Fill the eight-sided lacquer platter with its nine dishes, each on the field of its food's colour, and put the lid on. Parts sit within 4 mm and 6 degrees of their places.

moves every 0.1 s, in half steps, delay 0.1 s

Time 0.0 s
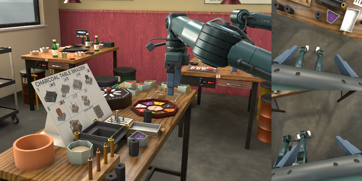C517 R609563554500600501532499595110e682522567 L533568479500600500532500595110e544519405

hold
L497498494
L490498488
L478494471
L465492453
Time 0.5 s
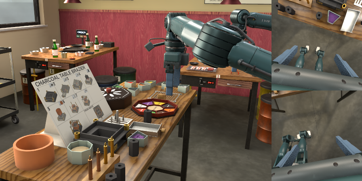C517 R609563554500600501532499595110e682522567 L530567476500600500532500595110e544519402

L452488438
L441486425
L441484425
L449486432
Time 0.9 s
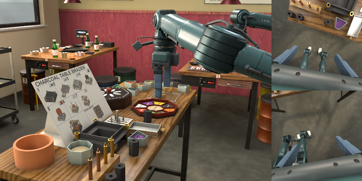C517 R609563554500600501532499595110e682522567 L519564461500600500532500595110e542519390

L462490450
L477494470
L487498485
hold
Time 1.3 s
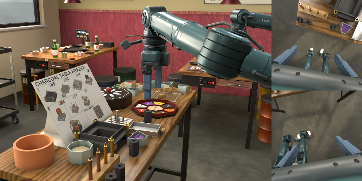C517 R609563554500600501532499595110e682522567 L513563453500600500532500595110e542520385

hold
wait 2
R499502501500502500500
R499504504499506501500
R496508510496510502500e502514504
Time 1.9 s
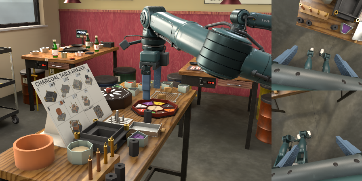C517 R609564554500600501533499594110e682522566 L513563453500600500532500595110e542520385

R493512513493514504500e502526507
R491516516493518504500e502532510
R488520519493520504500e499534510
R485526519490524505500e496538510
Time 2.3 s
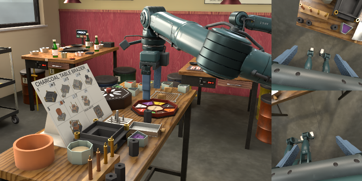C517 R608567557497600496544505590110e682528568 L513563453500600500532500595110e542520385

R478530518489526503500e490542513
R474534516489526503500e483546515
R469538515490526502500e476548516
R465538514492526500500e471542516
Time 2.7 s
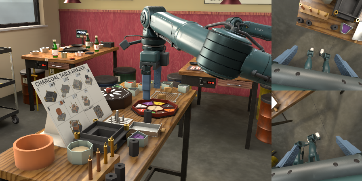C517 R603574561492599488560514579110e679538571 L513563453500600500532500595110e542520385

R461538510493524496500
R456538505494522495500
R455538504497520494500e455526513 Le501500499
R455534504500520494500e452516513
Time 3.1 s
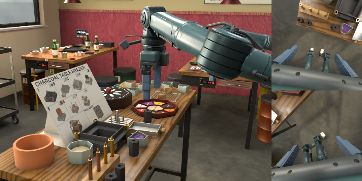C517 R594582563493598484574516566110e669546574 L513563453500600500532500595110e542520385

R455526504505518494500e451508508 Le501498499
R458524504507516493500e451504508
R459518505508516494500e453496506 Le501498501
R465516505511514494500e456492505
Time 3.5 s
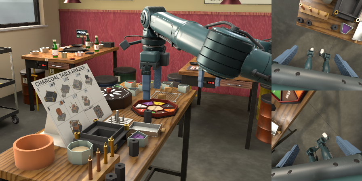C517 R584588564496599488583510555110e658547576 L513563453500600500532500595110e542519385

R471510508511512494500e463490504
R475506509510510495500e469488501 Le500496500
R480504509511510497500e474488498
R485502508510506498500e480490498
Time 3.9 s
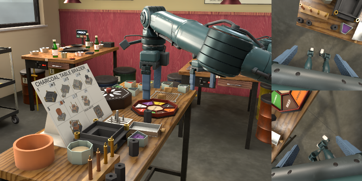C517 R578590566499600496588503548110e651544576 L513563453500600500532501595110e542519385

R490500505506504500500e487492499
R494500503503502500500e493496499
hold
hold
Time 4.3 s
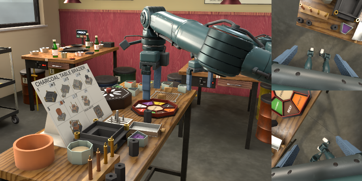C517 R576590567500600500589500546110e649543576 L513563453500600500532500595110e542519385

hold
hold
hold
B501498500
B503495501
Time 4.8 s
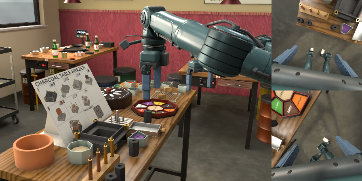C517 R576590567500600500589500546110e649543577 L513563453500600500532500595110e542519385

L500500500 B505491502
B507488502
B508485502
B509482503
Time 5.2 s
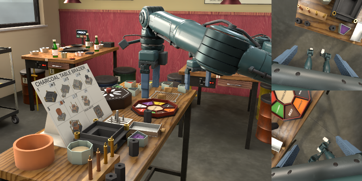C517 R574590572500600500589500546110e647543582 L511563458500600500531500595110e542519390

B511479504
B513476504
B515474504
B516471505
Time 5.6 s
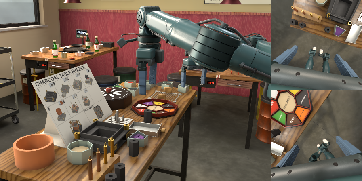C517 R570590583500600500588500547110e644543594 L509563468500600500530500595110e540519400

B516469505
B517467505
B519466506
B520465506
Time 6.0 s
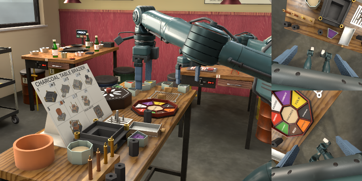C517 R565590597500600500587500549110e638543609 L506563482500600500528500596110e538519414

B520463506
B520462506
B521462507
B521461507
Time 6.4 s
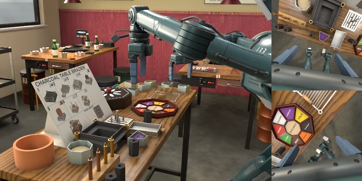C517 R559590614500600500586500551110e632543628 L502563497500600500526500596110e535519431

B521461506
B521461506
B521462506
B521463507
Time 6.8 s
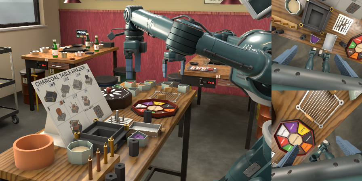C517 R552590632500600500585500552110e625543647 L498563514500600500525500597110e532519448

L500500500 B520464506
B519465506
B518467505
B517469505
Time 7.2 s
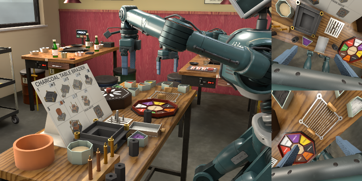C517 R546590647500600500584500554110e618543663 L493563528500600500523501597110e529519463

B516470505
B515472505
B513475504
B512478504
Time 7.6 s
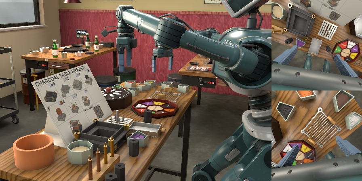C517 R540590660500600500584500555110e612543677 L489563540500600499521501598110e526519475

B511481503
B509484503
B507487502
B505490502
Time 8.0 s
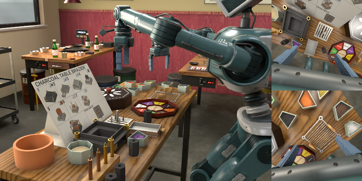C517 R537590667500600500583500556110e609543685 L487563547500600500521501598110e525519482

B504493501
B502496501
hold
hold
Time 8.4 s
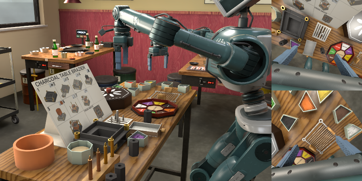C517 R536590669500600500583500556110e608543687 L486563549500600500520501598110e524519484

hold
hold
hold
R494504500500502500500
R484510499500506500500
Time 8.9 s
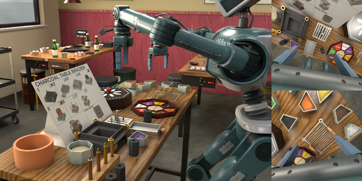C517 R536590669500600500583500556110e607543687 L487563548500600500520500598110e524519484

R470520499500516500500
R458528498500528500496
R443538499500540500500
R431546498500550500475
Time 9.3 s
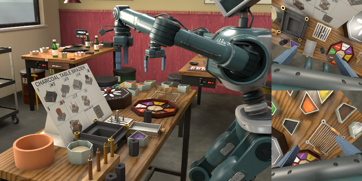C517 R528595669500600500591500542106e599545685 L487563548500600500520500598110e524519484

R425550498500556500500
R422552498500556500474
R424552499501556501500
R428550498501554501500
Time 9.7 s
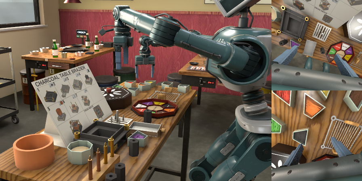C517 R512606668501600500600499502075e583549678 L487563548500600500520501598110e524519484

R439544497500544503500
R452536499500534503500
R469524501501522501500
R483516500500510500500
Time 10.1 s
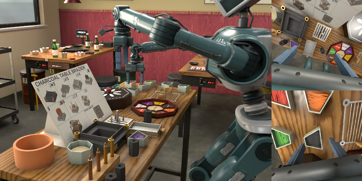C517 R500614668500600500596500471071e573552672 L487563548500600500520501598110e524519484

R493508499
hold
hold
hold
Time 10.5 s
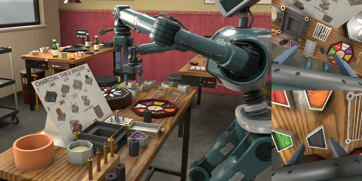C517 R498616668500600500595500469071e572553671 L487563548500600500520500598110e524519484

R500508503
R499516504500502500500
R500526503
R501532501500502500500
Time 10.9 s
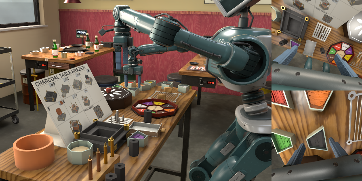C517 R498619669500600500595500468071e572554671 L487563548500600500520500598110e524519484

R500530500
R500520500
R500510500
R500504500
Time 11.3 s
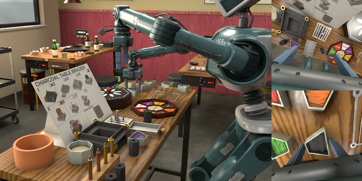C517 R498624669500600500595500467071e572556670 L487563548500600500520500598110e524519484

hold
R500500500500500500485
hold
hold
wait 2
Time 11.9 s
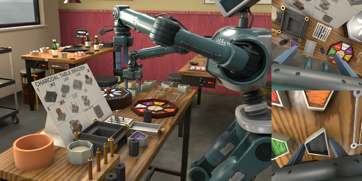C517 R498624669500600500595500467065e572557670 L487563548500600500520500598110e524519484

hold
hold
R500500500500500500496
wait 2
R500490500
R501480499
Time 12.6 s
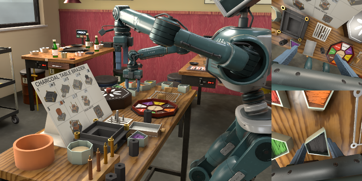C517 R498624669500600500595500468059e572556670 L486563548500600500520500598110e524519484

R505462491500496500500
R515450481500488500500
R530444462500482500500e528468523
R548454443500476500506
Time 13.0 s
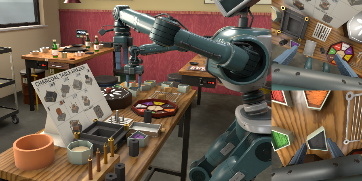C517 R502614664499600500597500475060e576551674 L487563548500600500520500598110e524519484

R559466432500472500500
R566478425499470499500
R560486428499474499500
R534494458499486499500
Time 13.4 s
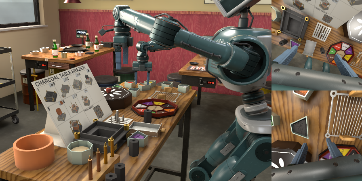C517 R515608649499600500600501496056e583549678 L487563548500600500520500598110e524519484

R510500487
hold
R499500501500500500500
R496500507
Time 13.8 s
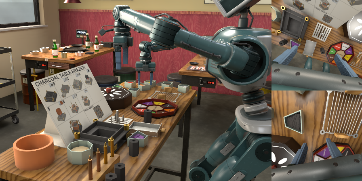C517 R516608647499600500600501497056e583549679 L487563548500600500520500598110e524519484

R489504514500504500500
R477510525500510500500
R466516536500516500513
R453520549500520500500
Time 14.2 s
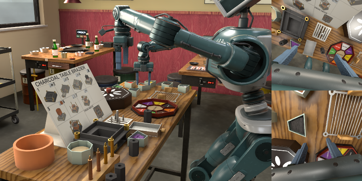C517 R511610653499600500600501490058e581550677 L487563548500600500520500598110e524519484

R447524560500524500514
R451528555500524500500
R462528544500520500500
R475524526500512500500
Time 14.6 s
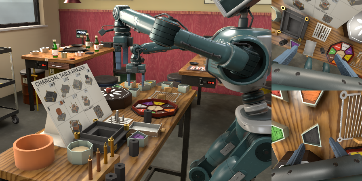C517 R501615664500600499597500474072e575552673 L487563548500600500520500598110e524519484

R488520513501506501500
hold
hold
R500500500500500500500
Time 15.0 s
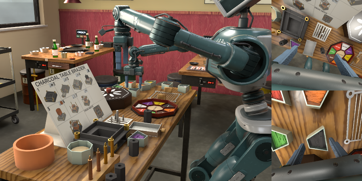C517 R499618666500600500596500471072e573554672 L487563548500600500520500598110e524519484

hold
hold
R501504501500502500500
R501510501500504500500
R501520501
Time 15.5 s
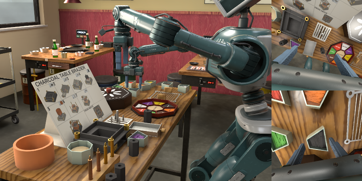C517 R500619666500600500595500470072e573554672 L487563548500600500520500598110e524519484

R500526500
R500524500
R500516500
R500508500
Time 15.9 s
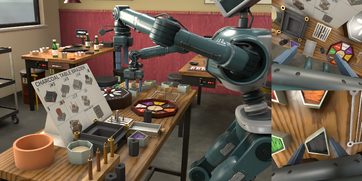C517 R500624666500600500595500469072e573556671 L487563548500600500520500598110e524519484

hold
hold
R500500500500500500484
hold
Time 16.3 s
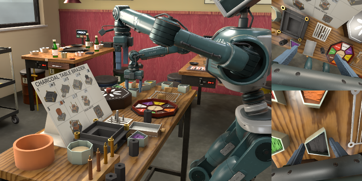C517 R500624666500600500595500469066e573556671 L487563548500600500520500598110e524519484

hold
hold
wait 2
R500490500
R503476497500498500500
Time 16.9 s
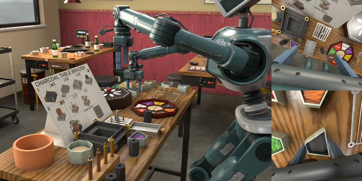C517 R500624666500600500595500470060e573556671 L486563548500600500520500598110e524519484

R510456490500494500500
R521442475500486500500
R538442454500478500500
R556452435500472500500
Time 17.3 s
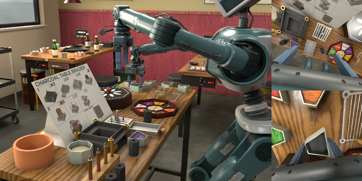C517 R504613660499600500598500479060e577552675 L486563548500600500520500598110e524519484

R567468420500470500500
R571478416499468499500
R573488414499468499500e522490512
R574494413499468499500e513492507
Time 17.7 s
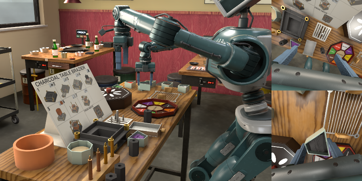C517 R519608643499600500600501503060e584549679 L487563548500600500520500598110e524519484

R574498410499468499500e506498503
R572502412499468499500e501504501
R573506414499470499500e490508493
R570510417499470499500e483510489
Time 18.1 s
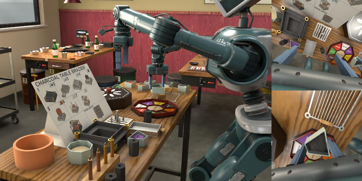C517 R535609624499600500597501526060e585550679 L487563548500600500520500598110e524519484

R562518426499474499500e478510488
R549524442499478499500e480512489
R529524467499486499500e487510493
R511522486
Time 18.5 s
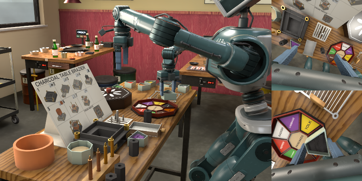C517 R545614612500600500591500541060e581552677 L486563548500600500520500598110e524519484

R504512496
hold
hold
R496504502
R490508505501502501500
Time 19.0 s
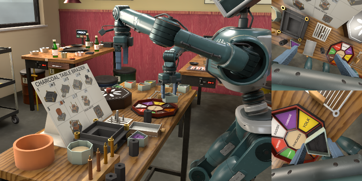C517 R546616611500600500591500542060e580553677 L487563548500600500520500598110e524519484

R493516502
R497524500500502500500
R500524500
R501518501
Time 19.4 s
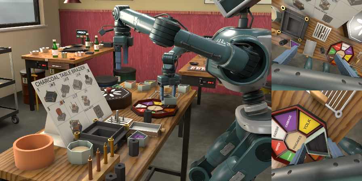C517 R544620612500600500592500540060e580555676 L487563548500600500520500598110e524519484

R500512500
R501510499
hold
R500500500
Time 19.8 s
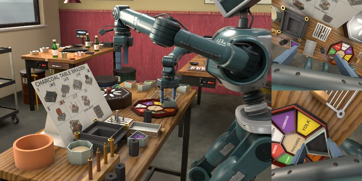C517 R544623611500600500592500540060e580556676 L487563548500600500520500598110e524519484

hold
hold
R500502500500500500513
hold
hold
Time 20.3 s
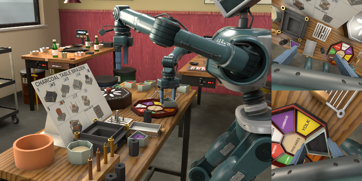C517 R544623611500600500592500540069e580556676 L487563548500600500520500598110e524519484

hold
hold
hold
R500490500
R500478503
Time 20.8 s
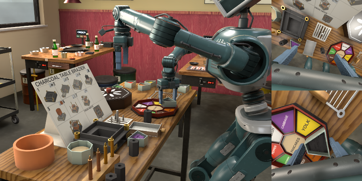C517 R544623611500600500592500540073e580556676 L487563548500600500520500598110e524519484

R497464509
R492456520500498500500
R481460546500492500500
R472470570500486500500
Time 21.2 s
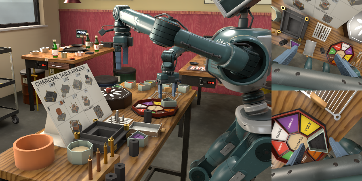C517 R543614617500600500590500543073e584552678 L487563548500600500520500598110e524519484

R467482587500484500500
R465494596500484500500
R463500597500482500500
R463504597501482501500
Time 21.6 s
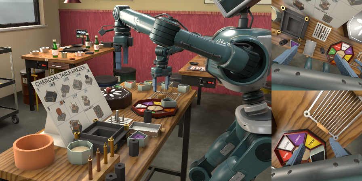C517 R535612637500600499584500554073e593550683 L487563548500600500520500598110e524519484

R463506597501482501500
R463506597500482500500e514492505
R463506597500482500500
R463506597503482500500
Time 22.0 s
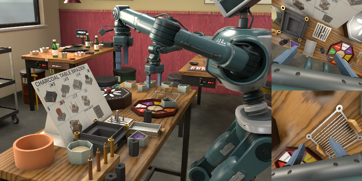C517 R527613658500600499576501564073e597549684 L487563548500600500520500598110e524519484

R465508599503482500500
R463508597501480501500
R465508596501482501500
R464510590500482500500
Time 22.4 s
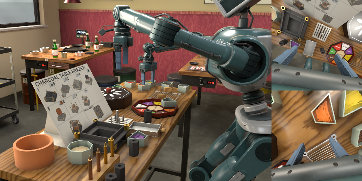C517 R520614679500600499567501574073e594550683 L487563548500600500520500598110e524519484

R470512579500484500500
R475512562501488501500
R484512540
R491512521
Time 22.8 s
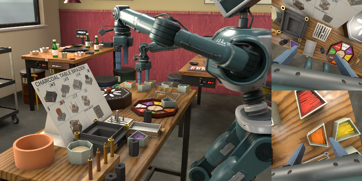C517 R515617693500600499560501580073e587552680 L487563548500600500520500598110e524519484

R495508509
hold
hold
hold
R500506497
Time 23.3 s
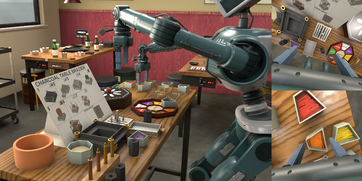C517 R514618695499600500560501580073e587552680 L487563548500600500520500598110e524519484

R500512494
R500520494
R500526497
R499524499
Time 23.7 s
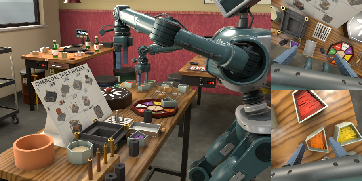C517 R514622694499600500560501580073e586554680 L487563548500600500520500598110e524519484

R499516499
R500508500
hold
hold
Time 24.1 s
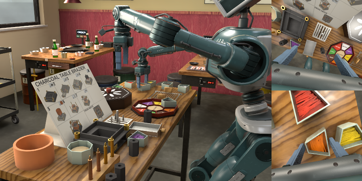C517 R514624694499600500560501580073e586555679 L487563548500600500520500598110e524519484

R500500500500500500483
hold
hold
hold
hold
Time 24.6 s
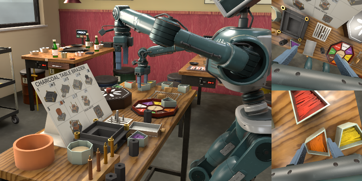C517 R514624694499600500560501580060e586555679 L487563548500600500520500598110e524519484

hold
R500490500
R500476500
R500454500
R501438493
R508434474500506500500
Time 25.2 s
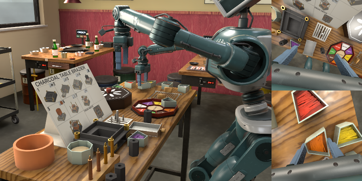C517 R514618693499600500560501580059e587551680 L486563548500600500520500598110e524519484

R514442453501514499500
R522460430500526500500e524480512
R527476416500534500500e530484512
R531490409499536499500e520492508
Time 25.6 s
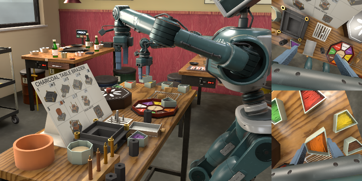C517 R518607681499600500571500570059e593547683 L487563548500600500520500598110e524519484

R531498406499538499500
R530500404500538500500
R530500404500538500500
R530500404499538499500
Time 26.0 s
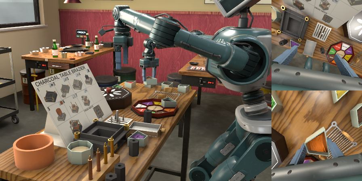C517 R524607661499600501588500548059e595547684 L487563548500600500520500598110e524519484

R531500406497538500500
R531500406497538500500
R531500406499538499500e471498489
R530502404499538499500
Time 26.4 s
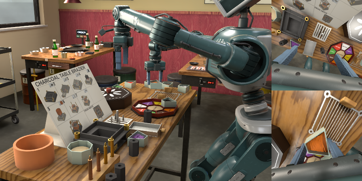C517 R531607640500600500598501521059e591548682 L487563548500600500520501598110e524519484

R530500404500538500500
R531500406500538500500
R531502406499538499500
R531504406499538499500
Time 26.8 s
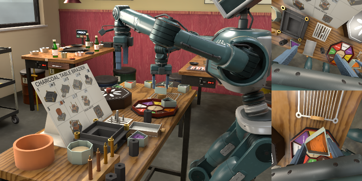C517 R537608620499600500600501493059e581549678 L487563548500600500520500598110e524520484

R530504410500536500500
R526506420500532500500
R522510433499526499500
R514512456499514499500
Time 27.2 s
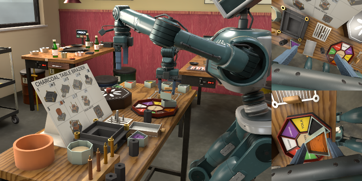C517 R543609601500600500595500468059e570551669 L487563548500600500520500598110e524520484

R508512477
R504506490499502501500
hold
hold
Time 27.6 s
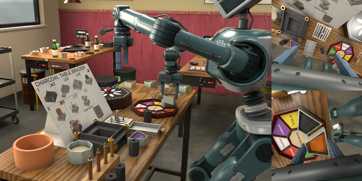C517 R545612596499600500593500464059e568553667 L487563548500600500520500598110e524520484

hold
R500506503
R500514503
R501522501
R501526501
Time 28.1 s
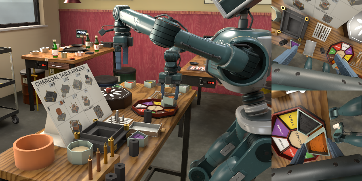C517 R545614597499600500593501464059e568554668 L487563548500600500520500598110e524520484

R503528500
R501526499
R500522500
R500518500
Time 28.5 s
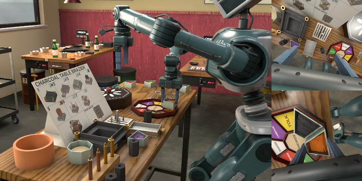C517 R545620597499600500593500464059e568558667 L487563548500600500520500598110e524520484

R500514500
R500510500
hold
hold
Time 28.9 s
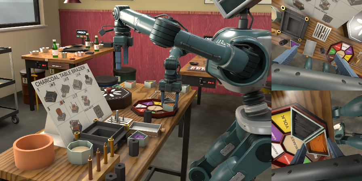C517 R545623597499600500593501464060e568559667 L487563548500600500520500598110e524520484

R500502500500500500513
hold
hold
hold
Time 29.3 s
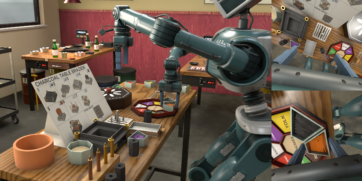C517 R545623597499600500593501464073e568559667 L487563548500600500520500598110e524520484

hold
hold
R500488500
R501476501
R503462511500506500500
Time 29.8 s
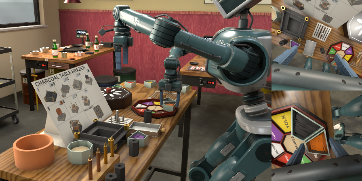C517 R545621597499600500593501464073e568558667 L487563548500600500520500598110e524520484

R508454524500516500500
R514460541501534499500
R517474552501552499500
R517486560500562500500
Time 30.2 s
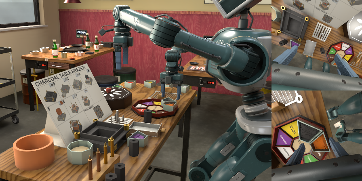C517 R548613605499600500582501442073e576554674 L487563548500600500520500598110e524520484

R517492563500564500500e566488541
R519498565501566499500e568490536
R517500563501566499500e569494532
R517502563500566500500e571496526
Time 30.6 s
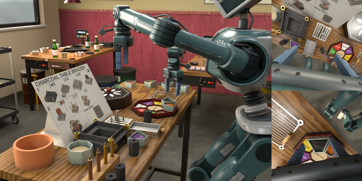C517 R552611619500600500544500410073e591552682 L487563548500600500520500598110e524520484

R516504565500566500500e573490525
R517504566500566500500e571490518
R516502565500566500500
R517502563501566499500
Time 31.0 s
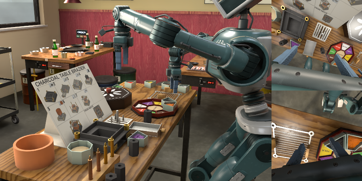C517 R556612633499600500495500400073e607550687 L487563548500600500520500598110e524520484

R517502563501564499500
R517502566500564500500
R519504565500566500500
R520504563500566500500
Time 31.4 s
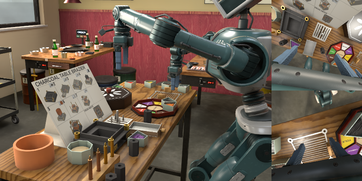C517 R560613647499600500448499415073e622549688 L487563548500600500520500598110e524520484

R519502565501566499500
R520502563501566499500
R522504562500564500500
R524504562500564500500
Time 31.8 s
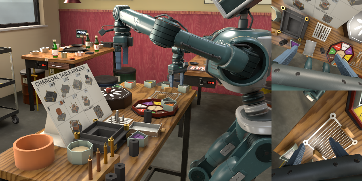C517 R564613661499600500413499450073e634547686 L487563548500600500520500598110e524520484

R524504562501566499500
R524504562501566499500
R529504560500564500500
R530506559500564500500e539498488 Le500500500
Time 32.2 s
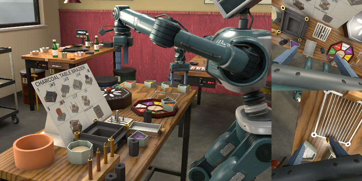C517 R570614674500600500400500498073e643545684 L486563548500600500520500598110e524520484

R531508557500564500500
R528508552500556500500
R527510545501546499500
R521512531501528499500
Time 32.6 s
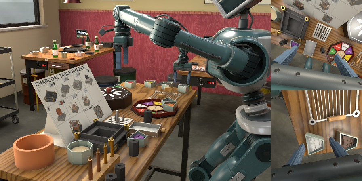C517 R577616685500600500408500540073e649544682 L487563548500600500520500598110e524520484

R515512519500512500500
R507508510
hold
hold
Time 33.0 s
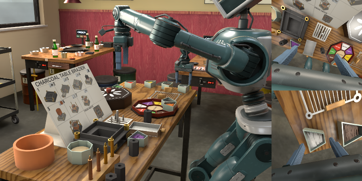C517 R579618688500600500411500545073e651544681 L487563548500600500520500598110e524520484

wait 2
R498504493
R497510489500502500500
R497520492
R500528497
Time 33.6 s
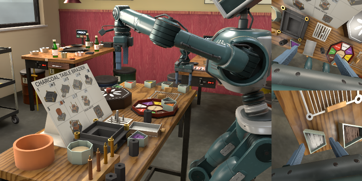C517 R578619686500600500411500546073e650544682 L487563548500600500520500598110e524520484

R501528499
R500520500
hold
R500502500
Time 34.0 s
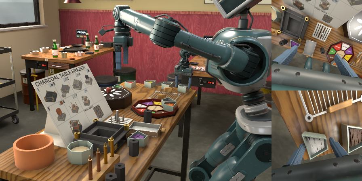C517 R578624686500600500411500546073e648544682 L487563548500600500520500598110e524520484

R501500499500500500483
hold
hold
hold
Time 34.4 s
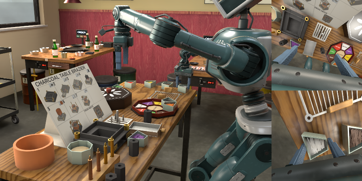C517 R578625686500600500411500546060e648544682 L487563548500600500520500598110e524520484

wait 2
R499490501
R499476501
R500454500
R497434497e517504494
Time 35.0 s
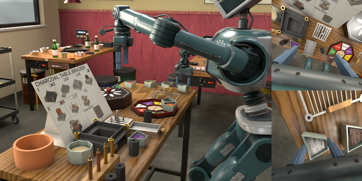C517 R578621686500600500411500546059e650543681 L486563549500600500520500598110e524520484

R488430489500492500500
R478436477500482500500
R465454464500462500500
R458472455500444500500
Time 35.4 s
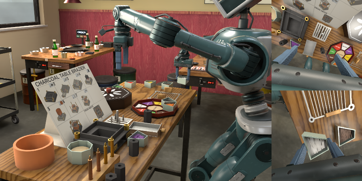C517 R575607683500600500407500537059e648544682 L487563548500600500520500598110e524520484

R456486450500436500500
R455494449500436500500
R455500449500436500500
R453502448499434501500
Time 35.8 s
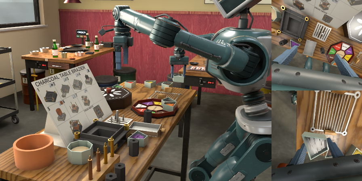C517 R565605672500600500401500490059e637546686 L487563548500600500520501598110e524520484

R453500448499434501500
R453500448500434500500
R455502449500434500500
R455502449499436501500
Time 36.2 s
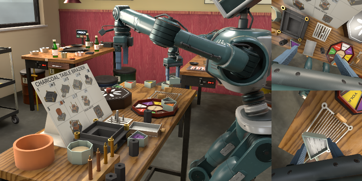C517 R555605661500600500418500443059e622548688 L487563548500600500520501598110e524520484

R455500449499436501500
R452500449500434500500e431504498
R452502449501434501500e426502491
R453500448500436503500e433502489
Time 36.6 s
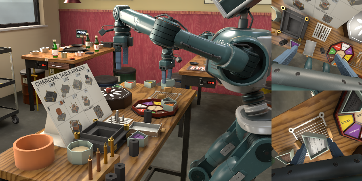C517 R545606650500600500456500410059e607549687 L487563548500600500520501598110e524520484

R456502447499436501500e436504486
R455500449500434500500e430504481
R453500450500434500500e433506478
R455500449499434501500e434502474
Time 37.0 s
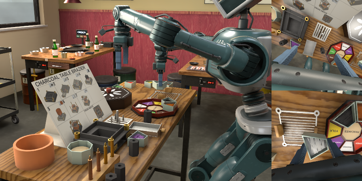C517 R534606638500600500504500400059e592550682 L487563548500600500520501598110e524520484

R456502447499434501500
R455502449499434501500
R452502449500434500500
R455504449501434501500
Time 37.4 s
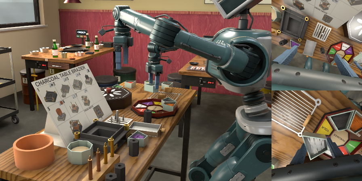C517 R524607627500600499552499414059e578551676 L486563548500600500520501598110e524520484

R455506449500436503500
R456506450499438501500
R459506453500444500500
R465508459500454500500
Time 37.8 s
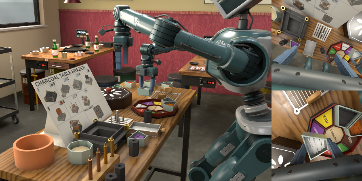C517 R514608616500600500585500448059e567552667 L486563548500600500520501598110e524520484

R475510471499472501500
R485510483499488501500
R493506493
hold
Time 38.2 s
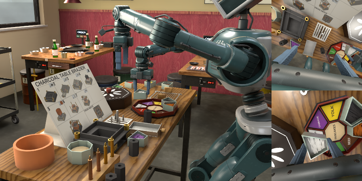C517 R509611611500600500593500464059e563554663 L487563548500600500520501598110e524520484

R500498500
hold
hold
R501504499
R501514499
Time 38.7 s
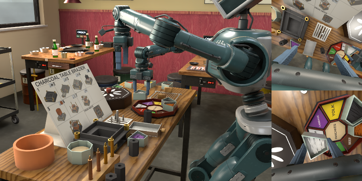C517 R509611611500600500593500464059e563554663 L486563548500600500520500598110e524520484

R503522500501498501500
R501526501
R500528500
R501526499
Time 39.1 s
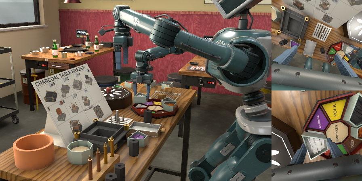C517 R509617611499600500594501465059e563556662 L487563548500600500520500598110e524520484

R501522499
R500518500
R500514500
R500508500
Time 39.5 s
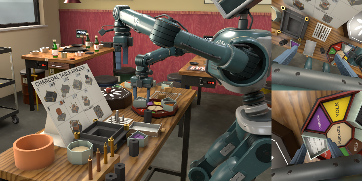C517 R510622611499600500594501465059e563558662 L486563548500600500520500598110e524520484

R500504500
hold
hold
R501500499499500499514
hold
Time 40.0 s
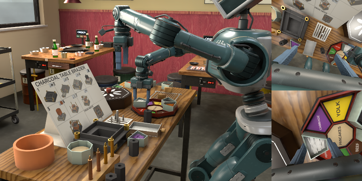C517 R509622611499600501594501465059e563559662 L487563548500600500520500598110e524520484

hold
hold
hold
hold
R500492500
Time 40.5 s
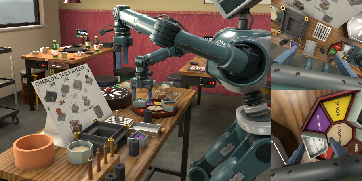C517 R510622611500600500594500465073e563559662 L487563548500600500520500598110e524520484

R500480503
R503464508
R509456520
R521460545500502500500
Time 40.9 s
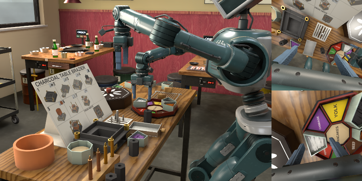C517 R511616613500600500594500465073e565556664 L487563548500600500520500598110e524520484

R532470568e549478547
R541484585501502499500e562478553
R544494591501504499497e571486553
R545500595
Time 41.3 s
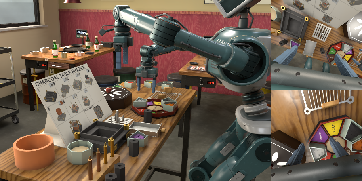C517 R519611630500600500593500463070e578552675 L487563548500600500520500598110e524520484

R545502595500502500500
R547504593500502500500
R544506594500502500500
R544504594500504500500
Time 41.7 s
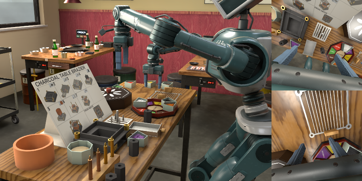C517 R529612650499600500592501461070e596551684 L487563548500600500520500598110e524520484

R545504592
R547506593501502499500
R545506595501502499500
R544504594500504500500
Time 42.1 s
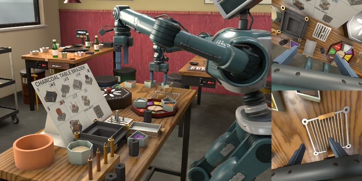C517 R539613671500600500591500459070e612550687 L487563548500600500520500598110e524520484

R544506594500504500500
R545508592
R544508588501502499500
R538510577
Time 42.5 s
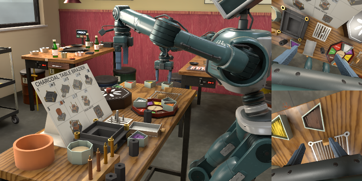C517 R549615690500600500590500457070e623549688 L487563548500600500520500598110e524520484

R530512561500502500500
R518512539
R509512522
R503508508
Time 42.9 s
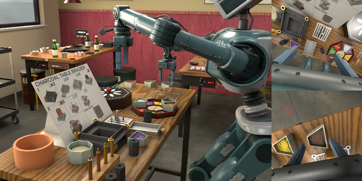C517 R554617700500600499590500457070e626549687 L487563548500600500520500598110e524520484

hold
hold
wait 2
R501508499
R501514499500502500500
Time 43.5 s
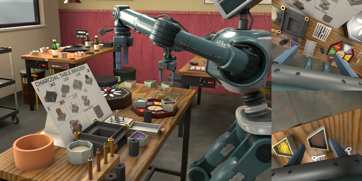C517 R554618700500600500590500457070e626549687 L487563548500600500520500598110e524520485

R503524500
R500528500
R500524500
R500516500
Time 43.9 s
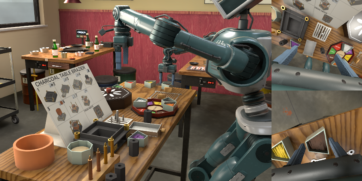C517 R554623700500600500590500456070e625550687 L487563548500600500520500598110e524520485

R500508500
R500504500
hold
R500500500500500500486
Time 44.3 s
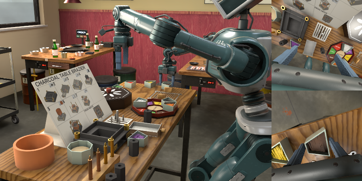C517 R554625700500600500590500456070e625550687 L487563548500600500520500598110e524520485

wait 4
R500500500500500500496
hold
hold
R500490500
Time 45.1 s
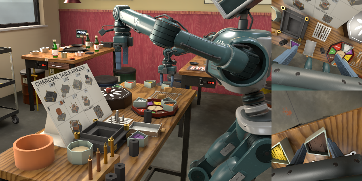C517 R554625700500600500590500456060e625550687 L487563548500600500520500598110e524520484

R500478500
R500458500500502500500
R500442497500506500500
R497440486500508500500
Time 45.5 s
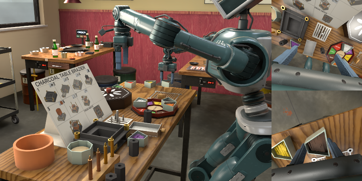C517 R554617700500600500589500454059e626549687 L487563548500600500520500598110e524520485

R493448466500510500500
R490464438500512500500
R486478416500516500500
R485488403500518500500e483496503
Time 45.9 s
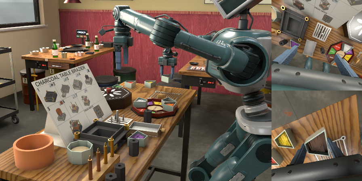C517 R552609688500600500584500446059e626548687 L487563548500600500520501598110e524520485

R483494396500518500500e472498504
R481498394500516500500e462502502
R483500396499516499500e458506501
R484498394497518500500e448500500
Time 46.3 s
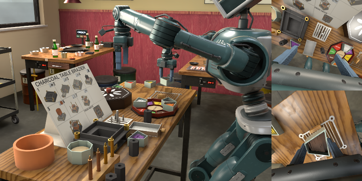C517 R548608665500600500577500436059e619548688 L486563548500600500520501598110e524520484

R484498394499518499500e442502497
R483498396500518500500
R484500394500518500500
R484498394499518501500
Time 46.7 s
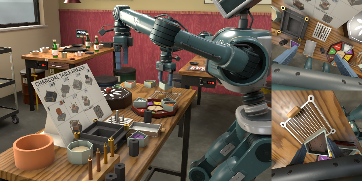C517 R544608642500600500567500426059e604550686 L486563548500600500520501598110e524520484

R483498396497518500500
R483498396499518499500
R484498394500518500500e405506457
R484498394500518500500e407504450
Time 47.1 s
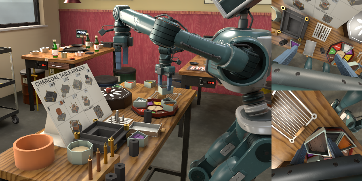C517 R540608619500600500557500418059e584552679 L486563549500600500520501598110e524519484

R484500394499518501500e409506442
R484502397499518501500e416506440
R483502401499518499500
R486504416499514499500
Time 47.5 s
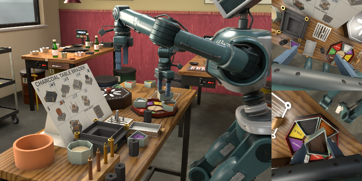C517 R537609597500600500545500411059e565553665 L487563548500600500520501598110e524520484

R490506430500510500500
R493508455
R497510477499502501500
R500506492
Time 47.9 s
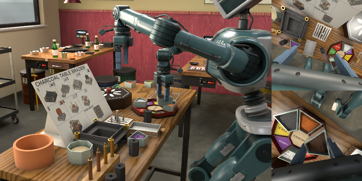C517 R535611586500600500541500409059e558555657 L486563548500600500520500598110e524520484

hold
R500498500
hold
R500500500
R501506501
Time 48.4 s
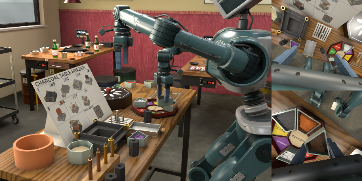C517 R535611586500600500541500409059e558556656 L487563548500600500520500598110e524520484

R501514501
R501522501
R501526501
R500528500
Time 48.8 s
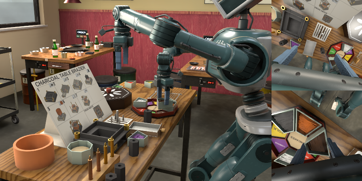C517 R535616586500600500541500409059e559558657 L486563548500600500520500598110e524520484

R500528500
R500524500
R500520500
R500514500
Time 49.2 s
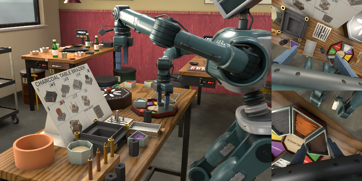C517 R535622586500600500541500409059e559561656 L487563548500600500520500598110e524520484

R500510500
hold
hold
R500500500500500500514
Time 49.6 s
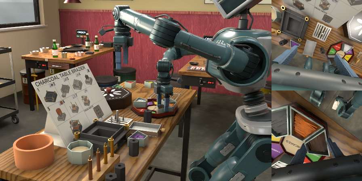C517 R535623586500600500541500409060e559562656 L487563548500600500520500598110e524520484

hold
hold
hold
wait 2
R500490500
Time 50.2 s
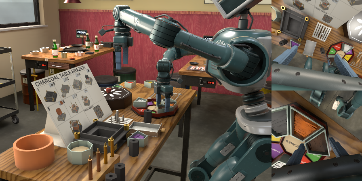C517 R535623586499600500541500409074e559562656 L487563548500600500520500598110e524520484

R500478500
R500458503
R499444513
R497446538500496500500
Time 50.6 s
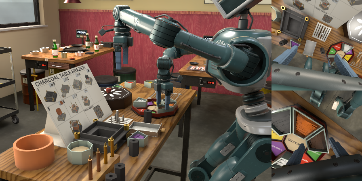C517 R535616586499600500541500409074e559558658 L487563548500600500520500598110e524520484

R493458565500492500500
R493476589500488500500
R493492603500484500497
R493502609501484499500
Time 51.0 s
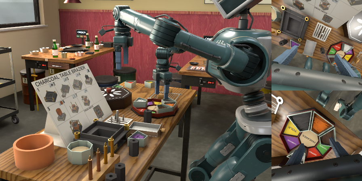C517 R534609602499600499547500412074e571554670 L487563548500600500520500598110e524520484

R490506609503484500500e569488549
R490506609501484501500e569484543
R492506611500482500500
R492506611500482500500
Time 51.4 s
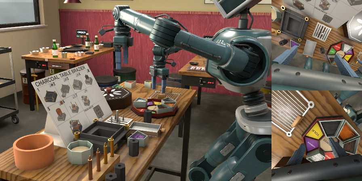C517 R532610626499600500558500418071e587551680 L487563548500600500520500598110e524521485

R489506611500484500500
R490508609501484499500
R490508609503482500500
R492508611501482501500
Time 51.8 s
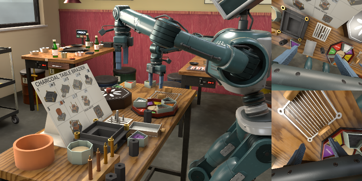C517 R531611650500600499568499426071e598551684 L487563548500600500520500598110e524520485

R492506611501484501500e529490508
R490506609500484500500
R490506609500482500500
R492508611503482500500
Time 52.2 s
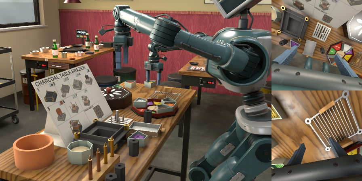C517 R529612674500600499576499435071e602550686 L487563548500600500520500598110e524520484

R490508609503484500500
R492510608500484500500
R490510604500482500500
R493512592501486501500
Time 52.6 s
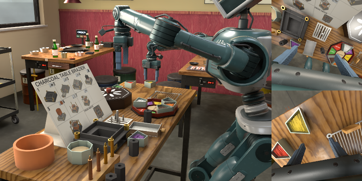C517 R527614698500600499584499445071e599551685 L487563548500600500520500598110e524520484

R494514574501490501500
R496514548
R495514526
R496508510503498500500
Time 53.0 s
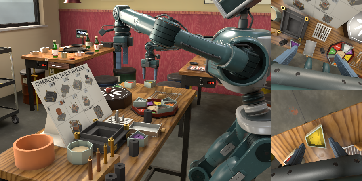C517 R527617712500600499587500450071e594553683 L487563548500600500520500598110e524520484

R499502501
hold
hold
R501506499
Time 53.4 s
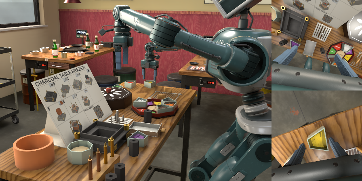C517 R526618713500600500587500451071e594553683 L487563548500600500520500598110e524520484

R501512499
R501522499
R501526499
R501524499
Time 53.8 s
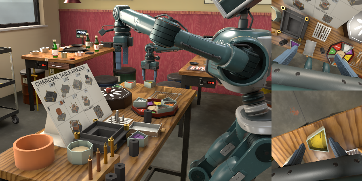C517 R526621713500600500587500451071e594555683 L487563548500600500520500598110e524520484

R500516500
R500508500
hold
hold
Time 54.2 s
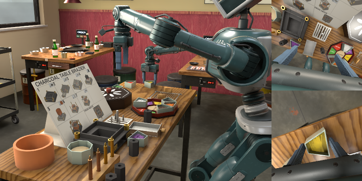C517 R527624713500600500587500451071e594556683 L487563548500600500520500598110e524520484

R500500500500500500486
hold
hold
hold
hold
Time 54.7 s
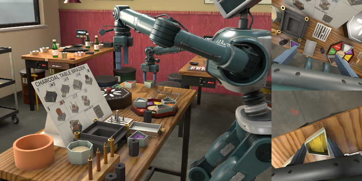C517 R527624713500600500587500451060e594556683 L487563548500600500520500598110e524520484

hold
R499490499500500500496
R500478497500498500500
R501458490500490500500
R501442479500478500500
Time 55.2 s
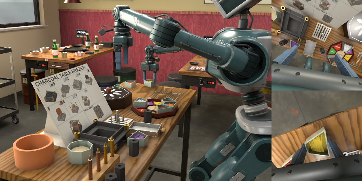C517 R527620712500600500589500454060e595554683 L486563549500600500520500598110e524520484

R504440452499464501500
R508448425497452500500
R509462406499446499500
R507478397500444500500
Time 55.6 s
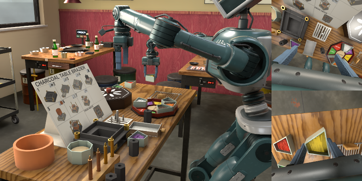C517 R528609697500600500599500486059e601550685 L487563548500600500520500598110e524520484

R510490394500444500500e517488505
R511496392499444499500
R511498389499444499500
R510500388497442500500
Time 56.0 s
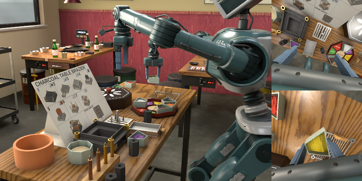C517 R530608674500600501596500528059e603549686 L487563548500600500520500598110e524520484

R510500391497442500500
R510500394499444499500
R510500391500444500500
R510500391500444500500
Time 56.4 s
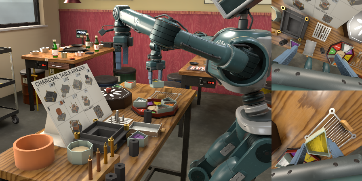C517 R532608650500600500575500566059e598550684 L486563548500600500520501598110e524520484

R510500394499444499500
R508502398497446500500
R509506412499456501500e451498479
R508508428500466500500e456498480
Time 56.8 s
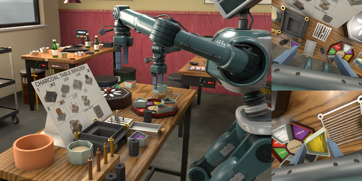C517 R534609628500600500545500589059e587551680 L486563548500600500520500598110e524520484

R504508452500480500500
R502510474499492499500
R501506490
R501502499
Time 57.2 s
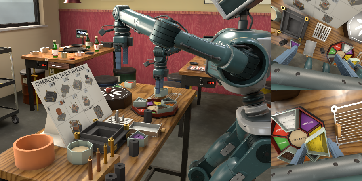C517 R534611621500600500536500593059e582552678 L487563548500600500520500598110e524520485

hold
hold
R497504500
R494512500501500501500
R497522500
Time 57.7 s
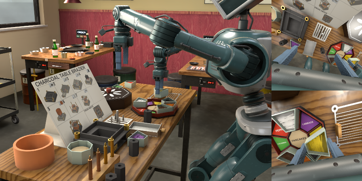C517 R534613621500600500536500593059e582552678 L487563548500600500520500598110e524520485

R500526500
R500528500
R500528500
R501524499
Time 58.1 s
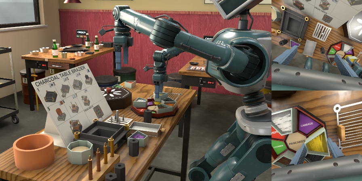C517 R534619622500600500536500593059e582555677 L487563548500600500520500598110e524520485

R501518499
R500514500
R499508499
R500504500
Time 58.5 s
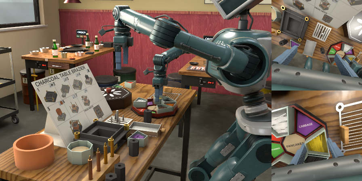C517 R534623621500600500536500593059e582557677 L486563548500600500520500598110e524520485

R500500500
hold
hold
R500502500499502499514
hold
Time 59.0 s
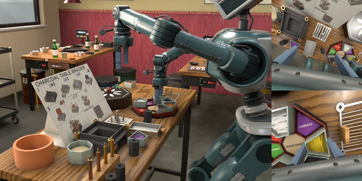C517 R534623621499600500536500593060e582557677 L487563548500600500520500598110e524520485

R500500500500500500500
hold
hold
hold
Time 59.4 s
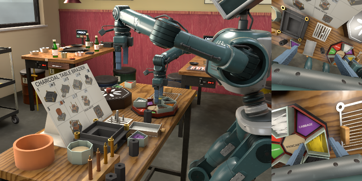C517 R534623621500600500536500593073e582557677 L487563548500600500520500598110e524520485

R500490500
R499476501500502500500
R493456507500510500500
R483440515500522500497
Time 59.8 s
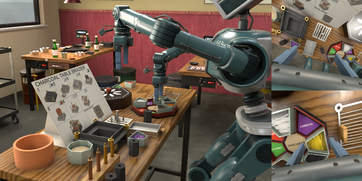C517 R533618622499600500539500592073e582555678 L487563548500600500520500598110e524520485

R464436532500540500500
R446440548501556499500
R434450558499564499500
R430458560500564500500
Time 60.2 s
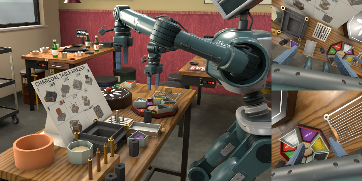C517 R522604631500600500571500570070e581550677 L487563548500600500520500598110e524520485

R436468556500556500500
R446474545500546500500e478482488
R464482532500530500500
R478488520501514501500
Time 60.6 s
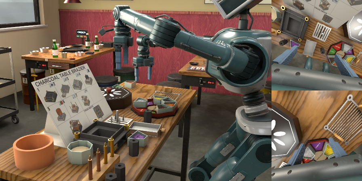C517 R511598641500600499591500542070e577547675 L486563548500600500520500598110e524520484

R489496509501504501500
R496498502
hold
hold
B504498500
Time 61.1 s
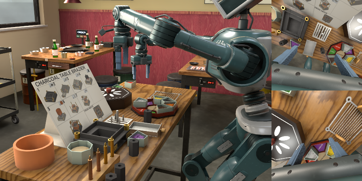C517 R510598642500600500592500540070e577547675 L487563548500600500520500598110e524520484

B516494500
B530488500
B539485499
B538485499
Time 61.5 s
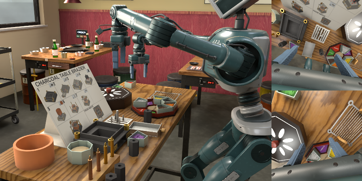C517 R502598647499600500591501540070e567547681 L479563553500600500520500598110e514520491

B529488499
B514494500
hold
hold
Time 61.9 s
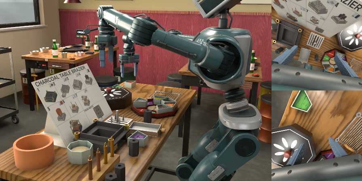C517 R492598654500600499592500540070e560547686 L469563561500600499520501598110e507520496

hold
hold
hold
hold
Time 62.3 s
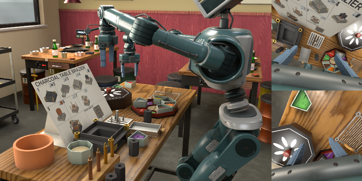C517 R493598654500600500592501540070e561547686 L470563560500600500520500598110e508520496

R495504509500504500500
R488508519500510500500
R477516533500524500500
R467522546500538500500
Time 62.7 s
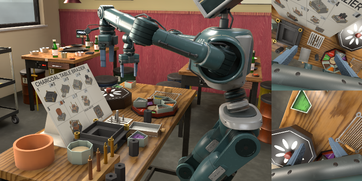C517 R491599657500600500594501535070e560547686 L470563560500600500520500598110e507520496

R459528561500552500500
R452532571500562500500
R451538575500566500500
R451542572503564500500
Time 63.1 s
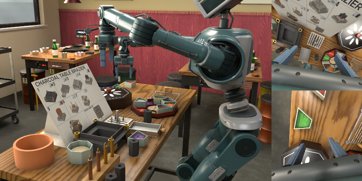C517 R482605670500600499600500494070e555550682 L470563560500600500520500598110e507520496

R462546558503556500500
R473546540501546501500
R484538523501530501500
R493526510500516500500
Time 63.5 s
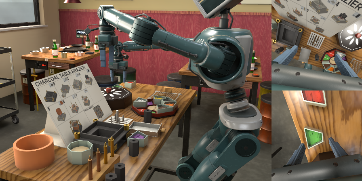C517 R475615682500600500590500457070e549555676 L470563560500600500520500598110e507520496

R499514501
hold
R500500500
hold
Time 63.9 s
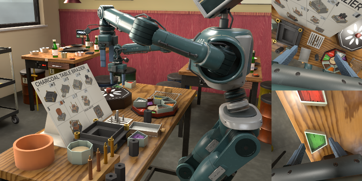C517 R474617682500600499588500453070e548555676 L470563560500600500520500598110e507520496

hold
R500506500
R501514499500502500500
R501522499
R501526499
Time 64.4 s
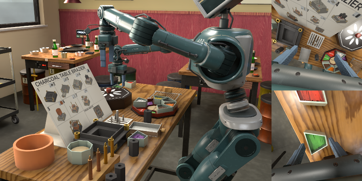C517 R474620682500600499588500452070e548557675 L470563560500600500520500598110e507520496

R500524500
R500516500
R500508500
hold
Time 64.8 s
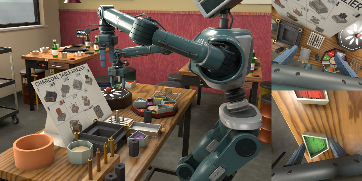C517 R475624682500600499588500452070e548558675 L470563560500600500520500598110e507520496

hold
R500500500500500500486
hold
hold
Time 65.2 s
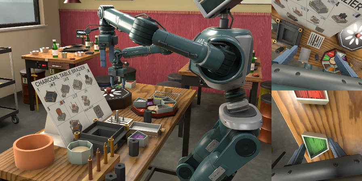C517 R475624682500600499588500452060e548558675 L470563560500600500520500598110e507520496

hold
hold
R500500500500500500496
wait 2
R500490500 L504506493
R501476499500498500500 L509514484500496500500
R503454494501492501500 L519524471500486500500
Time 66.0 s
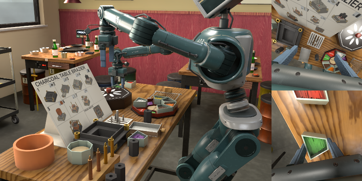C517 R475623682500600499588500452060e549557675 L470564559500600500520501598110e508521494

R505438486501484501500 L526534458500474500500
R516428466500472500500 L534548444500464500500
R527428443497460500500 L540556431500456500500
R537444423499454501500 L545558427500452500500
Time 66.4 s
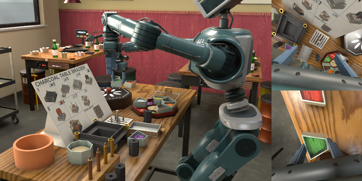C517 R477610677500600500595500468060e553551680 L477573549500600499498501600110e511525479

R544464410500452500500 L546560428500450500485
R547482404500452500500 L543562428500450500500
R547492401499454499500 L545562427501450499477
R547496401499454499500e500494500 L545562427501450499500e549526431
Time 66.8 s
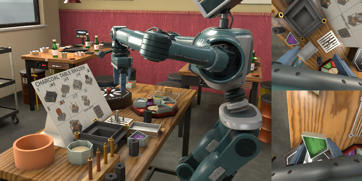C517 R487603657499600500600501503060e557550683 L486586533499600500462500592092e519531462

R548496400499452499500e497494497 L543562428500450500484
R548496400499452499500e487496490 L543560428499450499500
R548496400500452500500 L545562429499450499500
R548496402500454500500 L542566432500452500500
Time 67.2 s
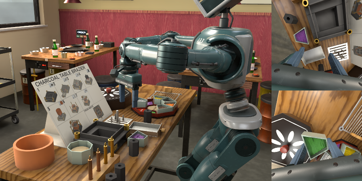C517 R497603635500600500592500538060e554549682 L496599517500600500430500572072e532538448

R548494402499454499500 L536568438500454500500
R548496402499452499500 L527566454500468500500
R547496401499452501500 L515560473500484500500
R547496401499454501500 L507544487
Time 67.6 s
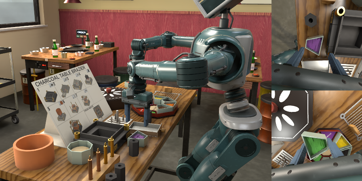C517 R507602614500600500573500568060e547549675 L504614505500600500413500549072e541544441

R547498404499454499500 L503528497500498500500
R547502407499454499500 L500514500
R543510414500458500500
R532524434500472500500
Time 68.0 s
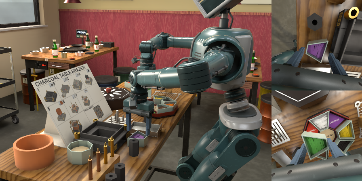C517 R517603593500600500545500589060e537550663 L504619504500600500412500547072e541545441

R521536457499484499500
R508534480
R503524494
R500512500
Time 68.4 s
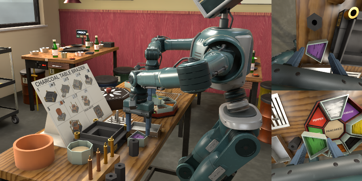C517 R521610585500600500535500594060e535554658 L504619504500600500412500548072e541545441

hold
hold
R500498500
R500500500
R496504502
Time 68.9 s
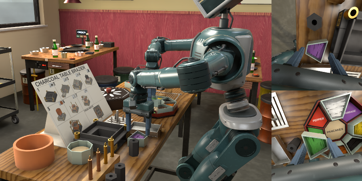C517 R521611585500600500535500594060e535555658 L504619504500600500412500548072e541545441

R494512503
R496520502
R497528500
R500530500
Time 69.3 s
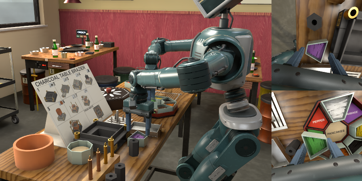C517 R520616585500600500535500594060e535557658 L504619504500600500412500548072e541545441

R500528500
R500524500
R501520499
R501514499
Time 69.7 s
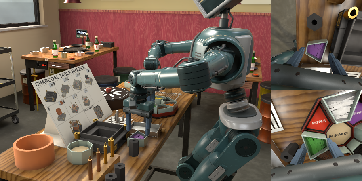C517 R520621585500600500535500594060e536560658 L504619504500600500412500548072e541545441

R500510500
hold
hold
hold
R500500500501500501514
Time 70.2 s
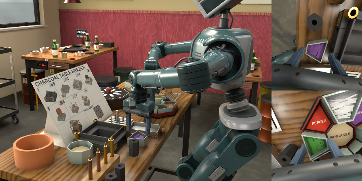C517 R520623585500600500535500594060e536561658 L504619504500600500412500548072e541545441

hold
hold
hold
hold
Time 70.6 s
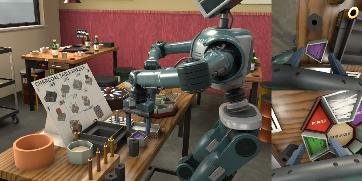C517 R520623585499600500535500594074e536561657 L504619504500600500412500548072e541545441

hold
L503506500
L507514498
L506524497
L501530499
L499526501
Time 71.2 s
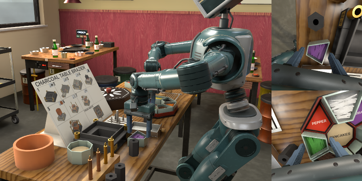C517 R520623585499600500535500594074e536561657 L505623504500600500412500548072e541546442

L501518501
L500510500500502500500
L500502500
hold
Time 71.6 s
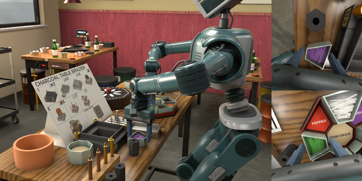C517 R520623585500600500535500594074e536561657 L505626504500600500412500548072e540547442

L500500500500500500485
hold
L500500500
hold
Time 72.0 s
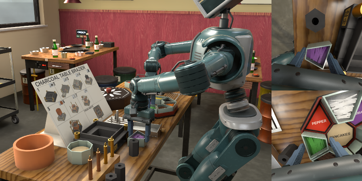C517 R520623585500600500535500594074e536561657 L505626504500600500413500548060e540547442

hold
L500500500500500500496
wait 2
R500492500 L500490500
R500478500 L500478500
R500458500 L500458500
R500444503500502500500e497464506 L501440501
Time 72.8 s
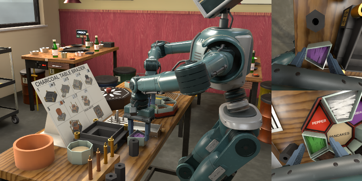C517 R520620585500600500535500594074e535558658 L505623504500600500412500548060e541546441

R497438511500504500500 L500422503
R494442524500508500500 L502414507
R489458550500518500500 L505426527500502500500e487478507
R484476573500526500500 L507444551500506500500e461470527
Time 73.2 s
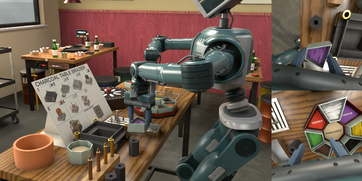C517 R519607589499600500540500592074e538551663 L505607505500600500412500548060e542542441

R480492588499532499500 L509464575499512499500
R479500595500536497497 L511482593499516499500
R477504597501536499500 L513494603500516500500
R477506597501536501500 L514500604501516501500
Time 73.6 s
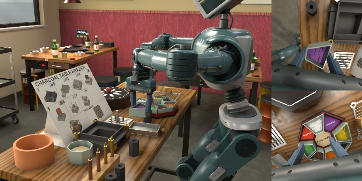C517 R515605608500600500562500579071e549551677 L507600523500600499417501556060e526536454

R479506598501536501500 L514502604501518501500e426478593
R479506598500536500500 L514504604500518500500e432480598
R477506597500536500500 L513502606500518500500e441486604
R477506597500534500500 L513502606500516500500e449496603
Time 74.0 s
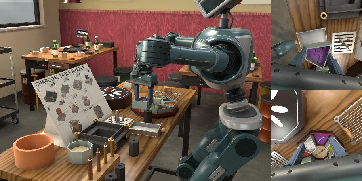C517 R510606630500600499581500559071e561551686 L511601546500600499426500567060e511532475

R477504597501534501500 L514502604503516500500e460498603
R477506597503536500500 L513502603503518500500e470498607
R477506597501536499500 L513502603500518500500e478500608
R479506598500536500500 L513502603500518500500e486504608
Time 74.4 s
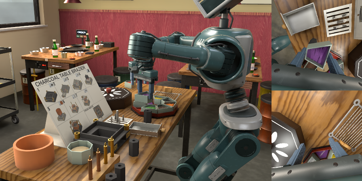C517 R505607651500600500593500535071e569550691 L513602569500600500435500576060e504532499

R479504598501536501500 L514502604501518501500e494506605
R479504595501534501500 L514504604501516501500e502508603
R477506597500534500500 L511506604501516499500
R479508598500536500500 L511508604501518499500
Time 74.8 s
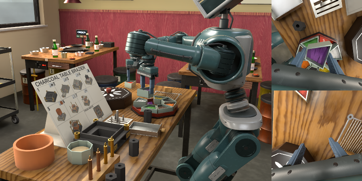C517 R501608672500600499600500510071e573551692 L517603592500600499445501584060e504534522

R479510595500536500500 L511514602501518501500
R477510594501536501500 L511520596501516501500
R477514594503534500500 L508528579501514501500
R478518590501532499500 L504534556501510501500
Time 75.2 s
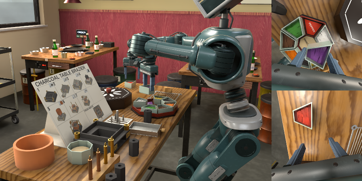C517 R496610694499600499598500482071e570552691 L520607613500600499456501590060e509540542

R482522577500526500500 L499530530
R486526558501520501500 L499522510
R491526533 L499512501
R496520513501504501500
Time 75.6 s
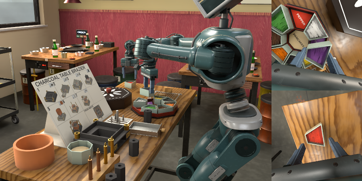C517 R493616709500600499593500464071e564554688 L520613619500600500459500591060e511543546

R499510504
R500504500
hold
R500500500
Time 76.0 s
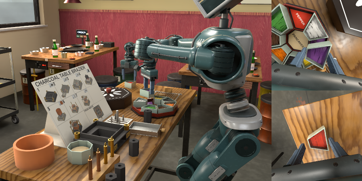C517 R493618710499600499593500463071e564555688 L520613619499600500459500591060e511543546

hold
hold
L499504499
L496512499
L496522499
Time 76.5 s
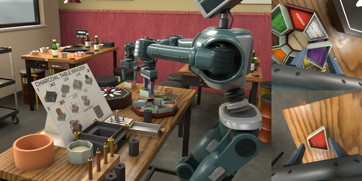C517 R493618710499600500593501464071e564555688 L519615619499600500459500591060e511544546

L497528500
L500528500
L501526501
L500524500
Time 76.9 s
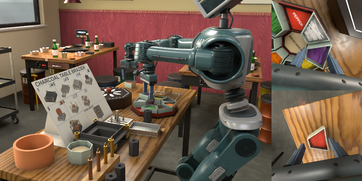C517 R493618710499600500593501464071e564555688 L519621619499600500459500591060e511547547

L500520500
L500514500
L500508500
L500504500
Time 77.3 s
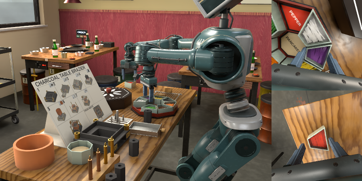C517 R493618710499600500593501464071e564555688 L519624619499600500459500591060e511549547

hold
hold
L500498500
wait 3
L500500500500500500514
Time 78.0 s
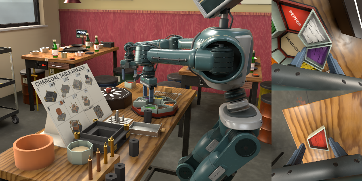C517 R493618710499600499593501464071e564555688 L519624619499600500459500591060e511549547

hold
hold
hold
hold
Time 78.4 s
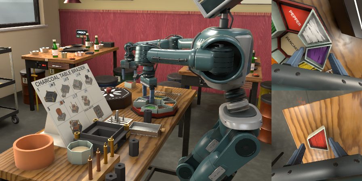C517 R493618710499600500593501464071e564555688 L519624619500600500459500591074e511549547

hold
R501506499
R504514498
R504522498500502500500
R501526499
R501522499
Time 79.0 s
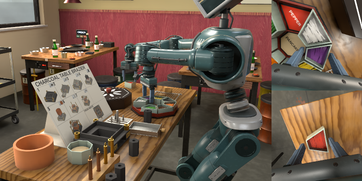C517 R493621710499600500593501463071e564557688 L519625619499600500459500591074e511549547

R500516500
R500508500
hold
hold
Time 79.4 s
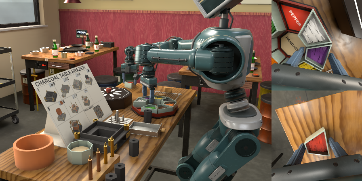C517 R493624710499600500593501463071e564558687 L519625619500600500459500591074e511549547

R500500500500500500486
hold
hold
hold
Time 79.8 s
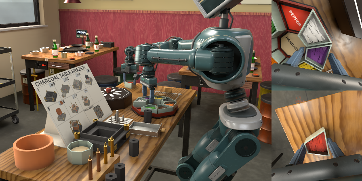C517 R493624710499600500593501463060e564558687 L519625619500600500459500591074e511549547

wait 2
R500490500500500500496 L500492500
R500476500500502500500 L501480499
R500454492500510500500 L501460490
R504440479500522500500 L499444477
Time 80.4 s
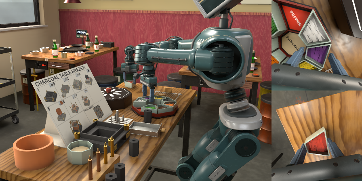C517 R493621709499600500592500461060e565556688 L519622619500600500459500591074e511547546

R509432453500538500500 L499440452
R511436428500552500500 L497442428
R513450408500560500500 L495454410
R514466398499562499500 L496466400
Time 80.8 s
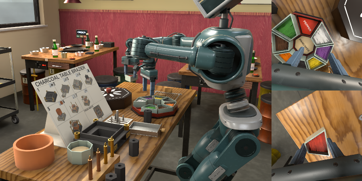C517 R495608697499600500576501435059e570551691 L519609607499600500459499591074e505538531

R515478393499562499500 L494474395
R517486389499562499500 L494478395
R517494389499564499500 L494480395
R517498389499564499500e483500492 L496482394
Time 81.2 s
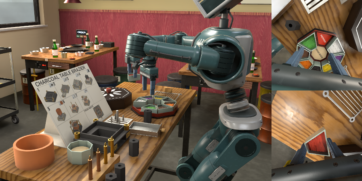C517 R498604674500600500538500408059e571551692 L517603584499600501459499591074e503534509

R517498389499562499500e477494489 L496482394
R517498389500562500500 L494482395
R515498391500564500500 L494482395e531488392
R517498392499564499500 L493482394
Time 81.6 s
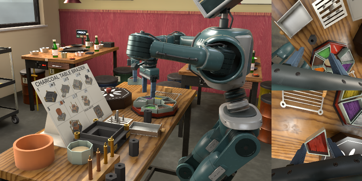C517 R502604650500600500492500400059e564550688 L516599562500600501459499591074e507532484

R517498392499562499500 L494482395
R518498391500562500500 L496482400
R518500391500564500500 L496484414
R517502392499564499500 L498488429
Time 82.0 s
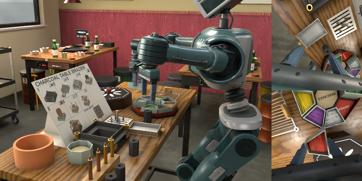C517 R505604626500600500448500415059e553552681 L515595539500600500459499591074e519533462

R515506393499562499500 L497492451
R515510396500560500500 L498494470
R513518411499550501500
R511522430497538500500e468510456
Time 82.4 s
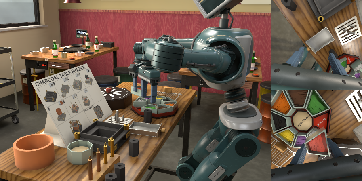C517 R509606603500600500416500446059e542555668 L515593530500600500459500591074e525534455

R507524460499522499500 L500500500
R502520483500508500500
R501512496
hold
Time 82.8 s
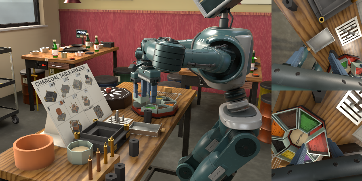C517 R510611596500600500409500458059e539557664 L515593530500600500459500591074e525534455

hold
hold
R499504499500502500500
R500512497
R500522497503502500500
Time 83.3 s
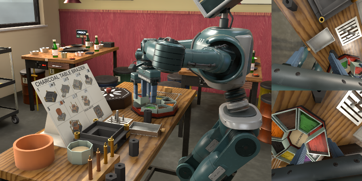C517 R510612595500600500409500459059e539557664 L515593530500600500459500591074e525534455

R500528497
R501528499
R500526500
R500524500
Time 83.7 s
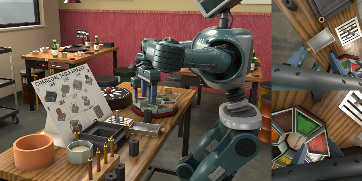C517 R510618595500600501409500459059e539560663 L515593530500600500459500591074e524534455

R500520500
R500512500
R500508500
R500504500
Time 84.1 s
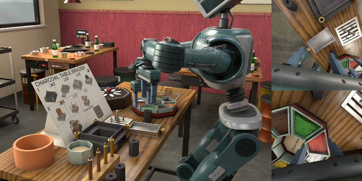C517 R509622595500600501409500459059e539562663 L515593530500600500459500591074e524534455

hold
hold
R500500500500500500514
hold
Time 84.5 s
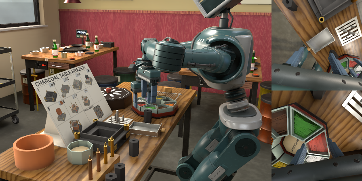C517 R509623595500600501409500459061e539562663 L515593530500600500459500591074e524534455

hold
hold
hold
hold
R501492501 L491502495
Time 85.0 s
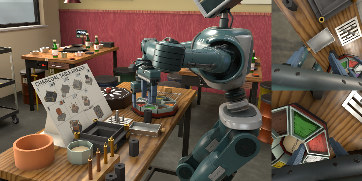C517 R509623595500600501409500459073e539562663 L515593530500600500459500591074e524534455

R501480501 L483504486
R499462507 L470508474500498500500
R496450518 L454510462500494500500
R491444544 L435514452500492500500e523508478
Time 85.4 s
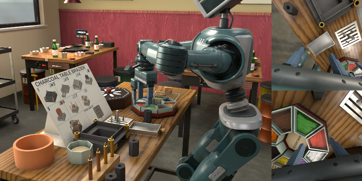C517 R509615597499600501409500459073e540559665 L508595524500600500457500590074e528537452

R489446567 L423516444500492500503
R485454582 L418516441500492500500
R483462591 L416518440500490500512
R483470597 L415520439501490501500
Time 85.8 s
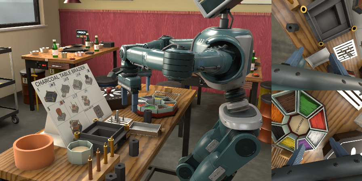C517 R507605614500600500409500459073e548553676 L490598512501600500451500587085e531539449

R484472598500500500500 L415520439500490503511
R486474597 L416518437499490501500
R483474597500500500500 L418518439500492500500
R483474597e543480530 L420518436500492500500e485500513
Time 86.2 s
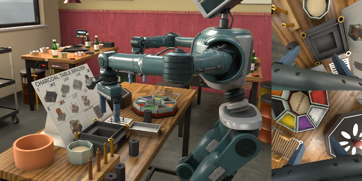C517 R503599635500600500409500459073e559550685 L472603498501600500445500584096e530541450

R484474592 L422520431499490501500e482500516
R487478578 L426524430500490503500e482506516
R489484561 L434530433500492503500e481508518
R493490543 L447534442499492501500e479514519
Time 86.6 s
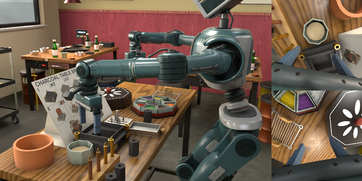C517 R501594652500600499409499459073e565547689 L457608482500600500440500580096e525542453

R497494527 L462536456e485516516
R499496513 L479530475500498500500
L490522490
L497512497
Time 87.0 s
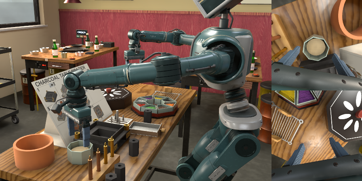C517 R500593656500600500409500459073e566547690 L451615475500600500438500578096e522545456

L500504500
hold
hold
L503506500
L506514497
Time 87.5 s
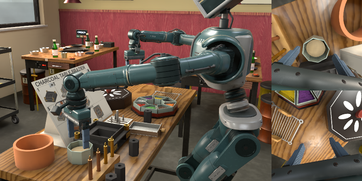C517 R500593656500600500409500459073e566547690 L451616475500600500438500578096e523545456

L506524497
L501528499
L500524500
L500518500
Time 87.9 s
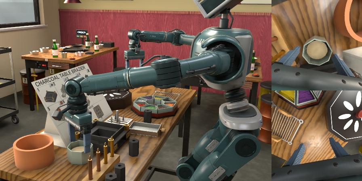C517 R500593656500600500409500459073e566547690 L452621475500600500438500578096e523547456

hold
L500502500
L500500500500500500484
hold
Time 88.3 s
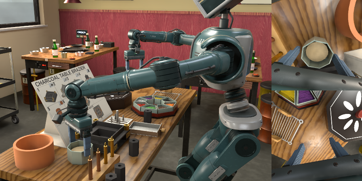C517 R500593656500600500409500459073e566547690 L452622475500600500438500578096e522548456

hold
hold
hold
hold
R493502496 L500490500
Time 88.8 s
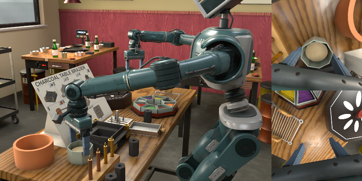C517 R500593656500600500409500459073e566547690 L452622475500600500438500578084e522548456

R486504489 L500476500
R474508478 L499452501
R462512467500502500497 L500432503
R448518456 L502412504
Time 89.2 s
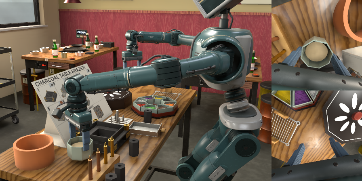C517 R495595651500600500408500460072e560548686 L452614475500600500438500578084e524545455

R436520448500502500484 L506404508
R431522445 L516416526
R429522444499502501485 L530440547500502500500e510476493
R430522443 L543464571500504500500e510482493
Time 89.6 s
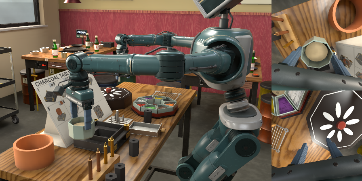C517 R480599640500600499408500461047e546549674 L456597481500600500438500578084e526539453

R433522445501502501500 L552482588500506500500e507488496
R442522454 L558494593500506500500e499496501
R455518463 L558500596500506500500e493496507
R472512477 L558502596500506500500e488492513
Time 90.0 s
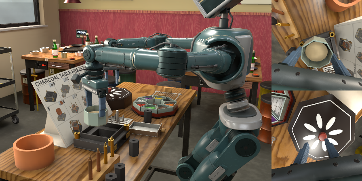C517 R467604629500600500408500462047e535551659 L467595500499600499441500581084e526537453

R484510488 L558502596501506499500e481494520
R493506496 L558502596501506499500e477494525
L556502595500506500500e473490532
L556500595500506500500e469490539
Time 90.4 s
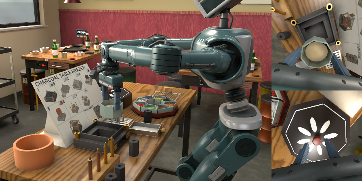C517 R465605628500600500408500462047e534551656 L480596521499600500445500584084e521536459

L556500595500506500500e465488549
L556502595500506500500e463488553
L556502595500506500500e462490560
L556502595501506499500e462492569
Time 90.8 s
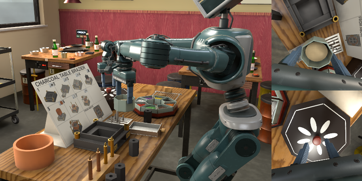C517 R465605628500600500408500462047e534551656 L492597542499600499449500586084e513534470

R500500500 L556500595501506499500e465488575
L556500595500506500500
L556500595500506500500
L556502595500506500500
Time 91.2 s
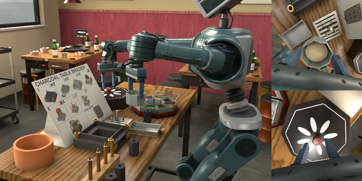C517 R465605628500600500408500462047e534551656 L505598563500600500453500588084e506532489

L555502593500506500500
L555504593500506500500
L555506593
L555512593500506500500e503502602
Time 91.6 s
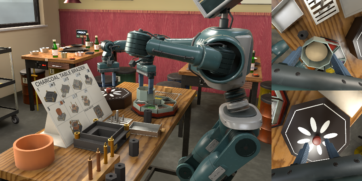C517 R465605628500600500408500462047e534551656 L517600584500600499456501590084e503532511

L553518589501506499500e510506600
L545526575501504499500
L533532556501504501500
L516530529
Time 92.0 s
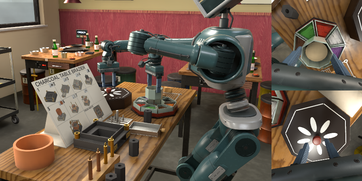C517 R465605628500600500408500462047e534551656 L527606600500600500460500592084e505535530

L506522511
L499510501
hold
L501498499
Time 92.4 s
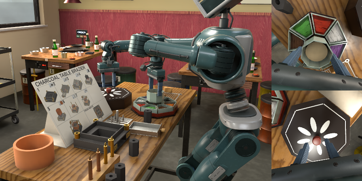C517 R465605628500600500408500462047e534551656 L527609602499600500460500592084e505537532

hold
hold
L500502500501498499500
L500510500
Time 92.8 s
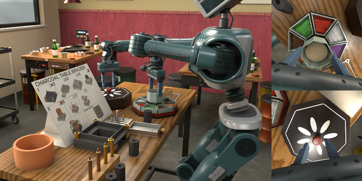C517 R465605628500600500408500462047e534551656 L528610602500600500459500591084e505537532

L500520500
L499524501500498500500
L499526501
L500524500
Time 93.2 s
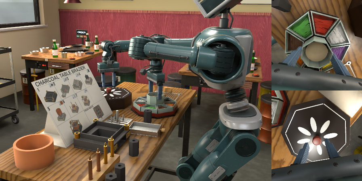C517 R465605628500600500408500462047e534551656 L527615602500600500458500591084e505541532

L501520499
L500516500
L500512500
L500508500
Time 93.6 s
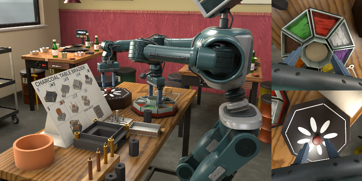C517 R465605628500600500408500462047e534551656 L528620602500600500458500591084e505543533

hold
hold
L500502500500500500514
hold
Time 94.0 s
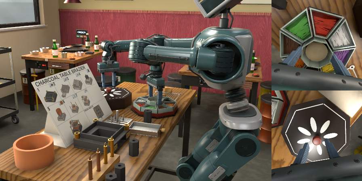C517 R465605628500600500408500462047e534551656 L528620602500600501458499591086e505543533

hold
hold
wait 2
R500508500
R499518499
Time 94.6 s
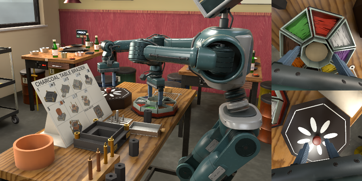C517 R465605628500600500408500462047e534552656 L528620602500600501458499591098e505544533

R499528499
R499532499
R500530500
R500522500
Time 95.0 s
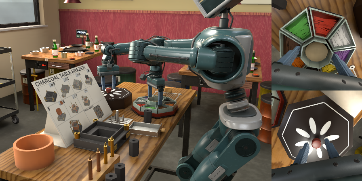C517 R465611628500600500408500462047e534555656 L528620602500600501458499591098e505544533

R500510500
hold
R501500499499500501477
hold
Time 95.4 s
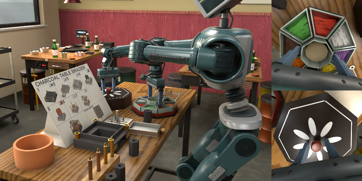C517 R465613628500600500408500462047e534555656 L528620602500600501458499591098e505543533

hold
hold
hold
hold
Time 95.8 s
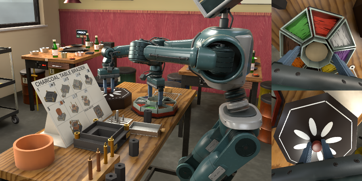C517 R465613628499600500408499462028e534555656 L528620602500600501458499591098e505543533

R500500500500500500495
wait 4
R499490501 L500492500
R499478501 L500480497
R500454500 L498464487
R501436499 L496452475
R501418499 L492448451
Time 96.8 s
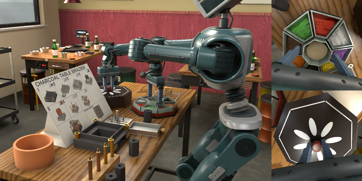C517 R465607628499600499408499462028e534551657 L527615600500600501458499591098e504539529

R507412498 L488452428
R527424489 L486460413
R552444480 L486466407
R574468471500498500500 L485472406e504474402
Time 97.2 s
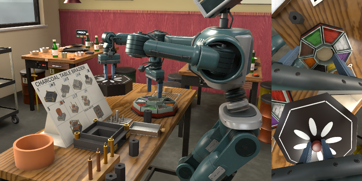C517 R469591626499600500408499462028e536545661 L524605584500600501458499591098e503533510

R591484465 L483474404497500500500
R601496460500496497500 L485476403
R602502459 L485476403
R602506459499496499500 L483478404
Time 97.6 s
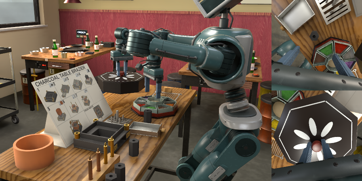C517 R489588618499600500408499460028e543545670 L521599563500600500458500591098e507530487

R601506460 L485478408
R601506460499498499500 L488480423
R599506459500498497500 L490484438
R595512461500496497500e506500505 L493490458e527496460
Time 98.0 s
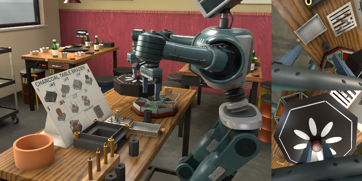C517 R510590610499600500409499459028e546547674 L518595545500600501458499591098e515531468

R587520466 L495494473
R564532476499498499500
R538540483
R517536491
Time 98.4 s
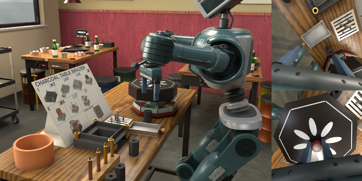C517 R526596603499600500410499457028e547549675 L517593540500600500458500591098e517530465

R506524497
R501512499
hold
hold
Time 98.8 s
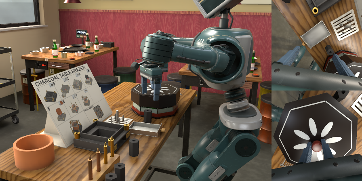C517 R528601603500600499410500457028e547551675 L517593540500600500458500591098e517530465

hold
R500504500
R499512499501502501500
R499522499
R500526500
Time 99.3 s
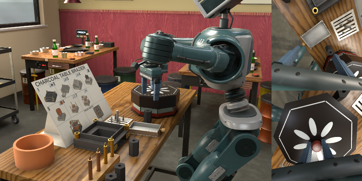C517 R527603602499600500409499458028e547553674 L517593540500600500458500591098e517530465

R500528500
R500526500
R501522499
R501518499
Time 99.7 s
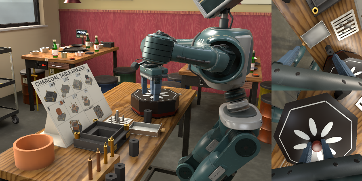C517 R527609603499600500409499458028e547556674 L517593540500600500458500591098e517530465

R500512500
R500508500
R500504500
hold
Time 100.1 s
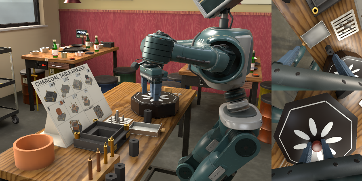C517 R527612602499600500409499458028e547557674 L517593540500600500458500591098e517530465

hold
R500500500500500500537
hold
R500498500
hold
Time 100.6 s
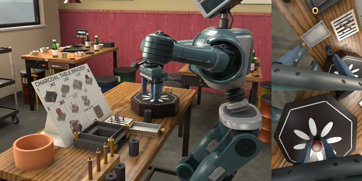C517 R527612602499600500409499458045e547557674 L517593540500600500458500591098e517530465

hold
R500498500500500500521
R500492500
R501482501500500500519
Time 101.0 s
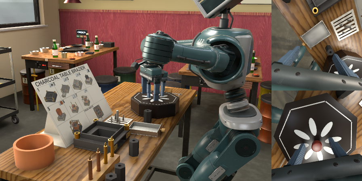C517 R527612602499600500409499458078e547557674 L517593540500600500458500591098e517530465

R501466501
R500452500500500500512
R500436500
R500428500
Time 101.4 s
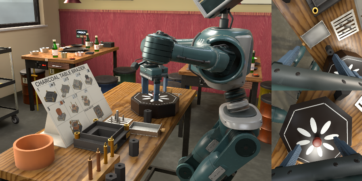C517 R527603603499600500409499458100e547552674 L517593540500600500458500591098e517530465

R499432501e496458499
R499444501
R500462500
R500478500
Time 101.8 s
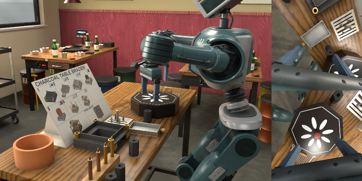C517 R527589603499600500409499458100e546545674 L517593540500600500458500591098e517530465

R500490500
hold
hold
hold
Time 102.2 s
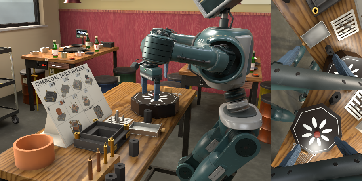C517 R527587603499600500409499458100e546544674 L517593540500600500458500591098e517530465

hold
hold
hold
hold
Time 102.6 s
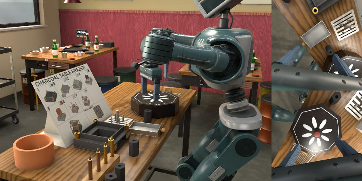C517 R527587603499600500409499458100e546544674 L517593540500600500458500591098e517530465

hold
hold
hold
hold
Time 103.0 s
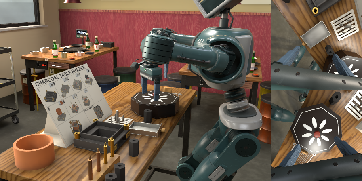C517 R527587603499600500409499458100e546544674 L517593540500600500458500591098e517530465

done
